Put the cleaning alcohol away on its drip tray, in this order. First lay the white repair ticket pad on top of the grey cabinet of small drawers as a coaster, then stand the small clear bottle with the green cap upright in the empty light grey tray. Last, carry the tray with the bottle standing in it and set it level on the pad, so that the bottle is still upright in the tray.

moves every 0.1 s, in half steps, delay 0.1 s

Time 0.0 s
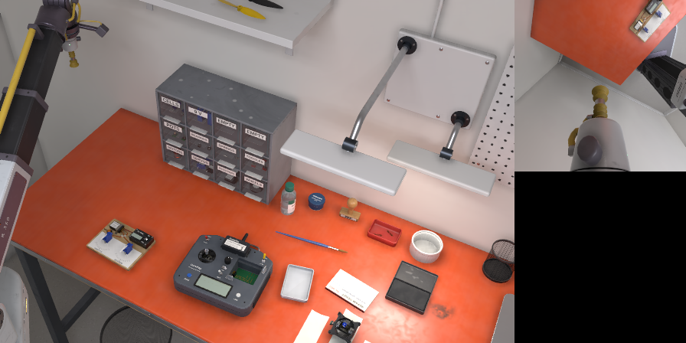C544 R379730585500600500529500404040e376692563

hold
R511504494
R527512486
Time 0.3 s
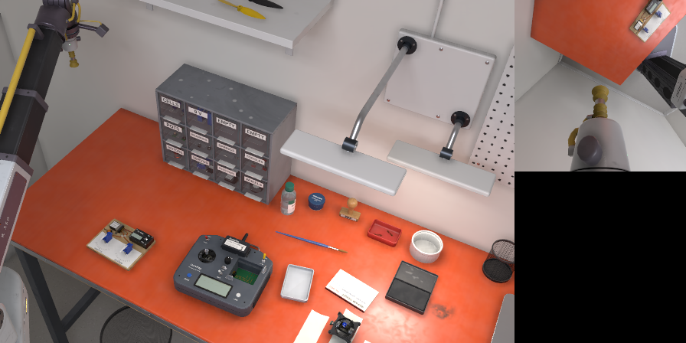C544 R379730585500600500529500404040e375692563

R552524473
R576536462
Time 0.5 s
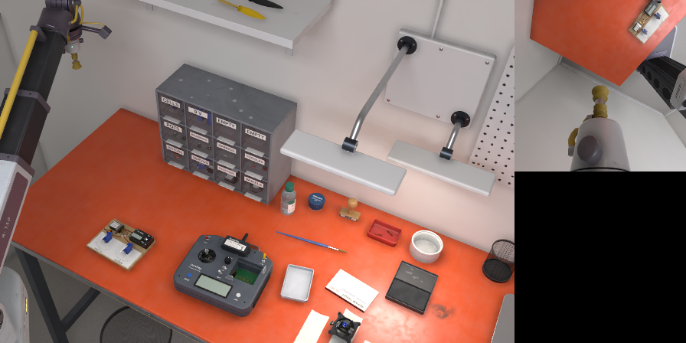C544 R382731584500600500529500404040e377693562

R593544452
R603548448
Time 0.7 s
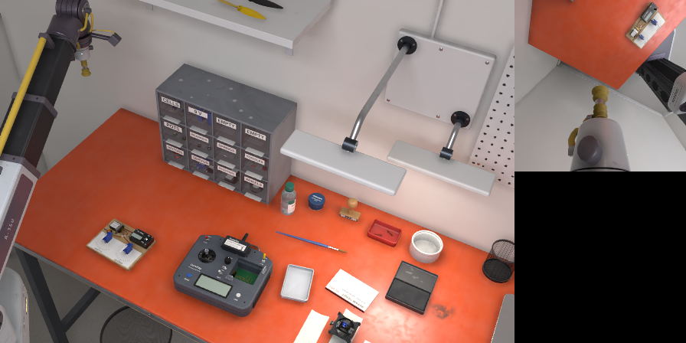C544 R390735580500600500529500404040e383696559

R605548448500502500500
R605550448
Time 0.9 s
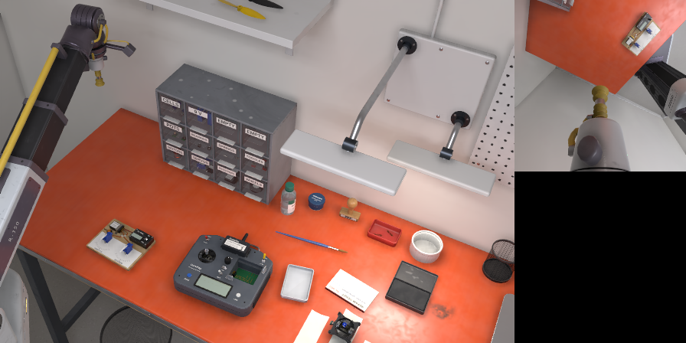C544 R399739575500600500529500404040e391700554

R605550448
R604550446499502498500
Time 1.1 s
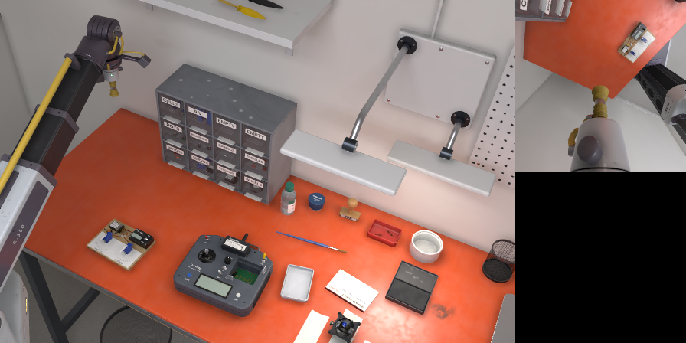C544 R409744570499600500528500404040e399704549

R605550448499504498500
R603548448
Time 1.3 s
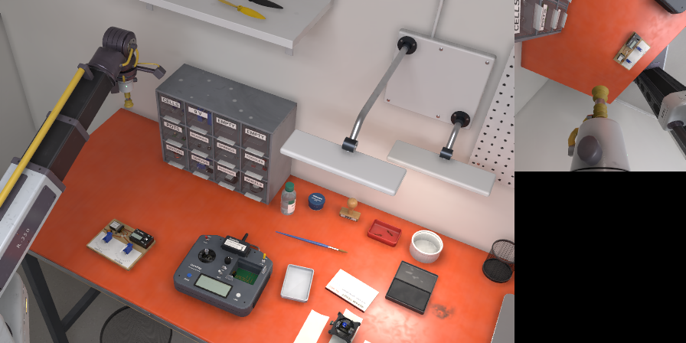C544 R416747566500600500528500404040e407708545

R605548448500504500500
R605550448
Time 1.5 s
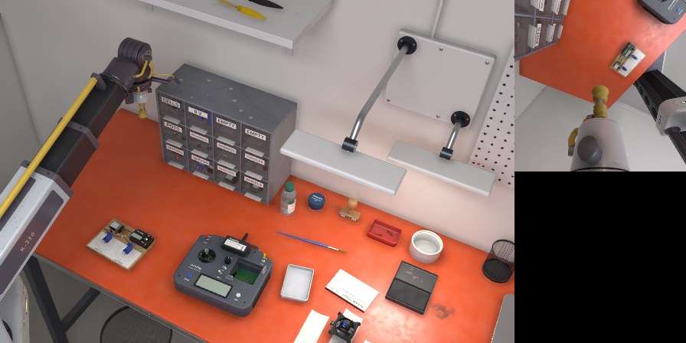C544 R429753560500600500527500404040e416712541

R604548446500504500500
R605548448
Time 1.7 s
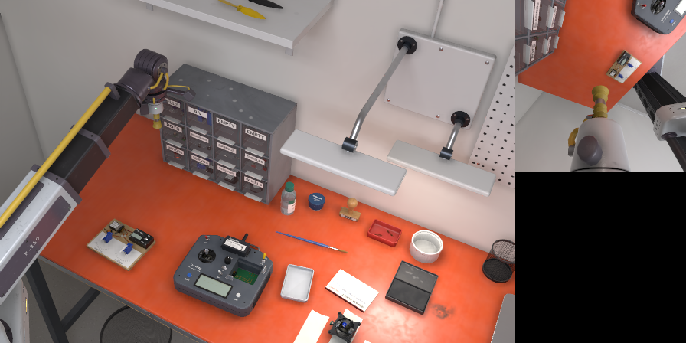C544 R438758556499600500526500403040e424716536

R604548446499504498500
R605548448499504498500
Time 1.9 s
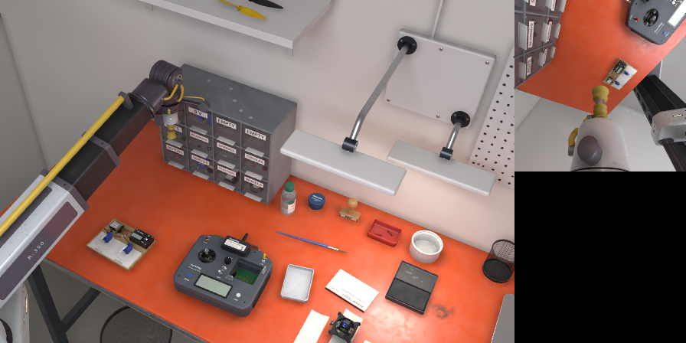C544 R448762551499600500525500403040e432720532

R605548448
R605546448500504500500
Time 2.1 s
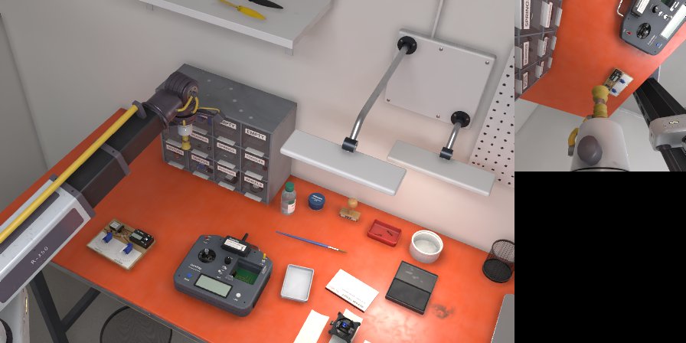C544 R458767546500600500523500403040e441724528

R605548448500504500500
R605546448500504500500
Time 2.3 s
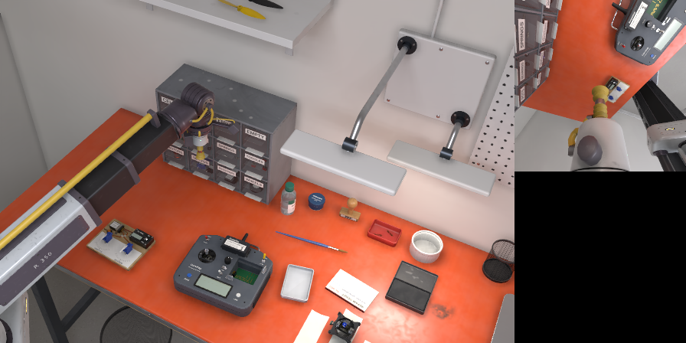C544 R468771541500600500522500402040e449728524

R605548448500504500500
R605548448
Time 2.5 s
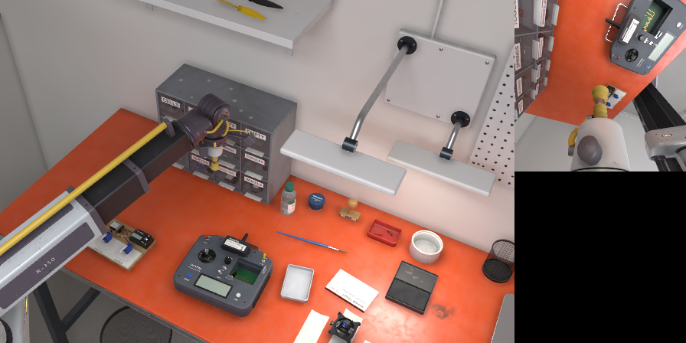C544 R478776536499600500521500402040e458732520

R605548448499504498500
R605548448499504498500
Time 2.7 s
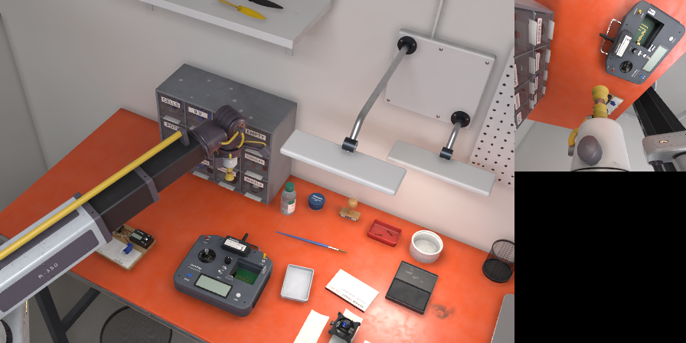C544 R488780531499600500520500402040e467735516

R603550448
R604550446500504500500
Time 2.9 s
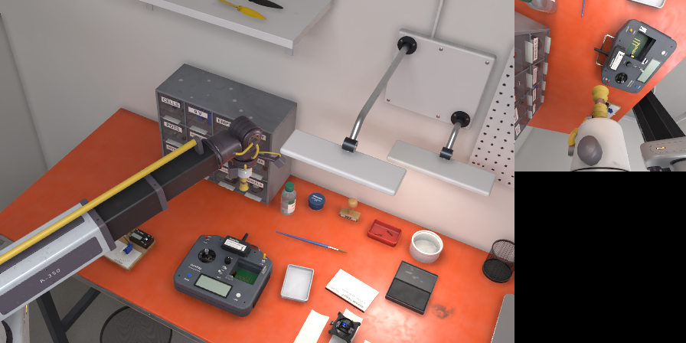C544 R497785526500600500518500402040e476739512

R603550448
R605552448500504500500
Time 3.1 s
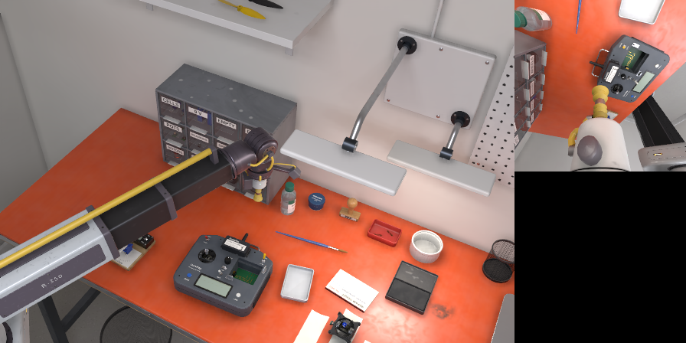C544 R507790521500600500517500402040e484743508

R605552448
R603552448499504498500
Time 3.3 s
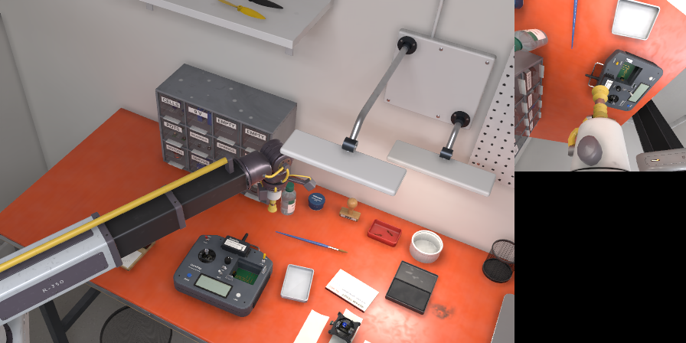C544 R517795516499600500516500401040e493747504

R605552448
R603554448
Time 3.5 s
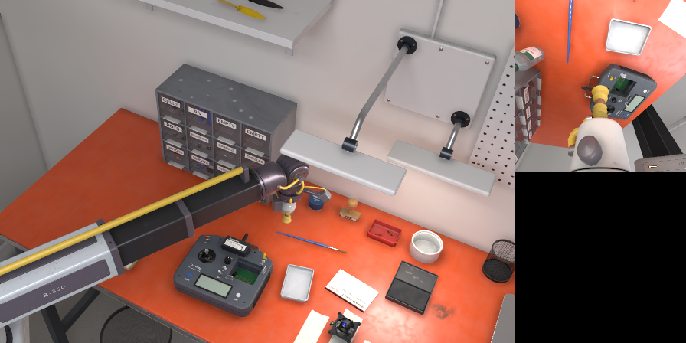C544 R524798513500600500516500401040e502752500

R603554448500502500500
R603556448
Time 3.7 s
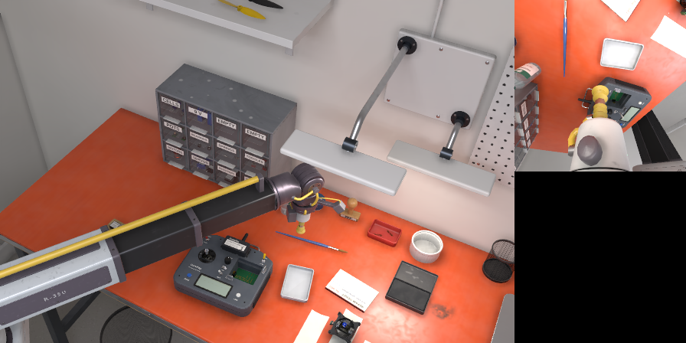C544 R536804507500600500515500401040e511756497

R603556448500502500500
R601556449
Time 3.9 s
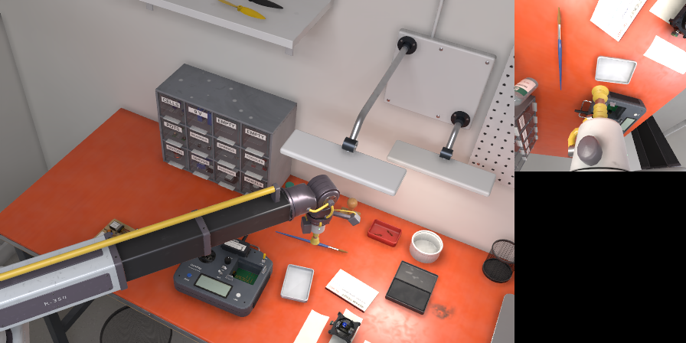C544 R546810502500600500514500401040e521761492

R599558450
R595560451
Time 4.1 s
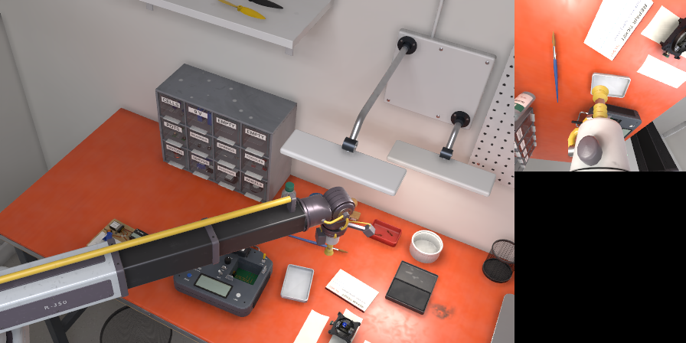C544 R555815497500600500514500401040e530765489

R585558459
R566552466
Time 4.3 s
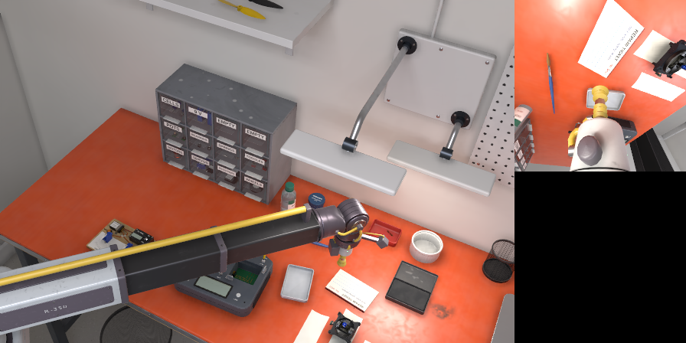C544 R564821493500600500514500401040e538770485

R541538479
R521524488
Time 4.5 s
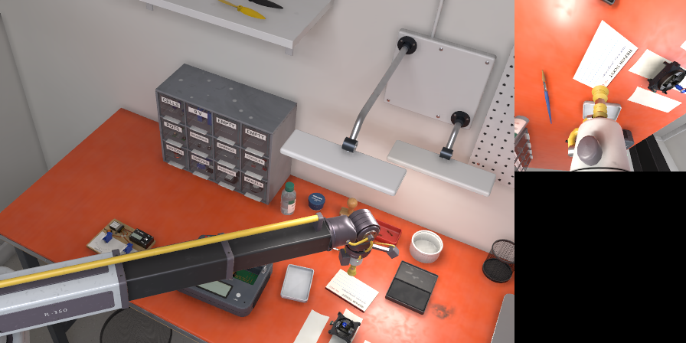C544 R569825490500600500514500401040e545775482

R509512495
R502504499
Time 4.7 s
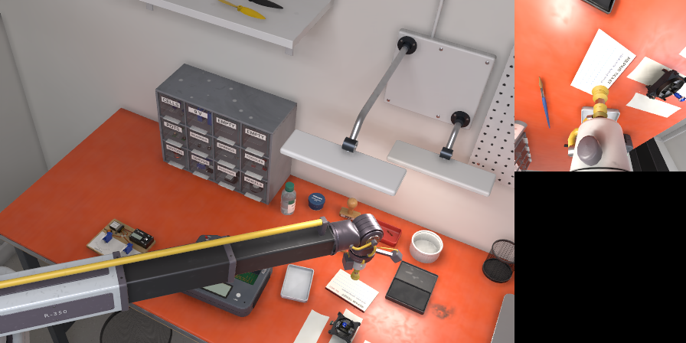C544 R572828489500600500514500401040e548777481

hold
hold
hold
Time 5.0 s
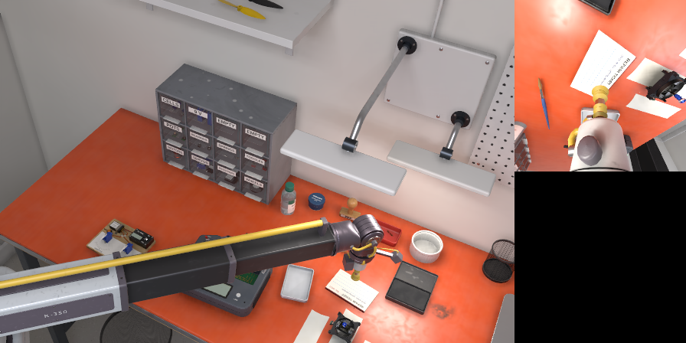C544 R572828489500600500514500401040e548778481

R498514501500502500460
R499530503
R499550503
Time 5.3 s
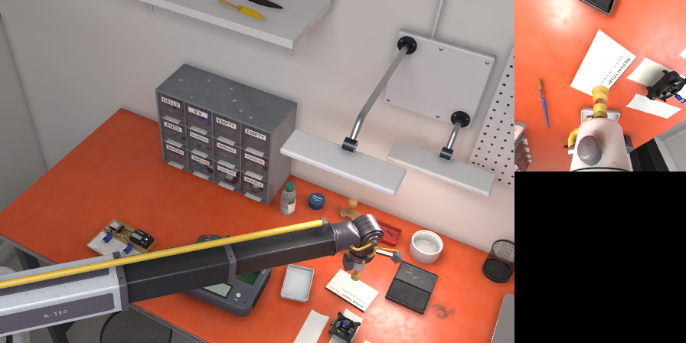C544 R572828489500600500514500401040e548778481

R499558503
R498558501
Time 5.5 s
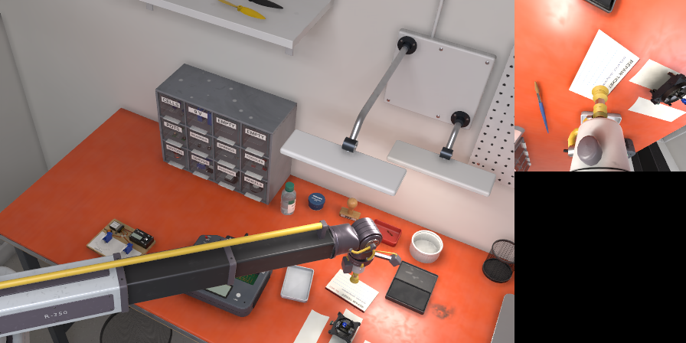C544 R571832489500600500513500401000e548782481

R498546501
R500532500
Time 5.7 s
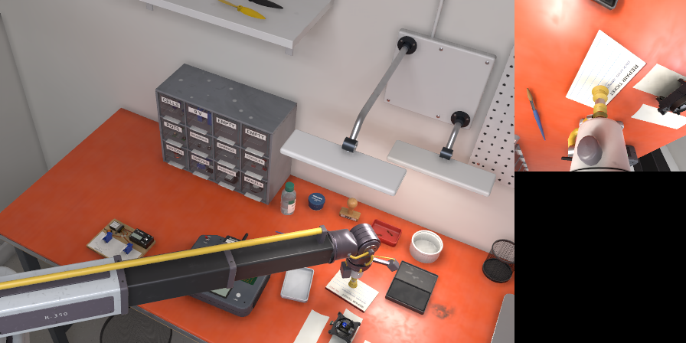C544 R571837489500600500513500401000e548787481

R500522500
R500514500
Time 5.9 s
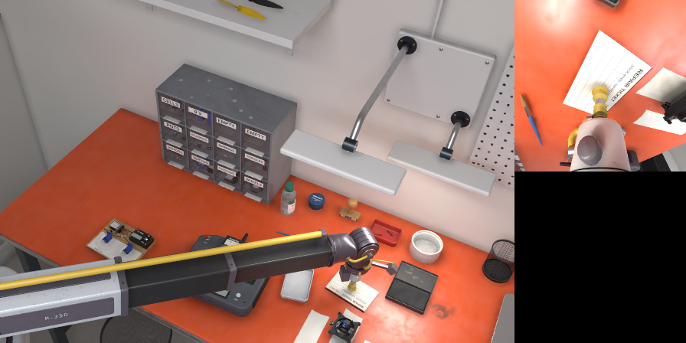C544 R571842489500600500513500401000e548790481

hold
hold
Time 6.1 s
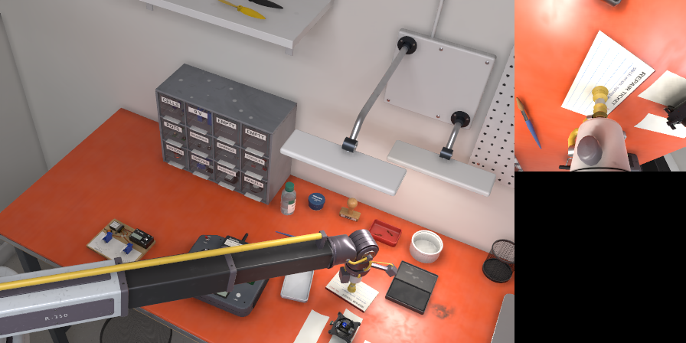C544 R571843489500600500513500401000e548791481

R500490500
R500474500
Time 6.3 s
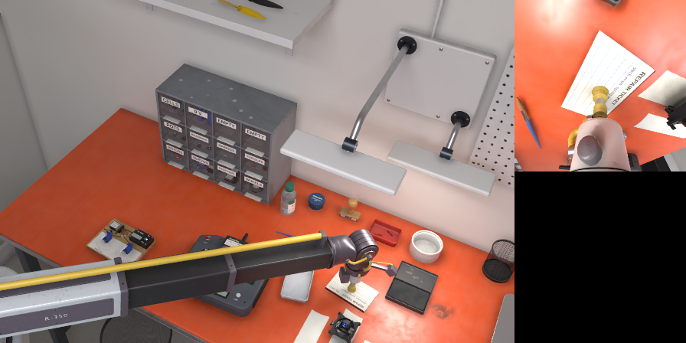C544 R571843489500600500513500401000e548791481

R500452500
R498442501
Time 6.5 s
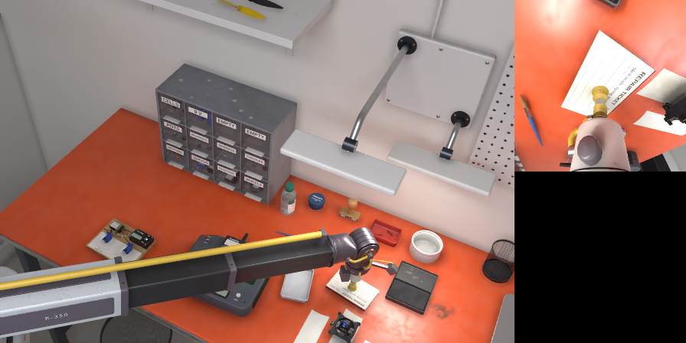C544 R571841489500600500513500401000e548790481

R500456500
hold
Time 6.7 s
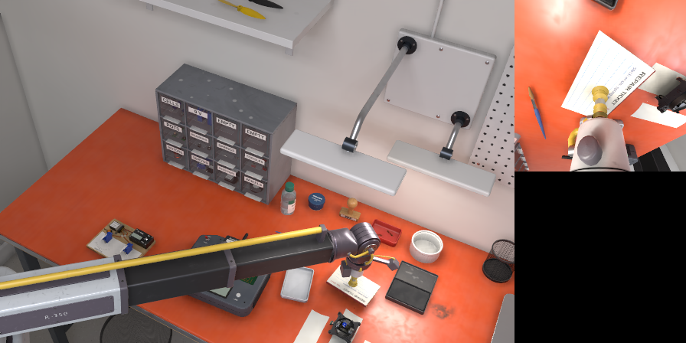C544 R571835490500600500513500401000e548785481

R500496500
R500500500
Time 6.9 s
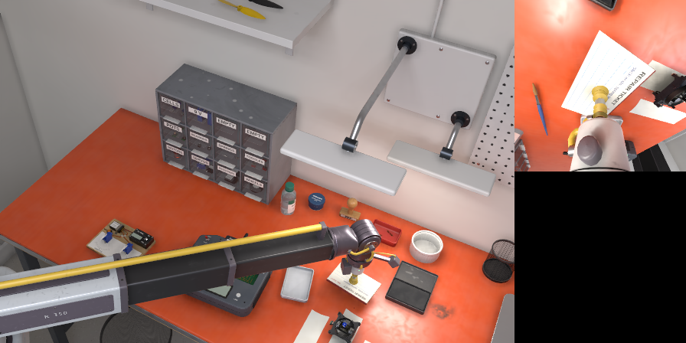C544 R571833489500600500513500401000e548783481

hold
R495490504
R484476510
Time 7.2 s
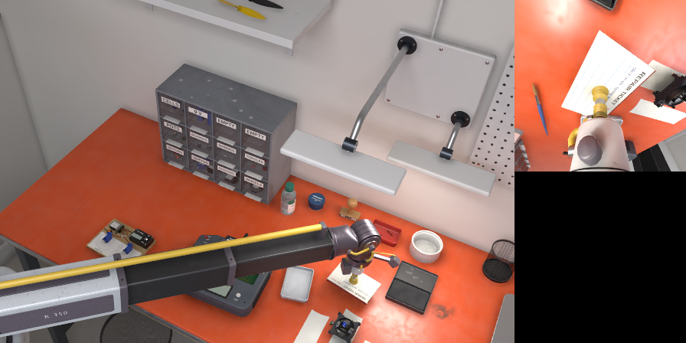C544 R571833490500600500513500401000e548783481

R466456525
R446440538
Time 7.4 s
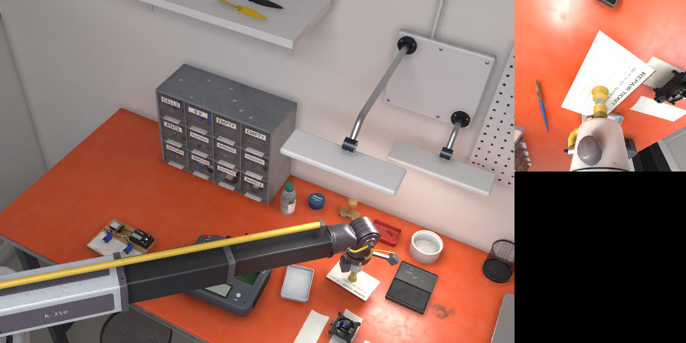C544 R570831491500600500513500401000e547781482

R431430550500498500500
R421426558
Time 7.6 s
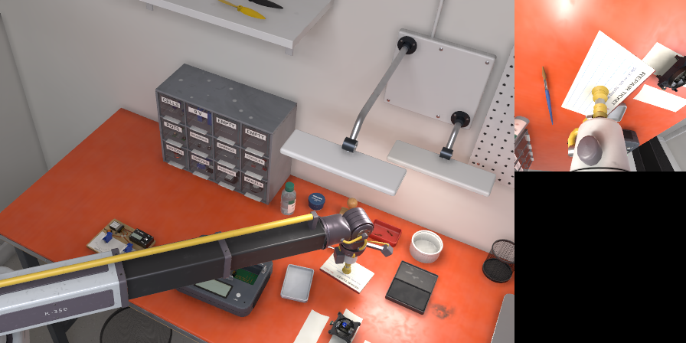C544 R564825494500600500513500401000e542777485

R418426561500496500500
R417428564
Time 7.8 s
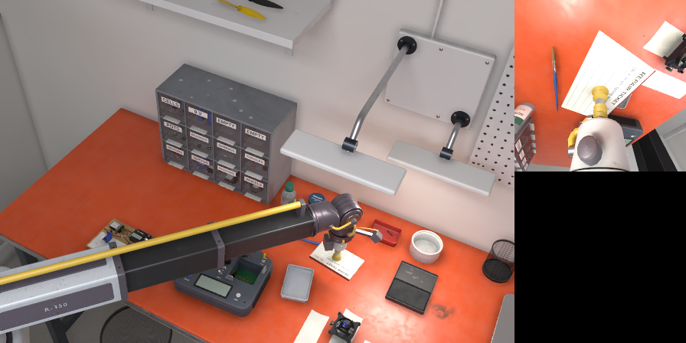C544 R557818500500600500514500401000e535771489

R415430566500496500500
R416430568
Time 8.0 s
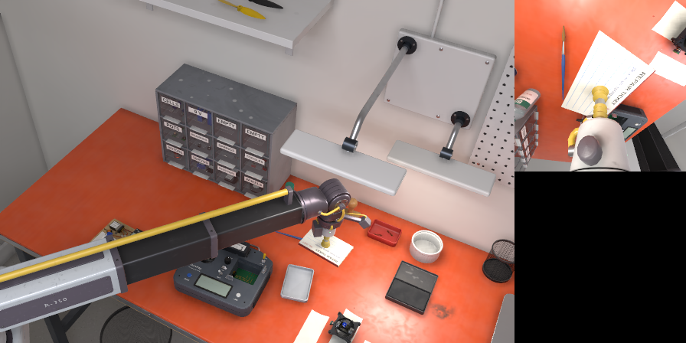C544 R549811506500600500515500401000e528765494

R417434570500496500500
R417436572501496502500
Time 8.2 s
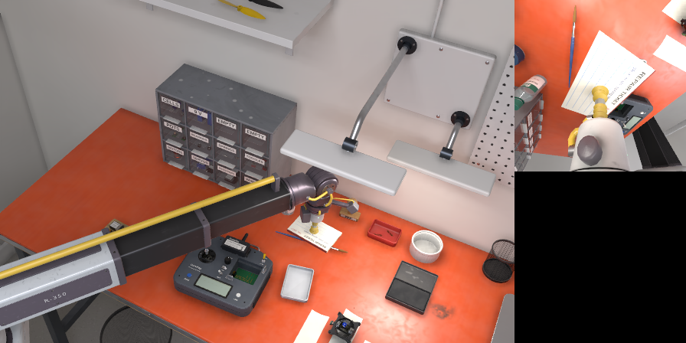C544 R541805512501600500516500401000e520759500

R416438575501494502500
R414436575
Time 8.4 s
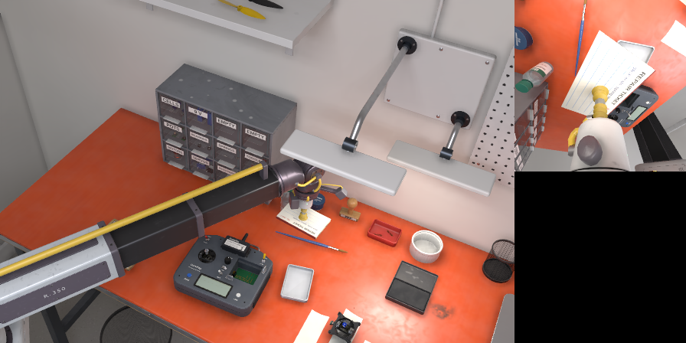C544 R535801517500600500517500401000e513754505

R412438570500496500500
R410438564500496500500
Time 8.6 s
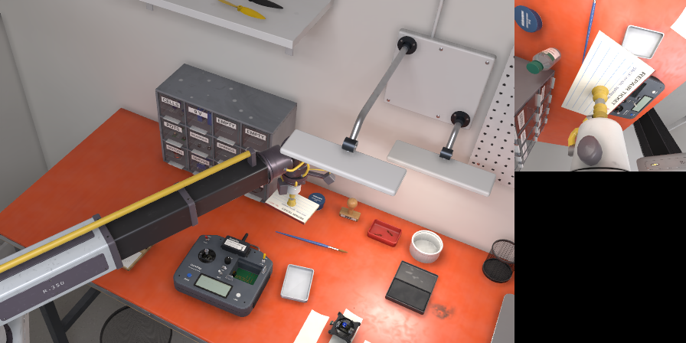C544 R525793526500600500519500402000e506748511

R408436558500494500500
R407432554
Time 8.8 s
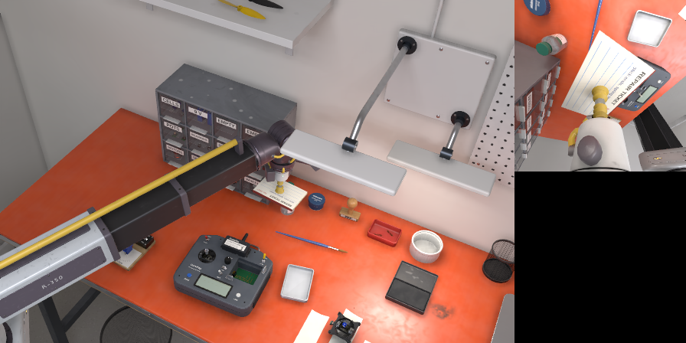C544 R517788532500600500520500402000e499744516

R404432551500496500500
R406432551500496500500
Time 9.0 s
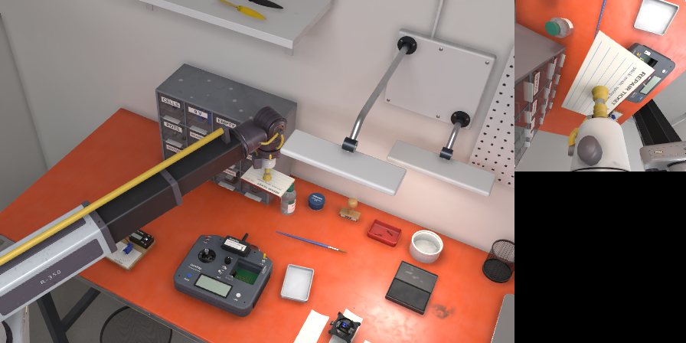C544 R508781537500600500522499402000e491738521

R405434555500494500500
R410434562
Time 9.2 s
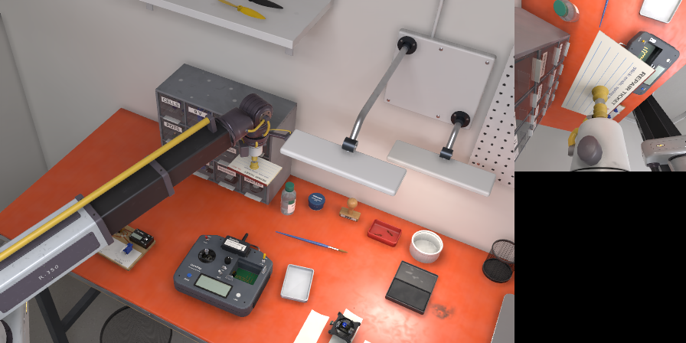C544 R501777540500600499523499403000e482733525

R415440571501496502500
R423444583501496502500
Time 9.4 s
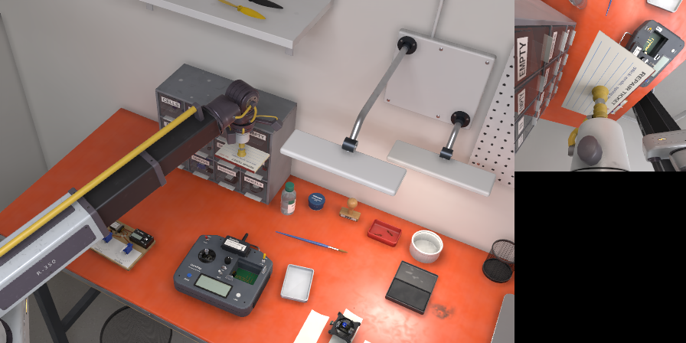C544 R493770546501600499525499403000e475727529

R436454595501496502500
R450462609500496500500
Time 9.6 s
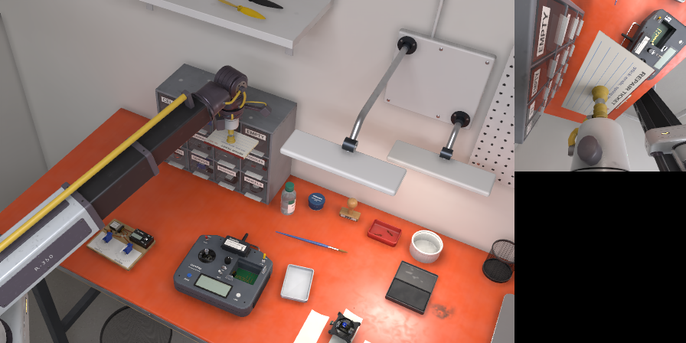C544 R484764555500600500526500403000e468723536

R463474617500496500500
R476484623500496500500
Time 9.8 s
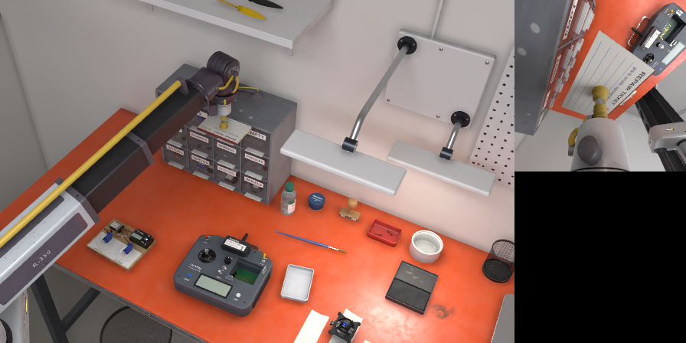C544 R479760566500600499527499404000e464719545

R487492626
R494500627502498499500
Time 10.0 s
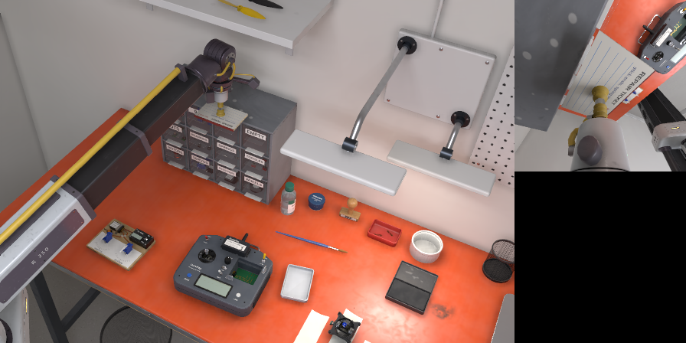C544 R477759574500600499528499404000e462717555

R500508625
R504518619
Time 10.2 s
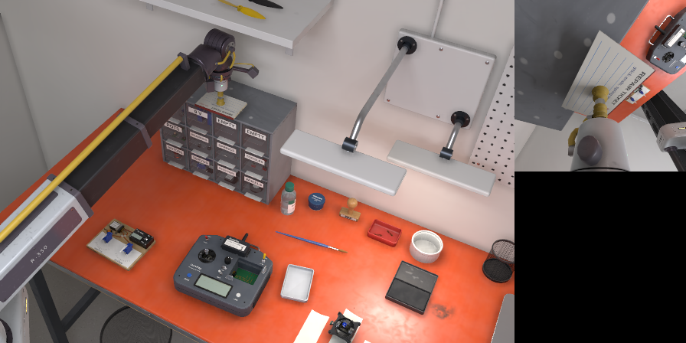C544 R477759589500600500529499404000e462717567

R508526599
R508536569
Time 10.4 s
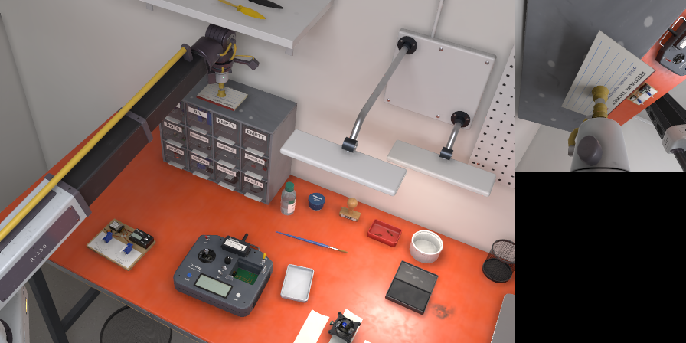C544 R477761600500600500529500404000e463718577

R505536537
R501532515
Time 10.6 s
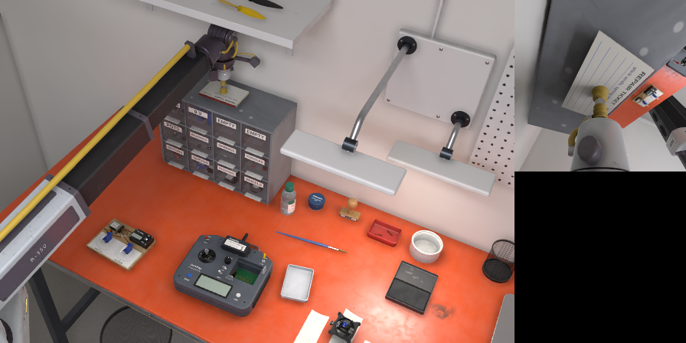C544 R478765606500600500529500404000e464720585

R501522504
hold
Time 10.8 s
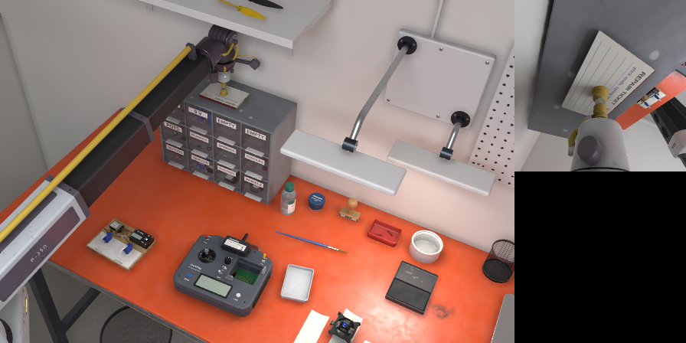C544 R478767607500600500529500404000e464723586

hold
R500502500500498500530
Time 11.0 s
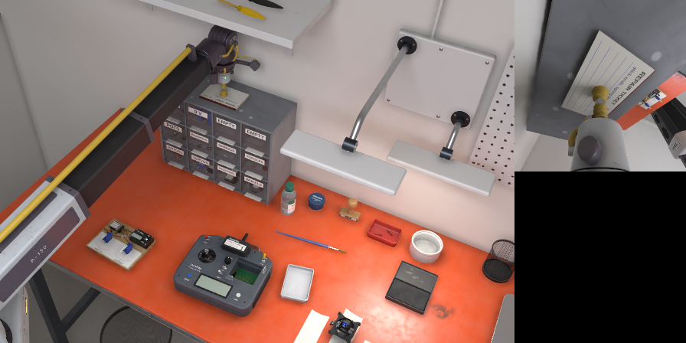C544 R478768607500600500529500404000e464724586

hold
hold
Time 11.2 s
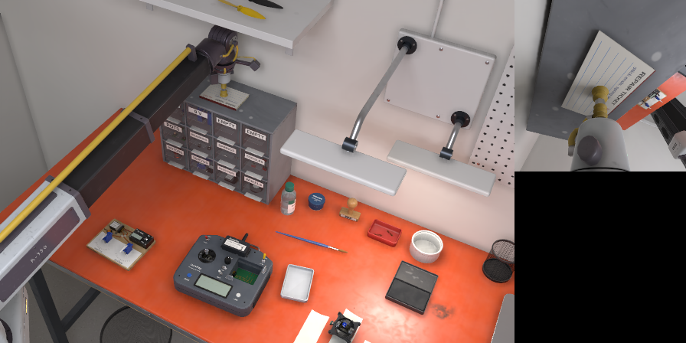C544 R478768607500600500530500404000e464724586

hold
hold
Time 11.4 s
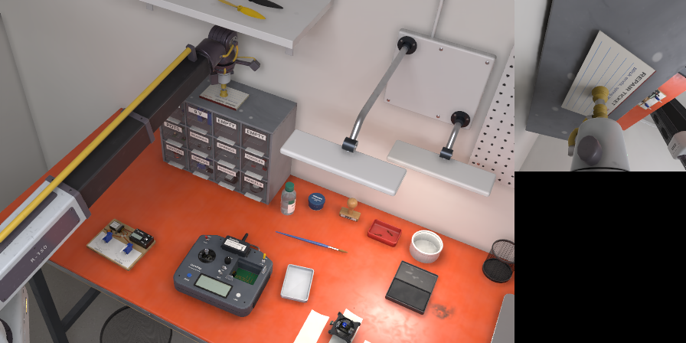C544 R478768607500600500530500405040e464725586

hold
R501484496
R500468487
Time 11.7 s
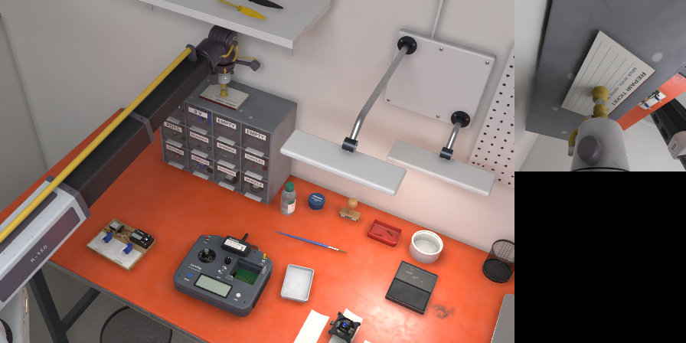C544 R478768607500600500530500405040e464725586

R495458462
R489462434
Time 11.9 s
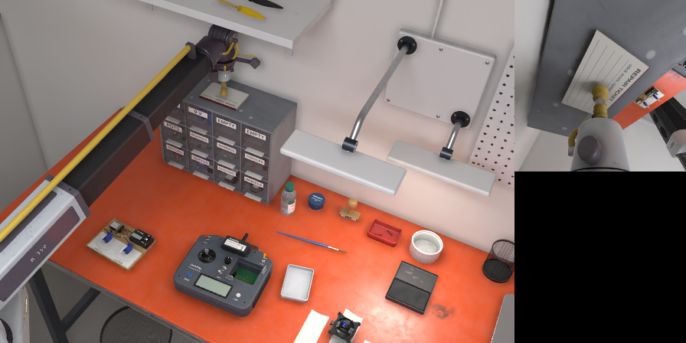C544 R478765606500600500530500405040e464722586

R488472402503498501500
R491484384503496503500
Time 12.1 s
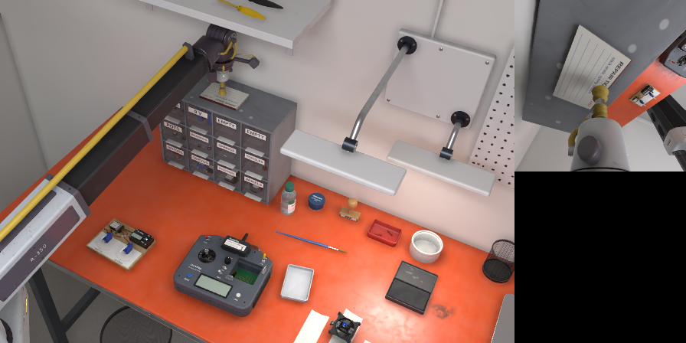C544 R477761599500600500530500405040e463719581

R502504376505494502500
R517522381504494501500
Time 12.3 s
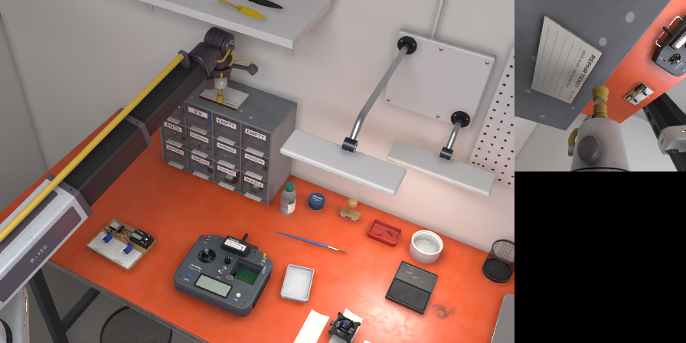C544 R476760588499600502531502405040e462718570

R538540391504494501500
R554550402505494502500
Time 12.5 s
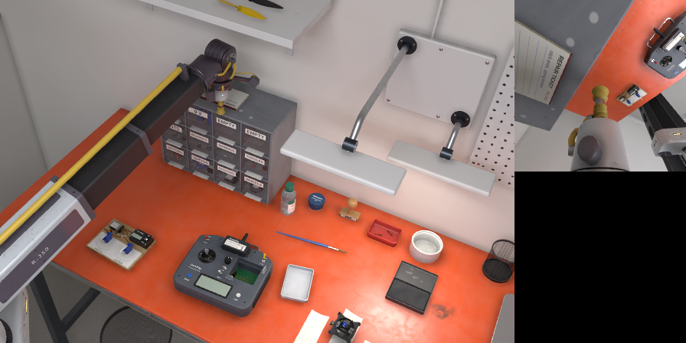C544 R478763577499600503533503406040e463719559

R573554414507492502500
R586554425507492502500
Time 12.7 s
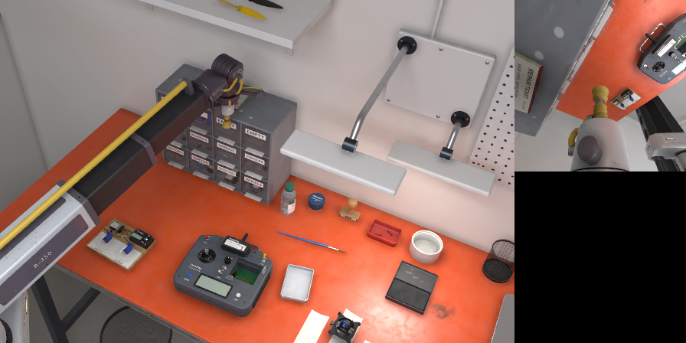C544 R483767568498600505535506407040e467723549

R596546436506492500500
R605540443504494501500
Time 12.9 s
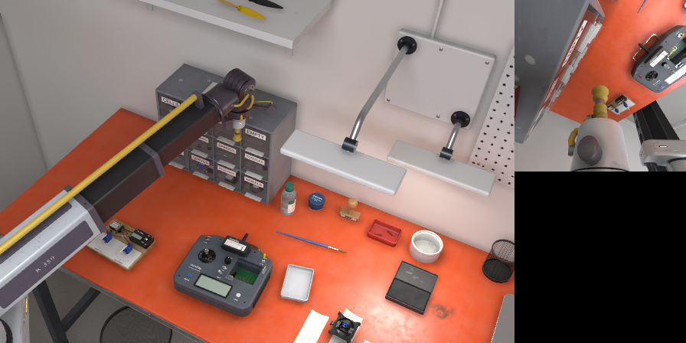C544 R489771563498600507537507407040e473728541

R611538454504494501500
R612540469504494501500
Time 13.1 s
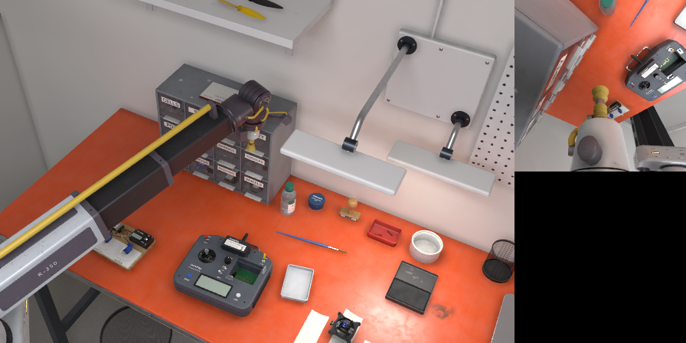C544 R499775557497600509539509408040e482732536

R607554490506494500500
R599568509504494501500
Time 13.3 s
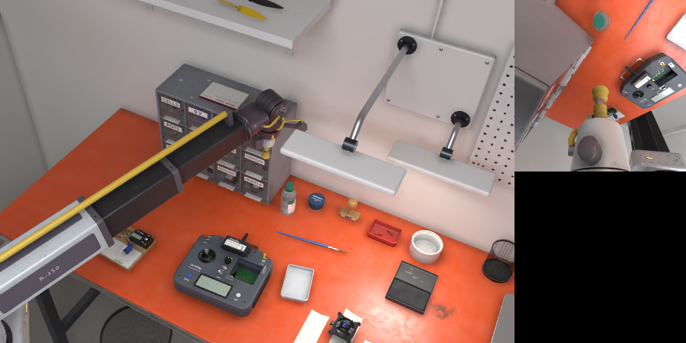C544 R512780553497599511541511410040e492735533

R581582531504496501500
R564588543
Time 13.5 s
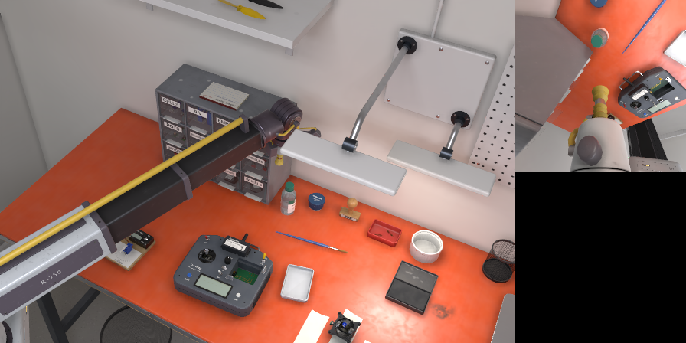C544 R521787555496599512543513411040e501740533

R542582540
R526568531
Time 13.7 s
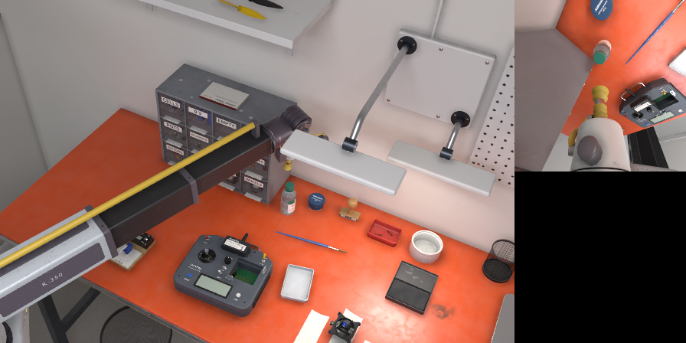C544 R527795559496599513543514411040e508747536

R510544517
R503524508
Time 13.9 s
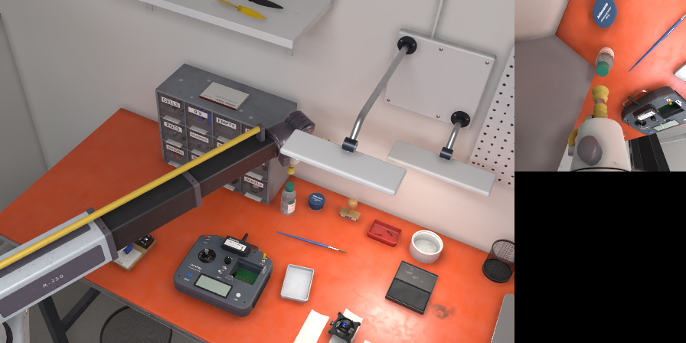C544 R529801561496599513543514411040e511753539

R499510503
hold
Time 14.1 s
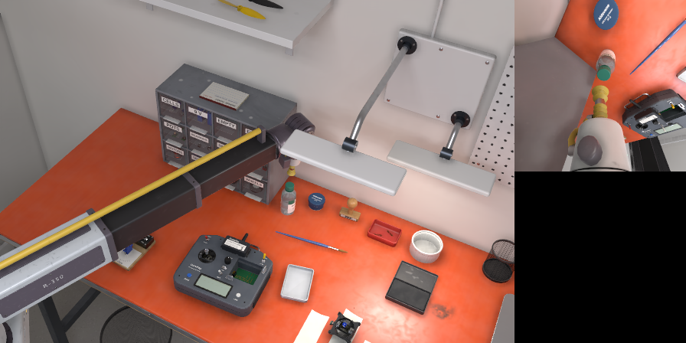C544 R529803562496599513543513411040e511756540

hold
hold
R499518498500500500460
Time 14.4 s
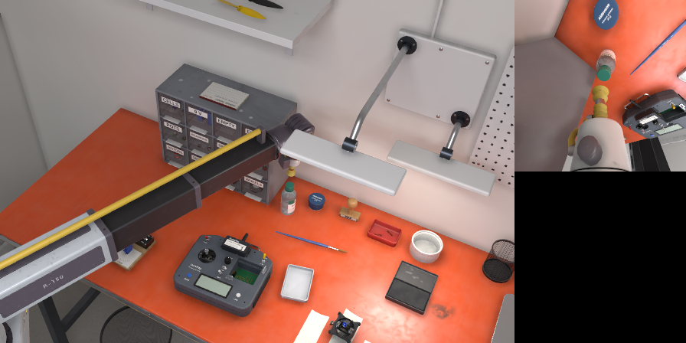C544 R529803562496599513543513411040e511756540

R499538498
R499554498
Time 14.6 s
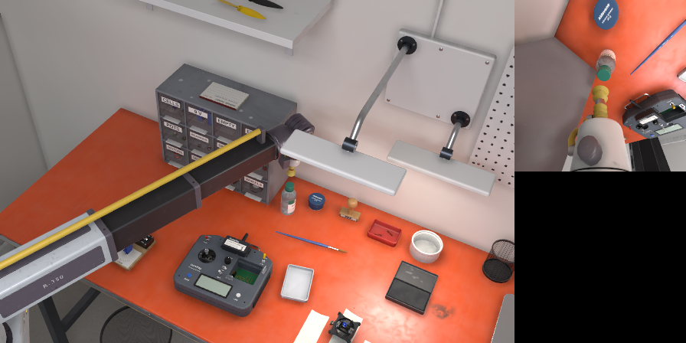C544 R529803562496599513543513411040e511757540

R500554500
R498544501
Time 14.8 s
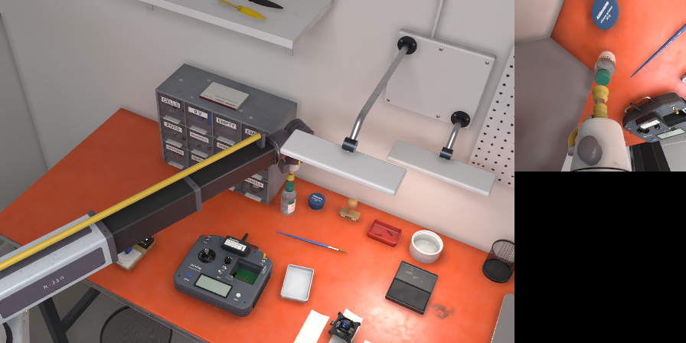C544 R529808562496599513543513411000e511761540

R498532501
R500516500
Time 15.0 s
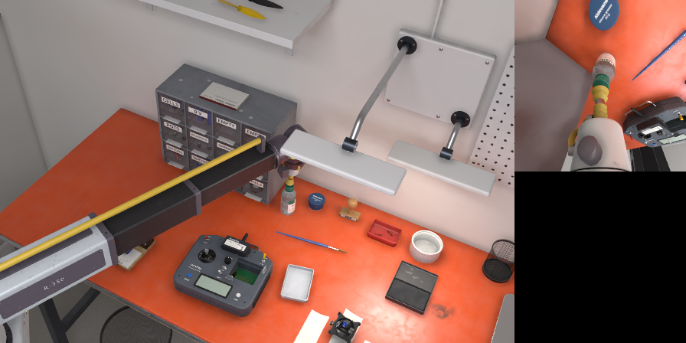C544 R528814562496599513543513411000e511766540

hold
hold
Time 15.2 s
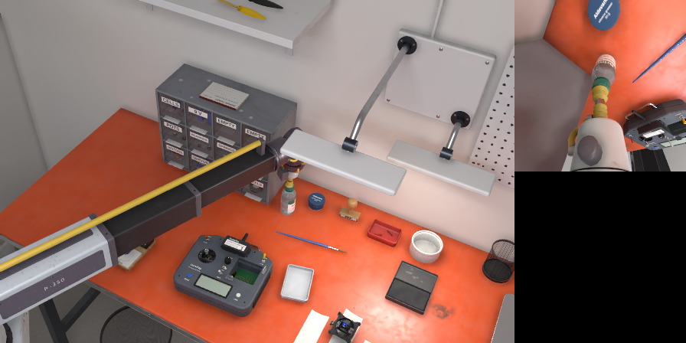C544 R528815562496599513543513411000e511767540

hold
hold
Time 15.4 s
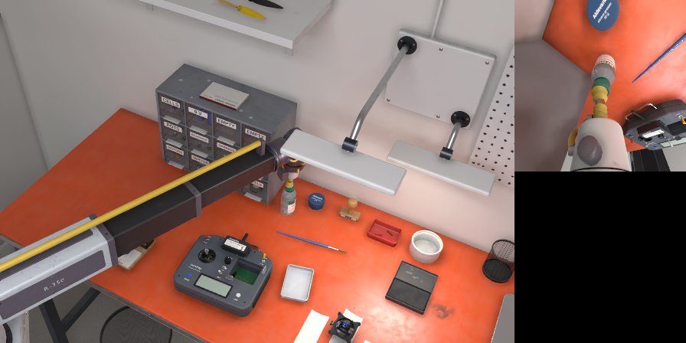C544 R528815562496599513543513411000e511767540

R503488490
R505472479
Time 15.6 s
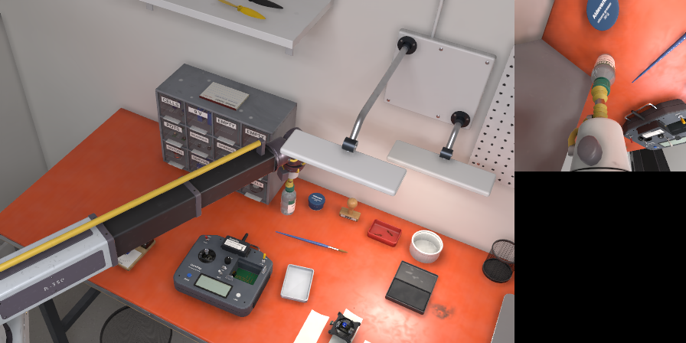C544 R528815562496599512543513411000e511767540

R509452467501506502500
R513442459498512501500
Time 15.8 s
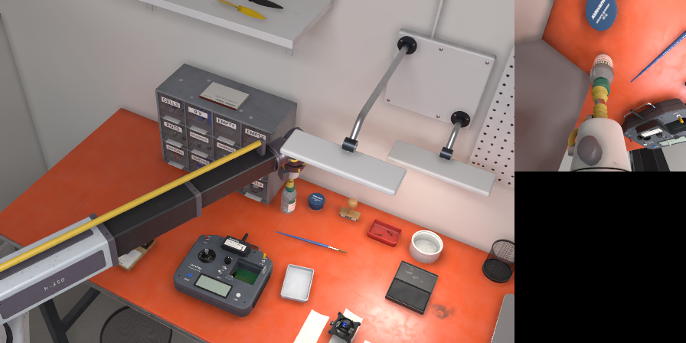C544 R529814560496599513543513411000e511766539

R525442438496524501500
R533450414496532501500
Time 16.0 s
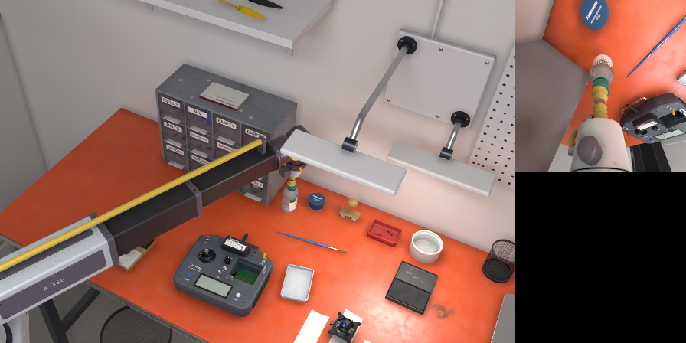C544 R530810558496599513542513410000e512761536

R538462399494540500500
R540478397494542500500
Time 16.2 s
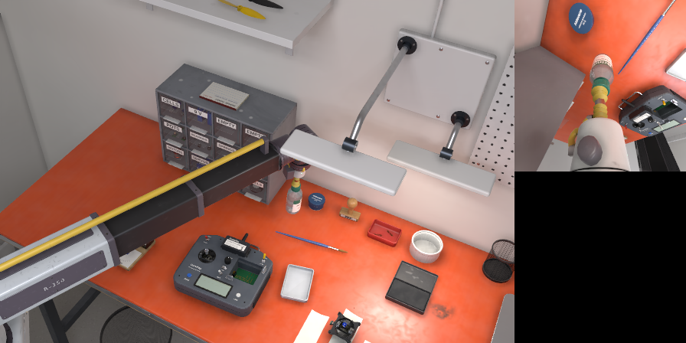C544 R533803550497599512531512406000e514756529

R536490400494542500500
R533498397494542500500
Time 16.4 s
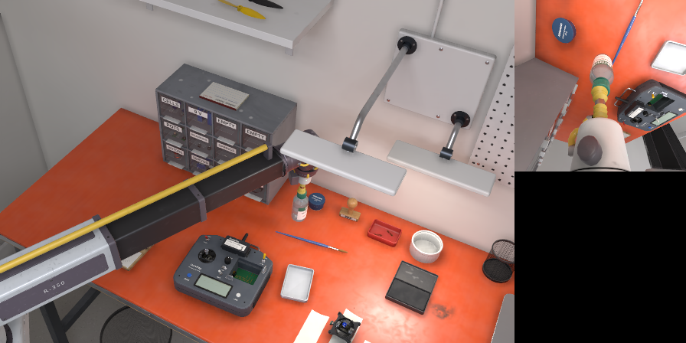C544 R535801542498599510522511403000e516754522

R523504392494542500500
R513510389496542499500
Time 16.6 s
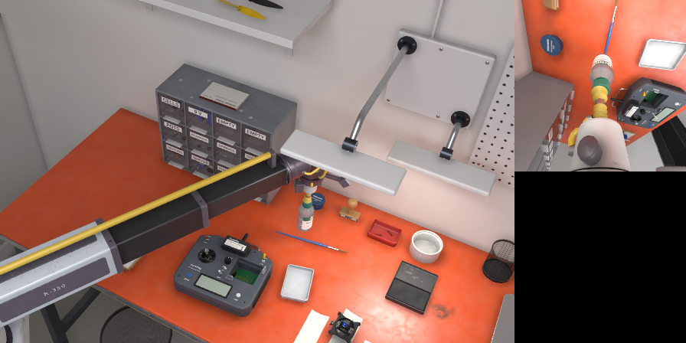C544 R540801530499600508505508400000e519754514

R495514385496538499500
R479516387496532499500
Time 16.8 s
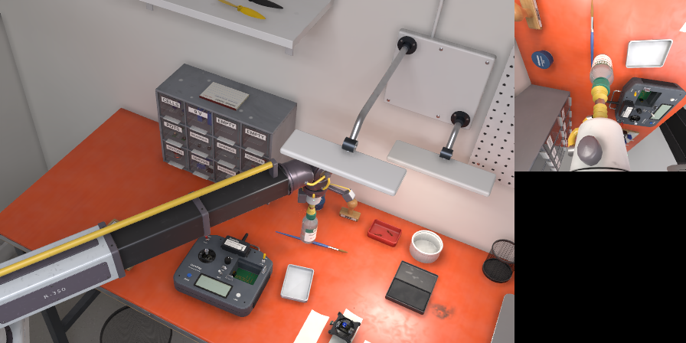C544 R541802520500600507491507401000e519755505

R468514403497520499500
R467510427499510498500
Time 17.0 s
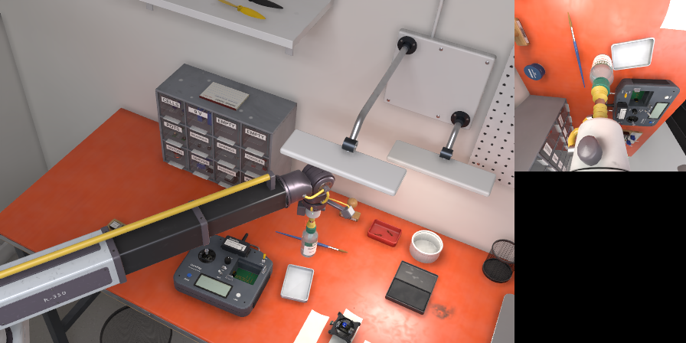C544 R540803510501600505480505402000e517756496

R476506456
R486504478
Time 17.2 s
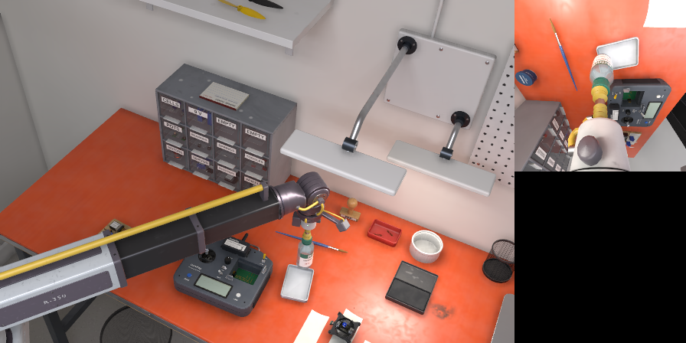C544 R537804502502600505476505403000e513757489

R495502491
hold
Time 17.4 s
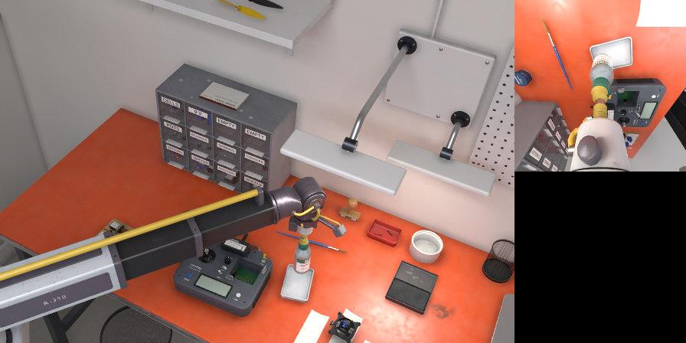C544 R535804499502600505476505403000e511757486

hold
hold
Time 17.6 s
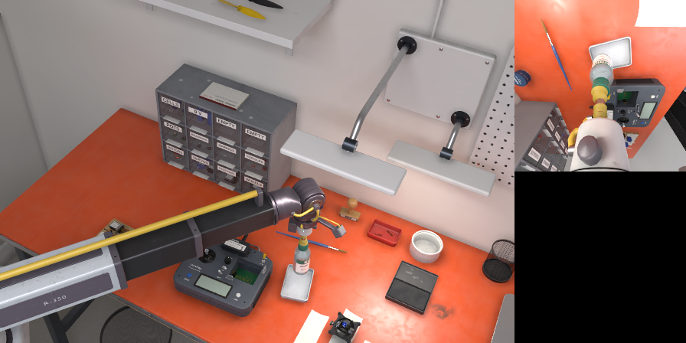C544 R535805499502600505476505403000e511757486

R500516500
R500530500
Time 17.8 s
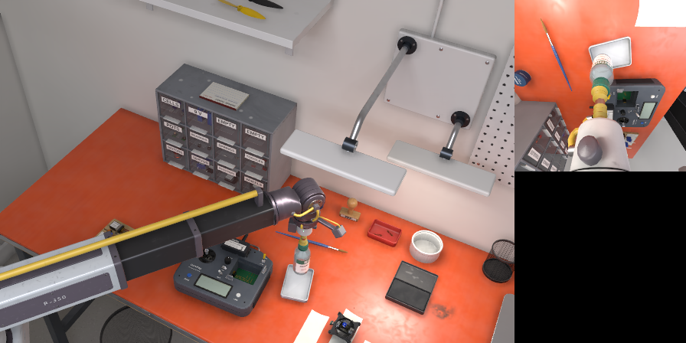C544 R535805499502600505476505403000e511757486

R500542500
R500542500
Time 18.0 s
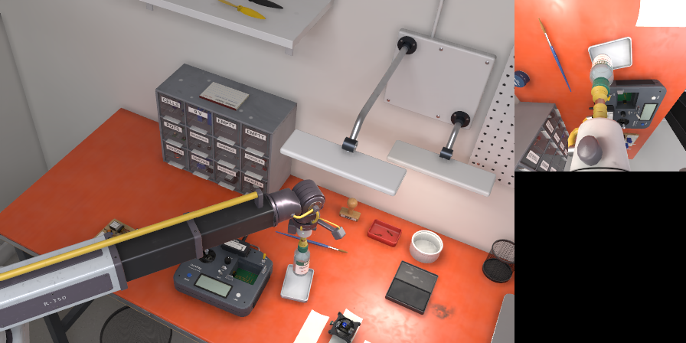C544 R535807499502600505476505403000e511760486

R500534500500498500500
R499526498
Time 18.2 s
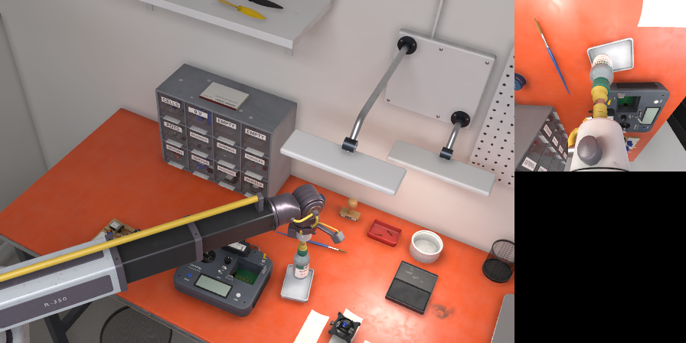C544 R535810499502600505476505403000e511763486

R500512500
hold
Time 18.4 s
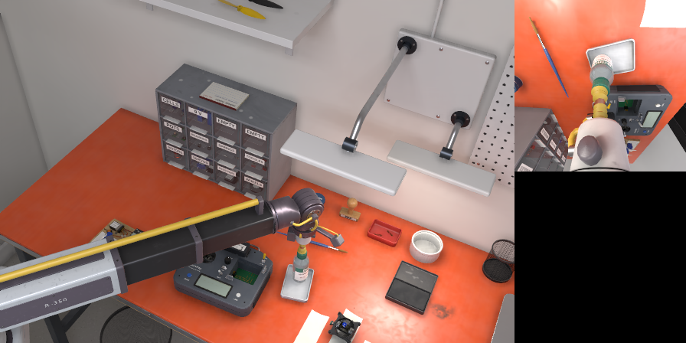C544 R535814499502600505477505403000e511766486

R500502500
hold
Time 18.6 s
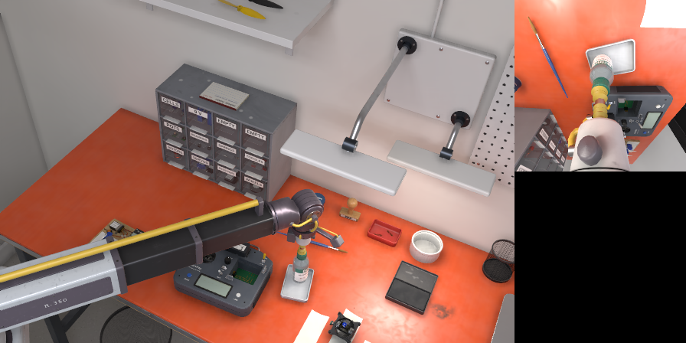C544 R535815499502600505477505403000e511766486

hold
R500502500500500500530
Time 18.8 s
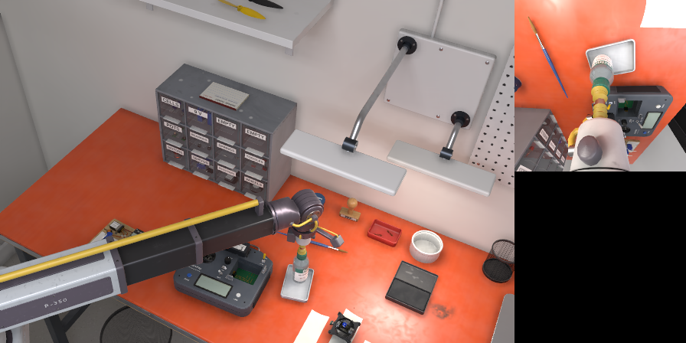C544 R535815499502600505477505403000e511766486

hold
hold
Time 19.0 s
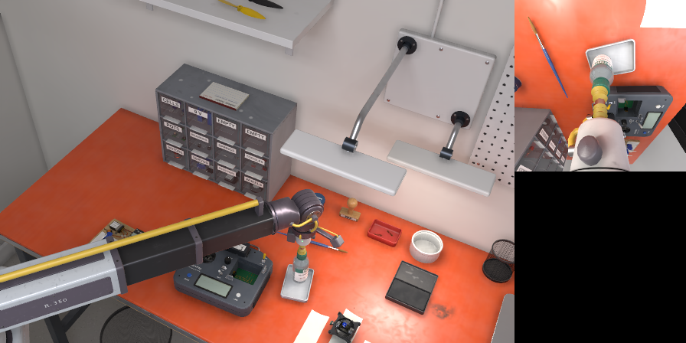C544 R535815499502600505477505403000e511766486

hold
hold
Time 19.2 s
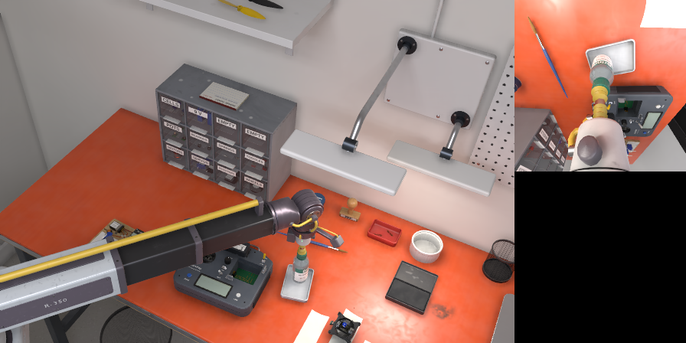C544 R535815499502600505477505403040e511766486

hold
hold
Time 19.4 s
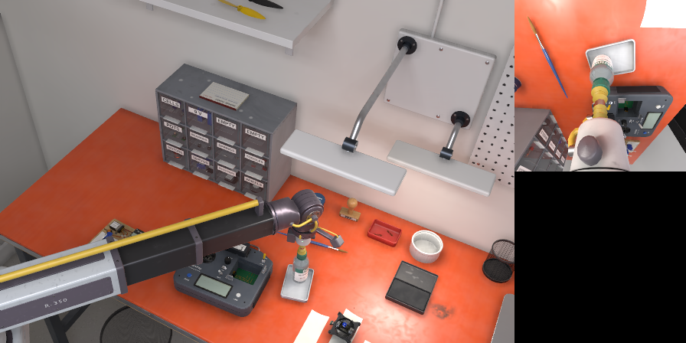C544 R535815499502600505477505403040e511766486

hold
R500484494
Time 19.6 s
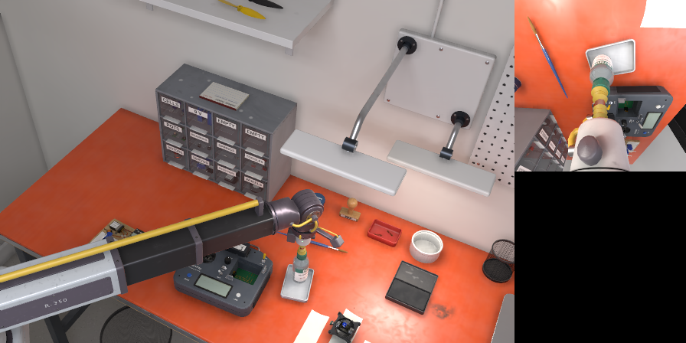C544 R535815499502600505477505403040e511766486

R497468486
R490466461498500501500
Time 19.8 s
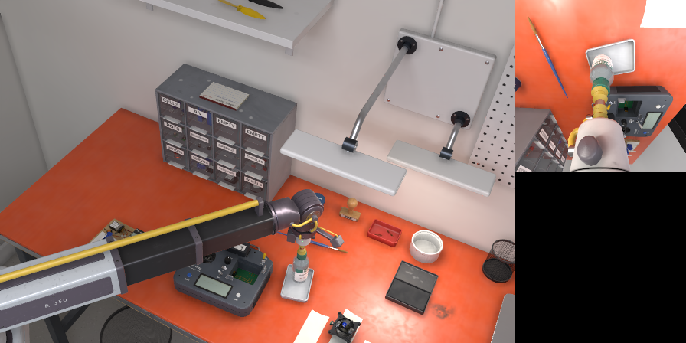C544 R535814499502600505477505403040e511766486

R485478441
R485508435496500501500
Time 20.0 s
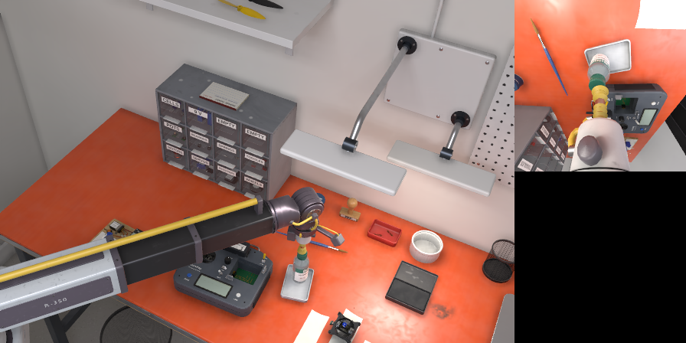C544 R534810496502600504477505403040e510762484

R487538445496500501500
R492574467494500502500
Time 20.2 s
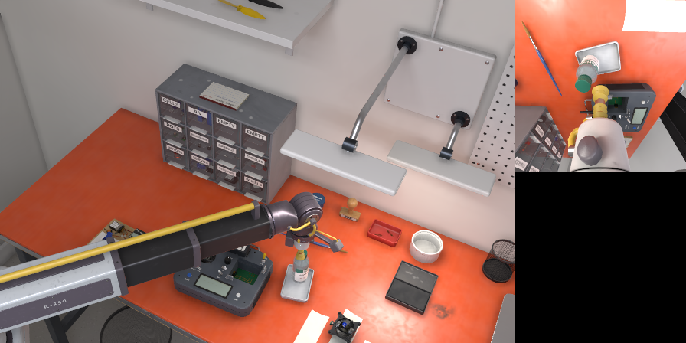C544 R533810491502600504477504403040e509762478

R497596484494500502500
R501592496
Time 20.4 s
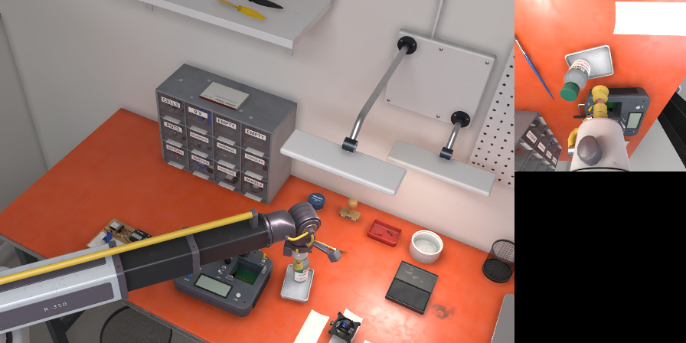C544 R532816486501600502477502403040e508767476

R500578500498500501500
R498550501
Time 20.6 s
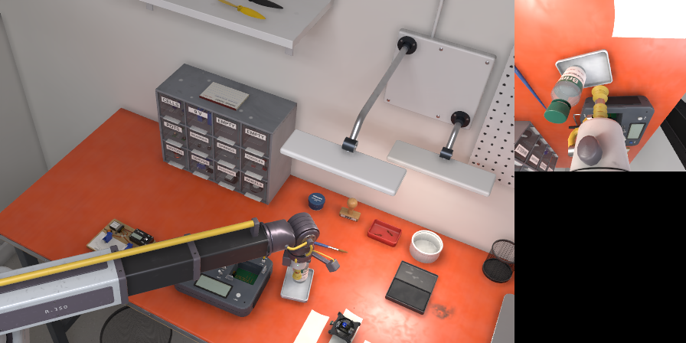C544 R532825485501600500477501403040e508775476

R500526500
R500510500
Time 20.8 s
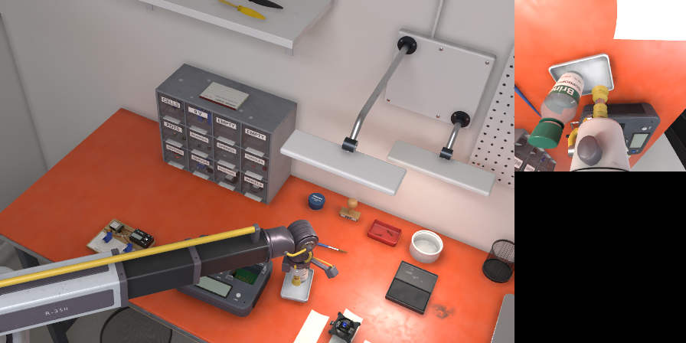C544 R532831485500600500477500403040e508780476

hold
hold
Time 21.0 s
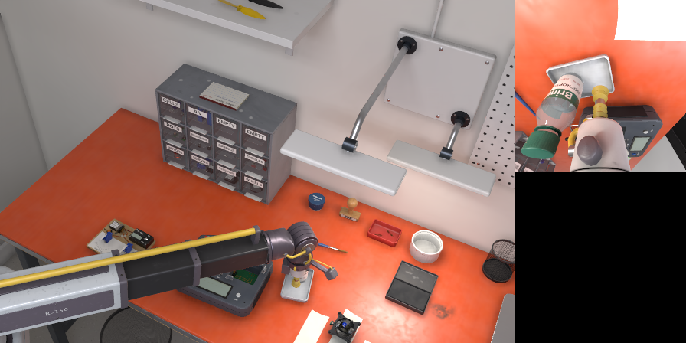C544 R532832485500600500477500403040e508781476

hold
R500516500500500500460
R500534500
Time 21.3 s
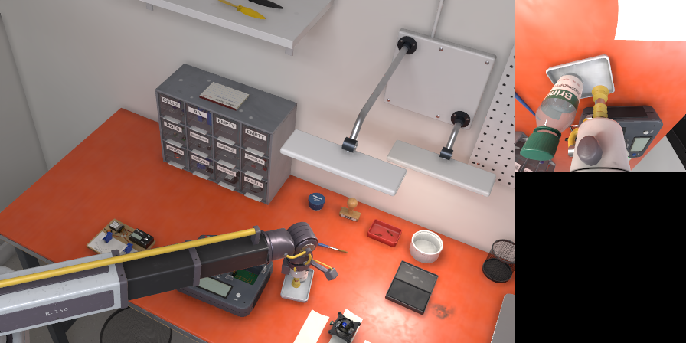C544 R532832485500600500477500403040e508781476

R500550500
R500552500
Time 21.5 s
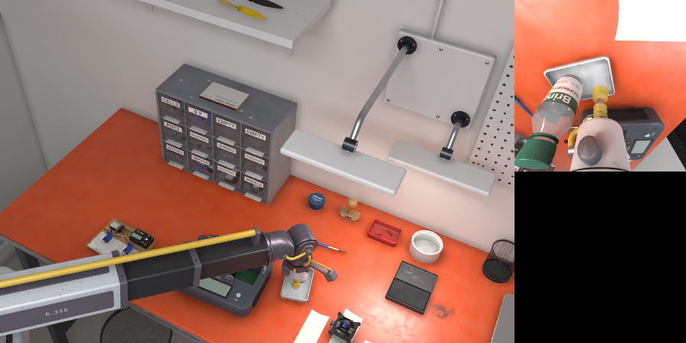C544 R532835485500600500477500403040e508784476

R498542501
R501530502
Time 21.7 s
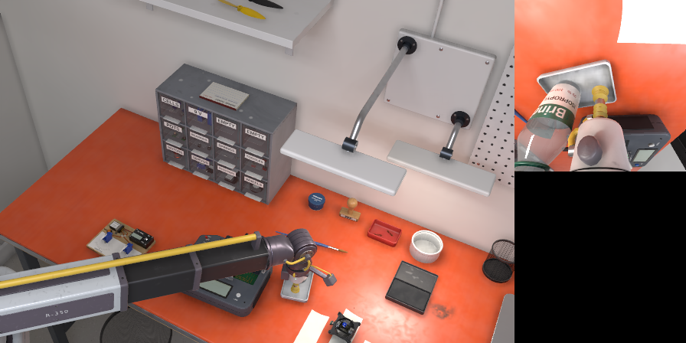C544 R532839485500600500477500403000e508788476

hold
R500506500
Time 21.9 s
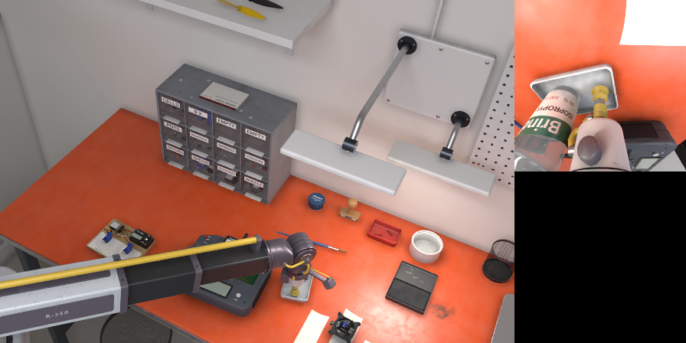C544 R532842485500600500477500403000e508791476

hold
hold
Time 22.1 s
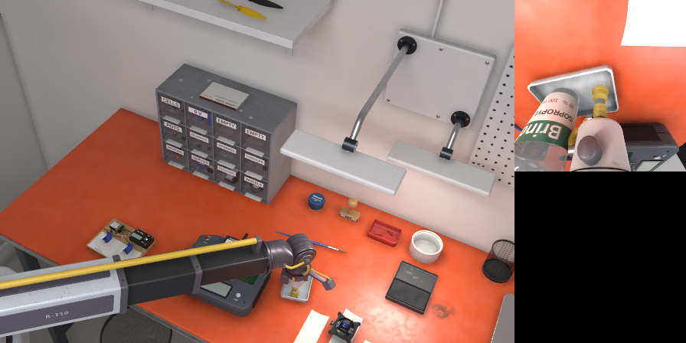C544 R532844485500600500477500403000e509791476

R500498500
R500492500
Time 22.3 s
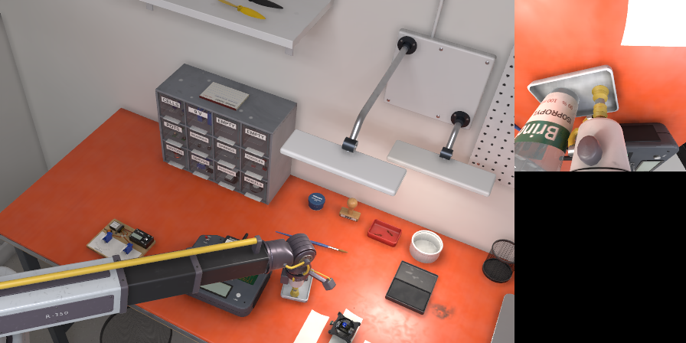C544 R532844485500600500477500403000e509791476

R500480500
R500468500
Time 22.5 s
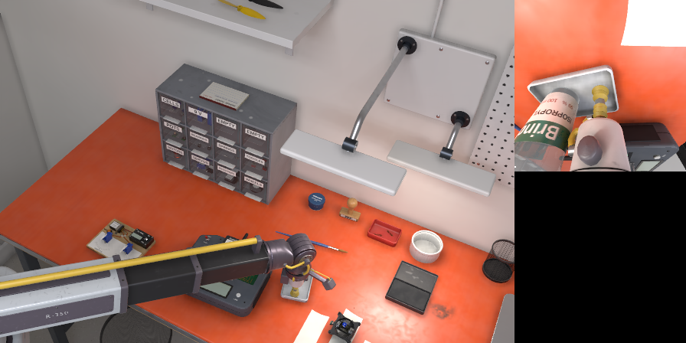C544 R532843485500600500477500403000e509791476

R500456500
R500452500
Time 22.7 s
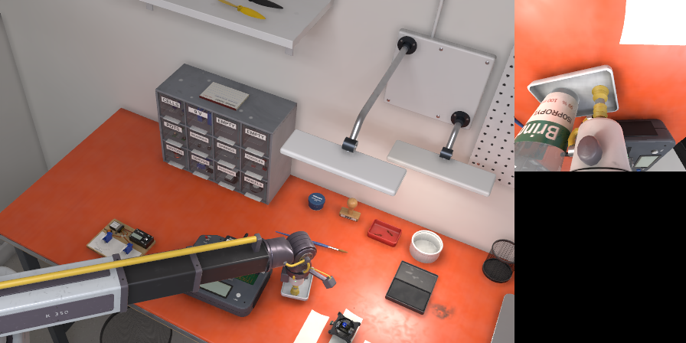C544 R532842485500600500477500403000e508789476

R500464500
hold
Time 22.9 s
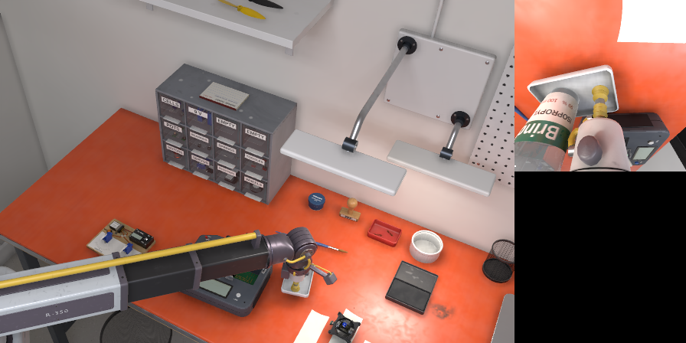C544 R532836485500600500477500403000e508785476

hold
hold
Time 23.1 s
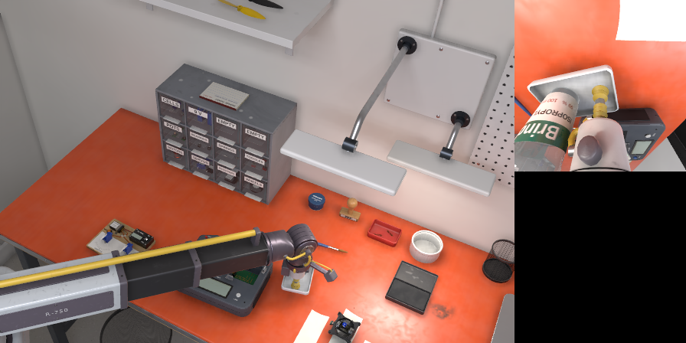C544 R532834485500600500477500403000e508783476

R500482500
R500462500
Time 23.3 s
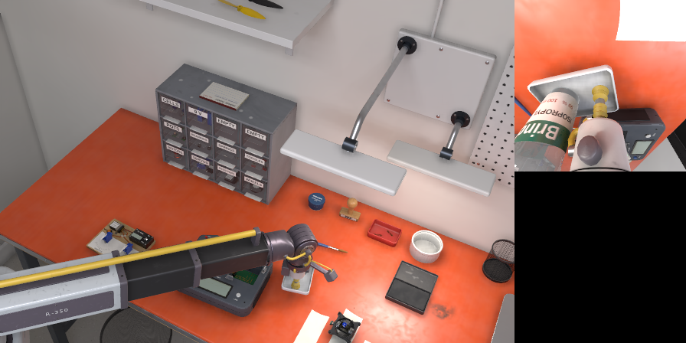C544 R532834485500600500477500403000e508783476

R496436506
R490420514
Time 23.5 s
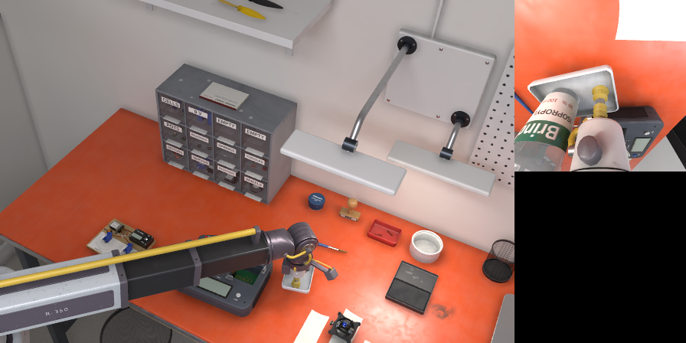C544 R532831485500600500477500403000e508781476

R475412530500492500500
R459408545500484500500
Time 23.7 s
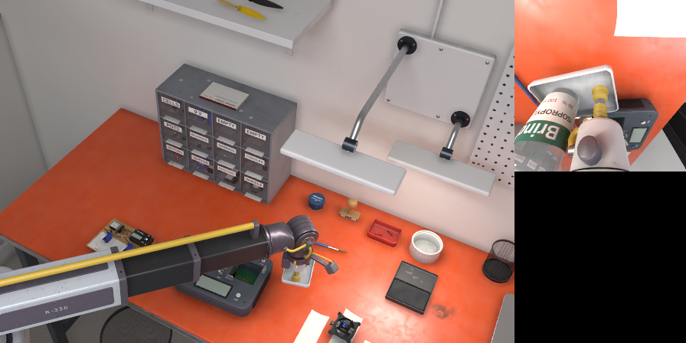C544 R531827486500600500477500403000e508775477

R441412555500476500500
R432414558501472502500
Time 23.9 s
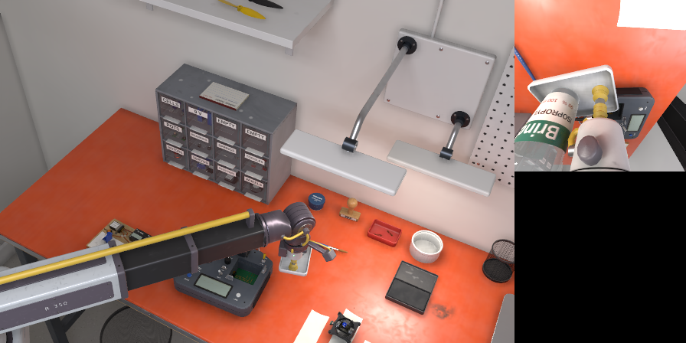C544 R528816490500600500481500402000e505767480

R426416560501468502500
R426418560500466500500
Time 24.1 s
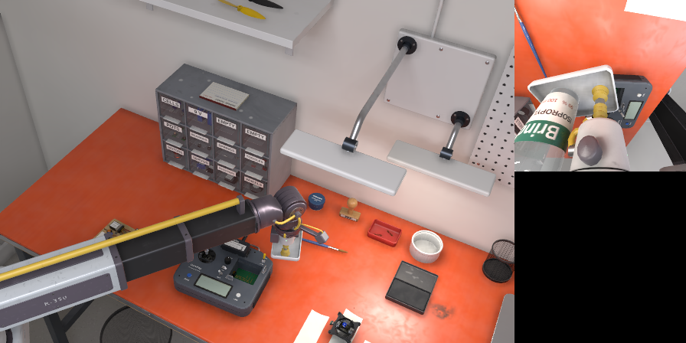C544 R521808496500600500490500401000e499760485

R424420561500464500500
R424422561500462500500
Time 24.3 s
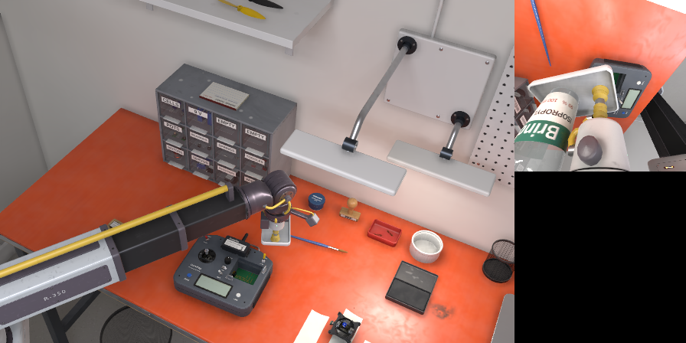C544 R515800501500600500501500400000e492754490

R425422565501460502500
R426424567500460500500
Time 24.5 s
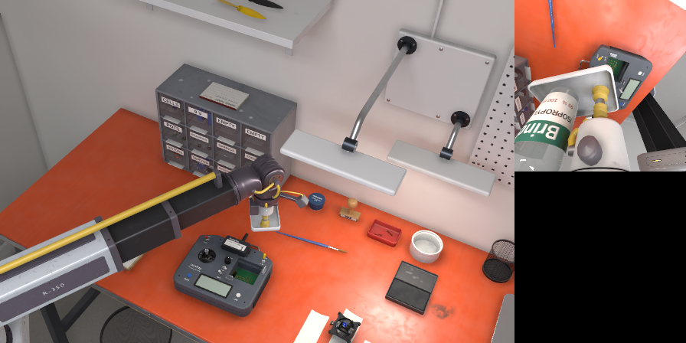C544 R507793507500600500513500401000e486747494

R430426572500460500500
R434430577500460500500
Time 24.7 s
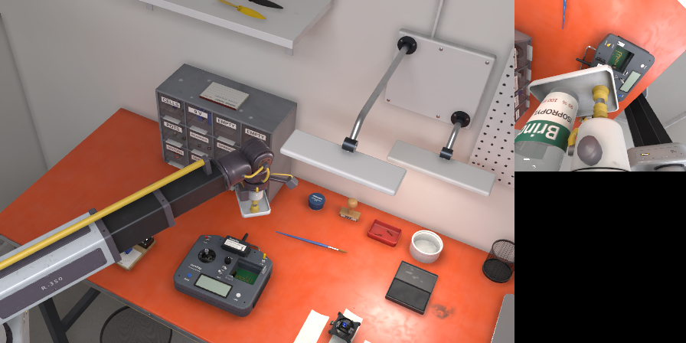C544 R500786513500600499526499403000e480741500

R439432585501460502500
R444436592501460502500
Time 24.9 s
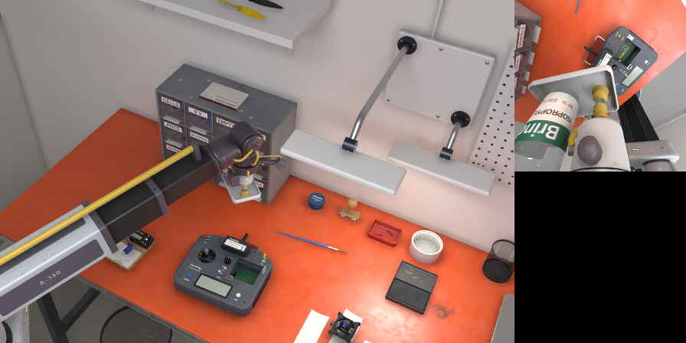C544 R494779520501600499538499408000e474736506

R448442599503458501500
R454446603502460499500
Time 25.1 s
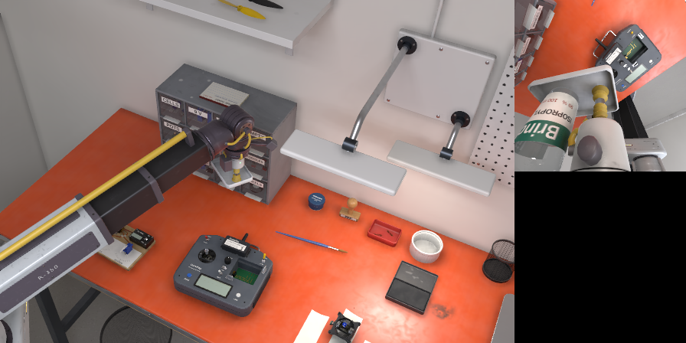C544 R490775526500600499547499412000e470730513

R464452608500460500500
R473458614500462500500
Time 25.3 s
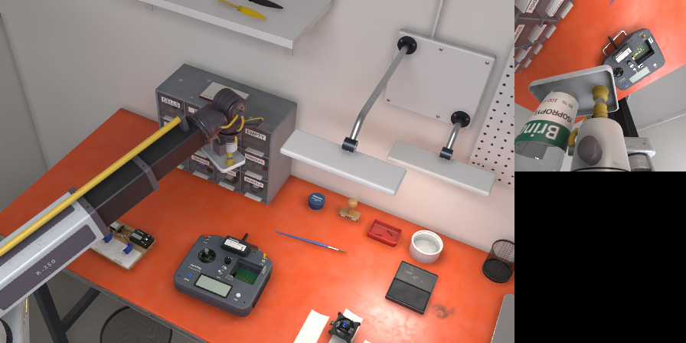C544 R484768538500600500561500421000e466726521

R480464617501464502500
R487472619501466502500
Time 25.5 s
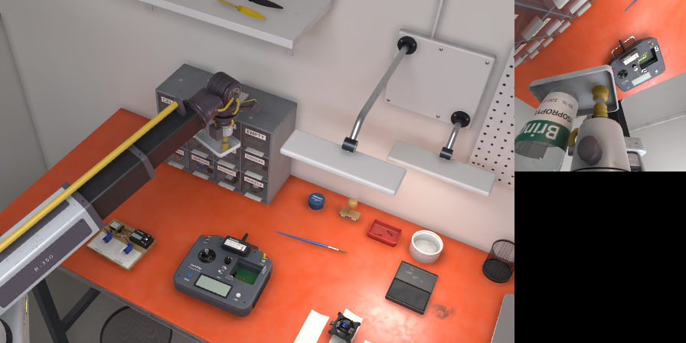C544 R481764549501600499571499429000e464722531

R495478623501468502500
R502484625500470500500
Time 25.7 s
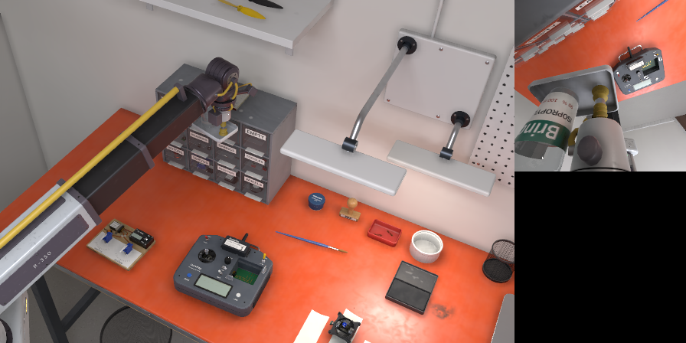C544 R480762557500600500576500435000e464719542

R510490624502476499500
R515494624502482499500
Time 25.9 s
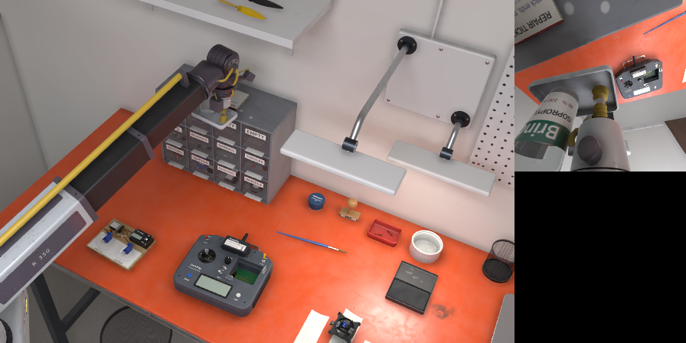C544 R480760569500600499583500444000e464717553

R521500618503490501500
R521502607
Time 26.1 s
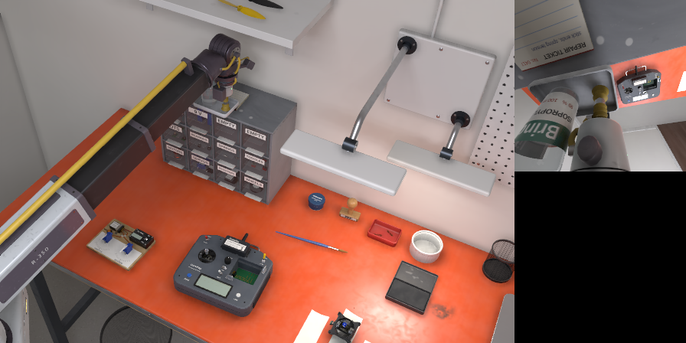C544 R481759583501600500587499451000e466717564

R520504584500498500500
R516504562
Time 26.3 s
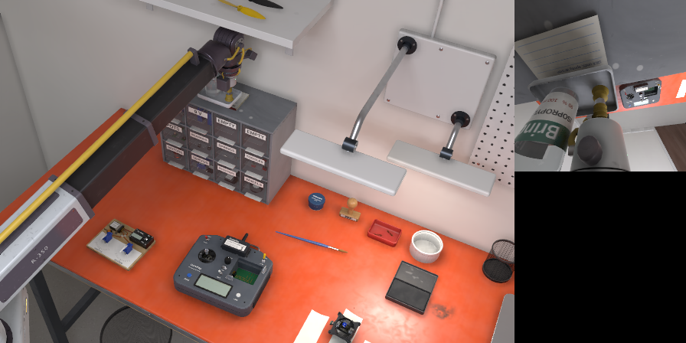C544 R483759594500600500588500453000e468717574

R510504539
R506502521
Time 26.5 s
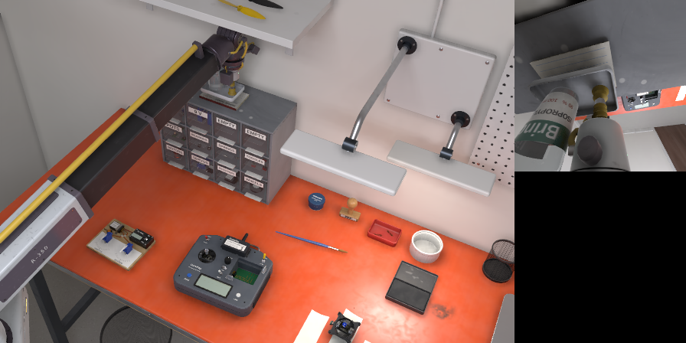C544 R484760599500600500589500453000e470717580

hold
R501498502
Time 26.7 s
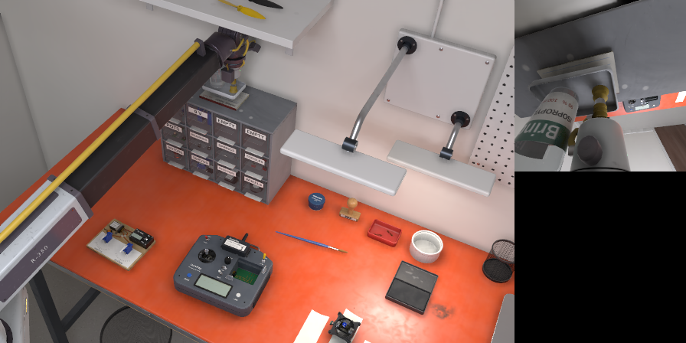C544 R485760602500600500589500454000e471717583

hold
hold
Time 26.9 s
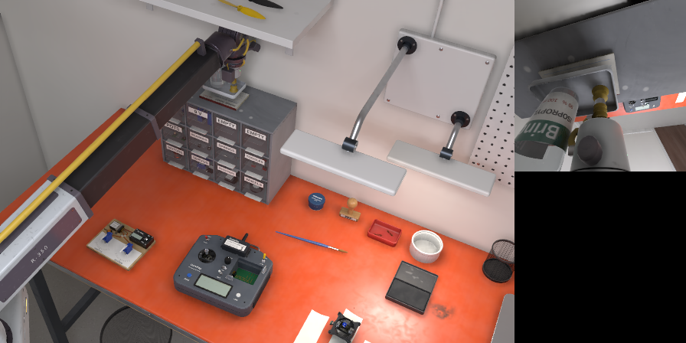C544 R485760603500600500589500454000e471717583

hold
R502510499
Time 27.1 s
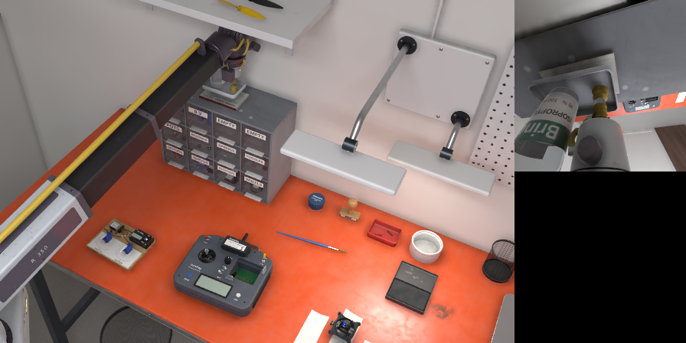C544 R485760603500600500589500454000e471717583

R502522499
R502530499
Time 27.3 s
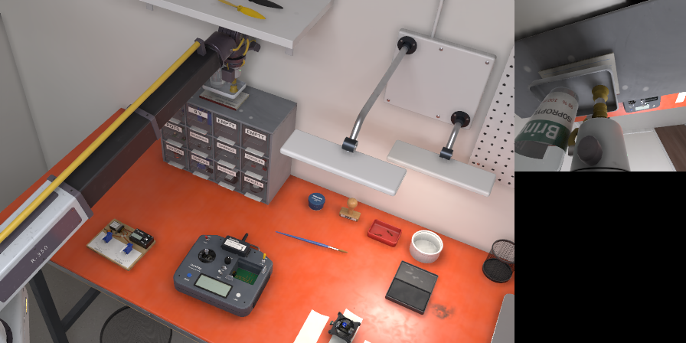C544 R485760603500600500589500454000e471718583

R499528498
R499522498
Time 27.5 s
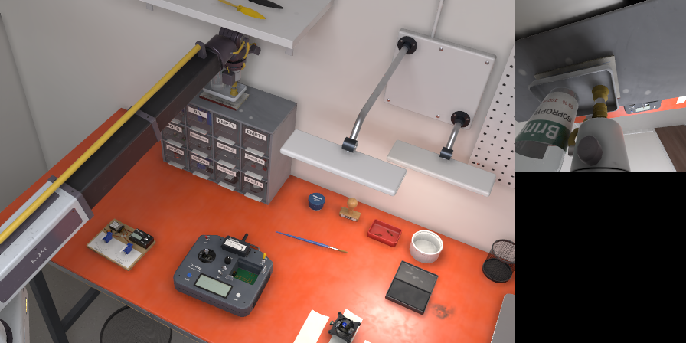C544 R486763603500600500589500454000e471720583

R500518500
hold
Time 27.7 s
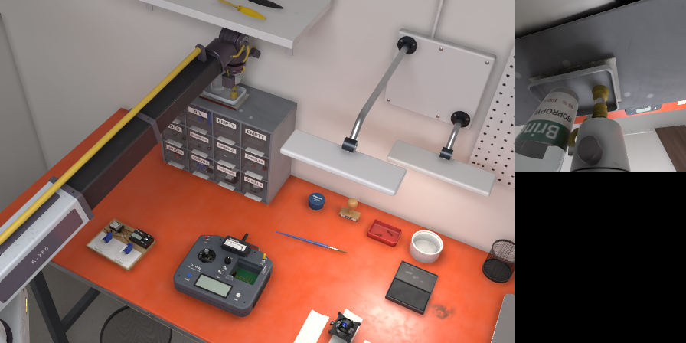C544 R485766603500600500589500454000e471722583

R500504500
hold
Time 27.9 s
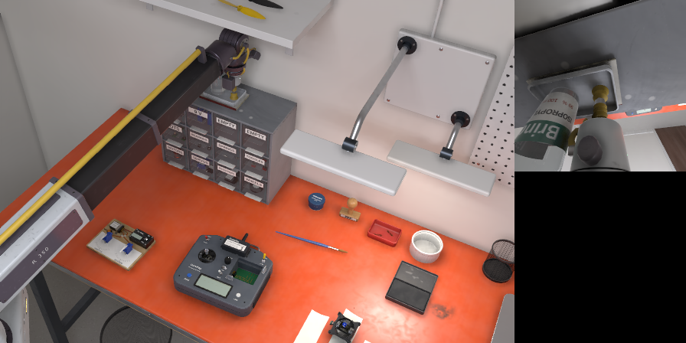C544 R485767603500600500589500454000e471723583

hold
R500504500500500500530
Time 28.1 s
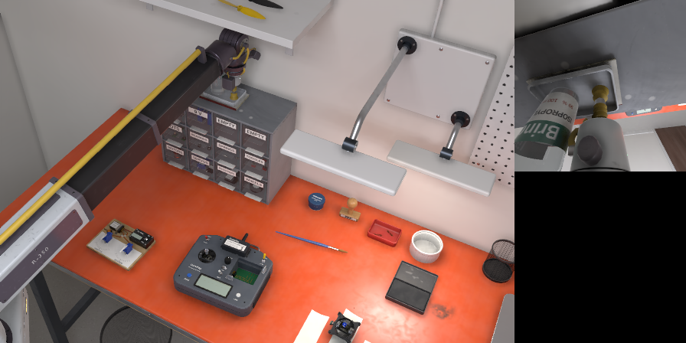C544 R485767603500600500589500454000e471723583

hold
hold
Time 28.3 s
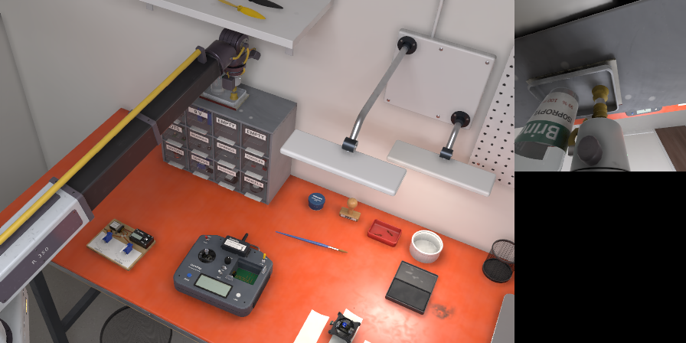C544 R485767603500600500589500454000e471723583

hold
hold
hold
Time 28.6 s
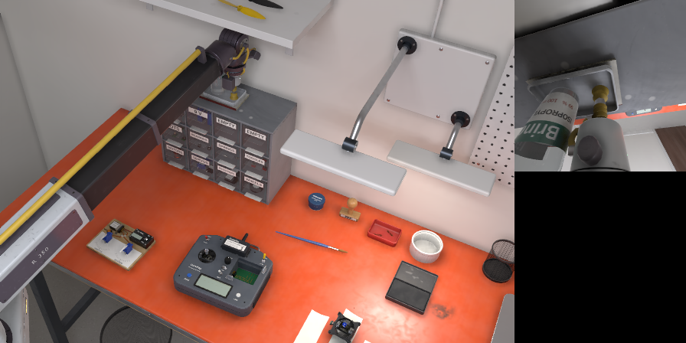C544 R485767603501600500589500454000e471723583

hold
hold
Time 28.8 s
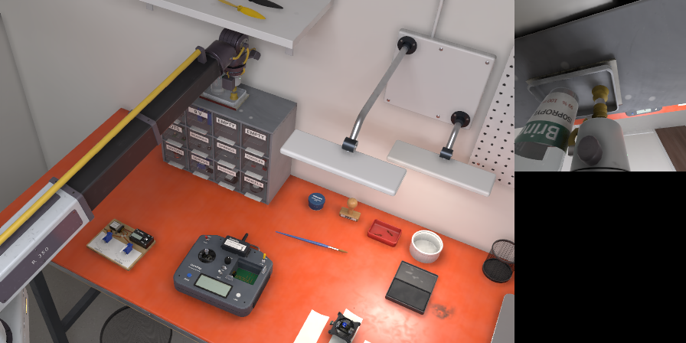C544 R485767603501600500589500454000e471723583

hold
hold
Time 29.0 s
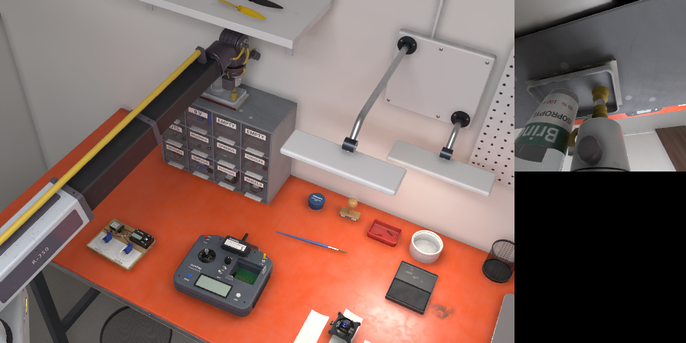C544 R485767603500600500589500454040e471724583

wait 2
R501480497
R502460493
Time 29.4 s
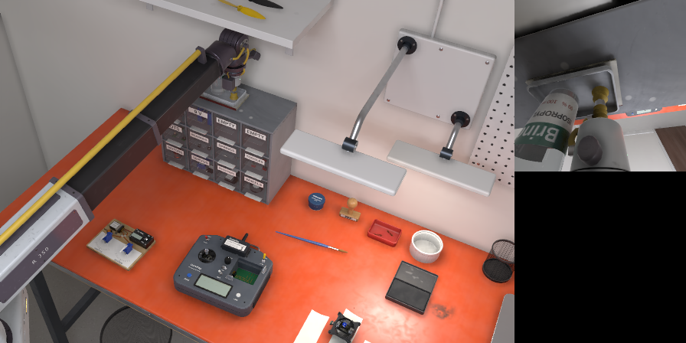C544 R485767603500600500589500454040e471724583

R498446477
R492450458
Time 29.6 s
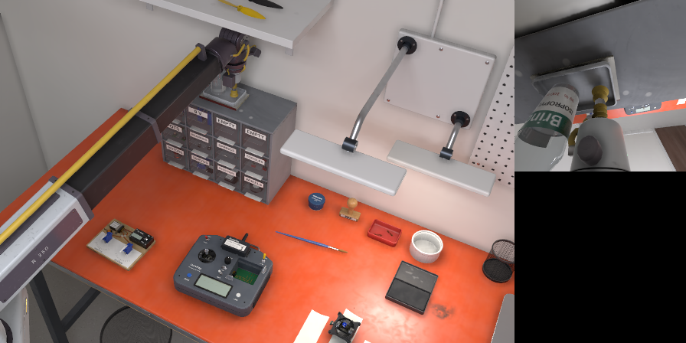C544 R486763602500600500589500454040e471721582

R480466426
R472482404
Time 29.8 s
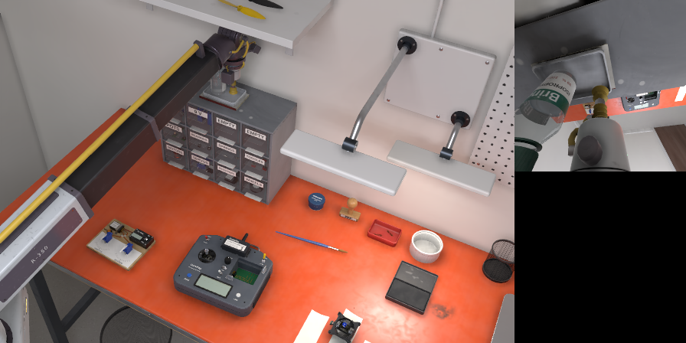C544 R485758598500600500589500454040e471716579

R467492389
R467494391
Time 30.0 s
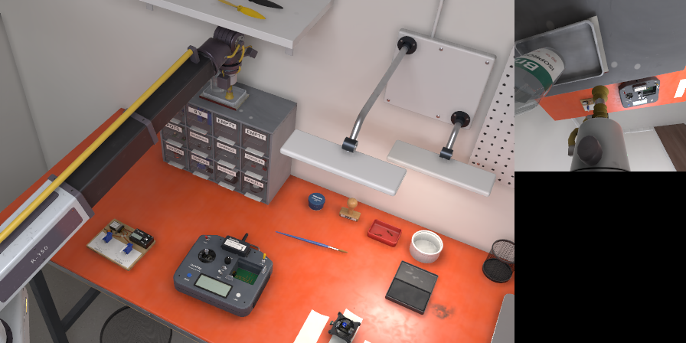C544 R482757589500600500589500454040e468715571

R474496409
R482498436
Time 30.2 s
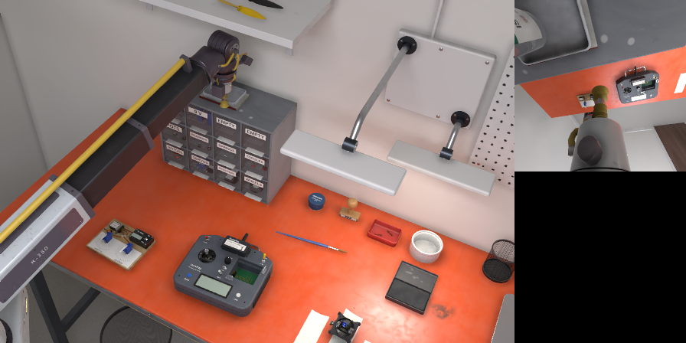C544 R480757581500600500589500454040e465715561

R490498465
hold
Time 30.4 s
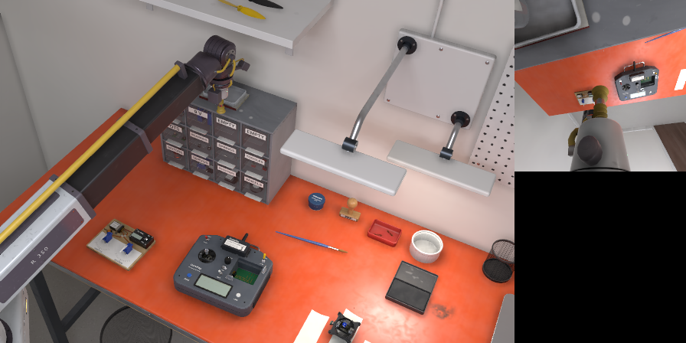C544 R477756573500600500589500454040e462715555

hold
hold
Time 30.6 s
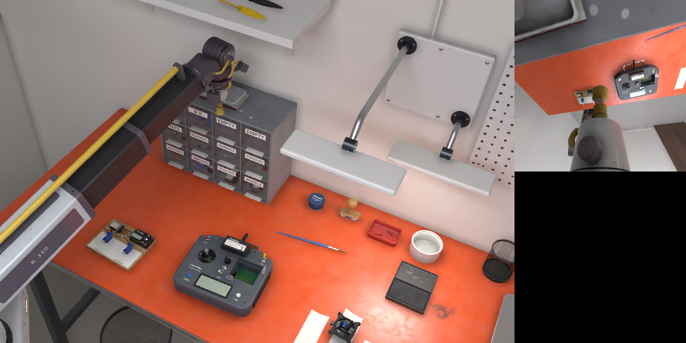C544 R477756572500600500589500454040e462715553

hold
hold
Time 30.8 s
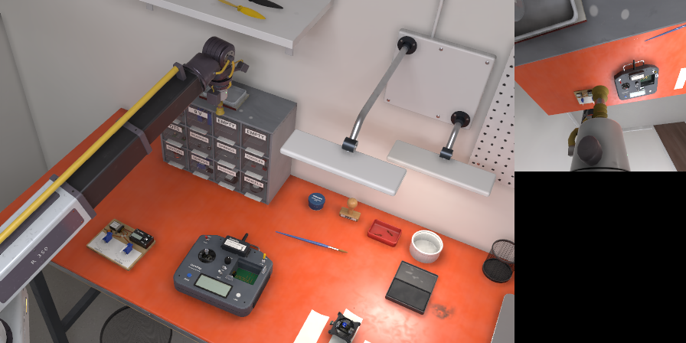C544 R477756572500600500589500454040e462715553

hold
hold
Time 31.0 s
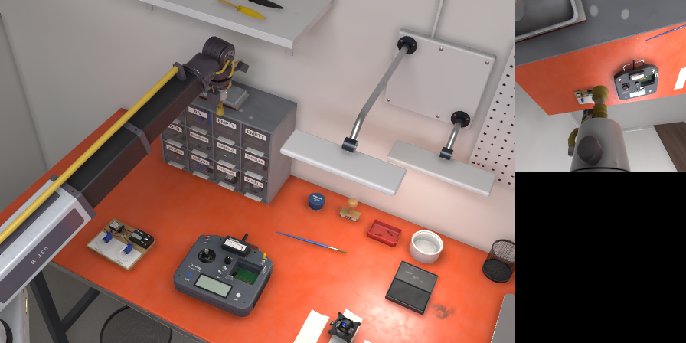C544 R477756572500600500589500454040e462715553

hold
hold
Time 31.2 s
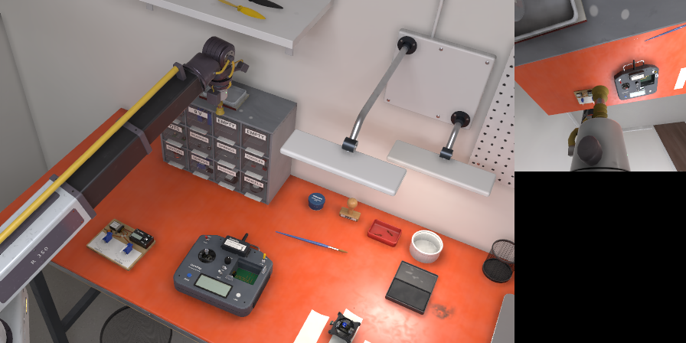C544 R477756572500600500589500454040e462715553

hold
hold
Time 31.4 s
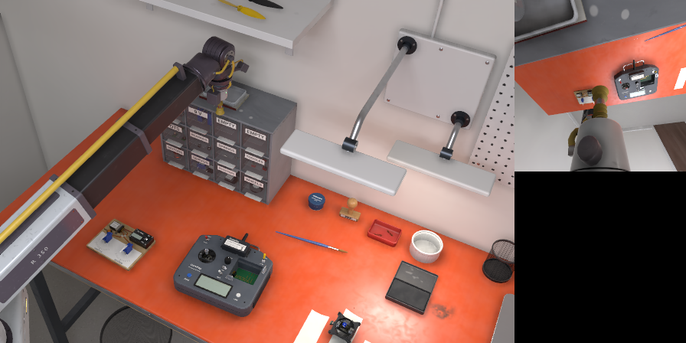C544 R477756572500600500589500454040e462715553

done
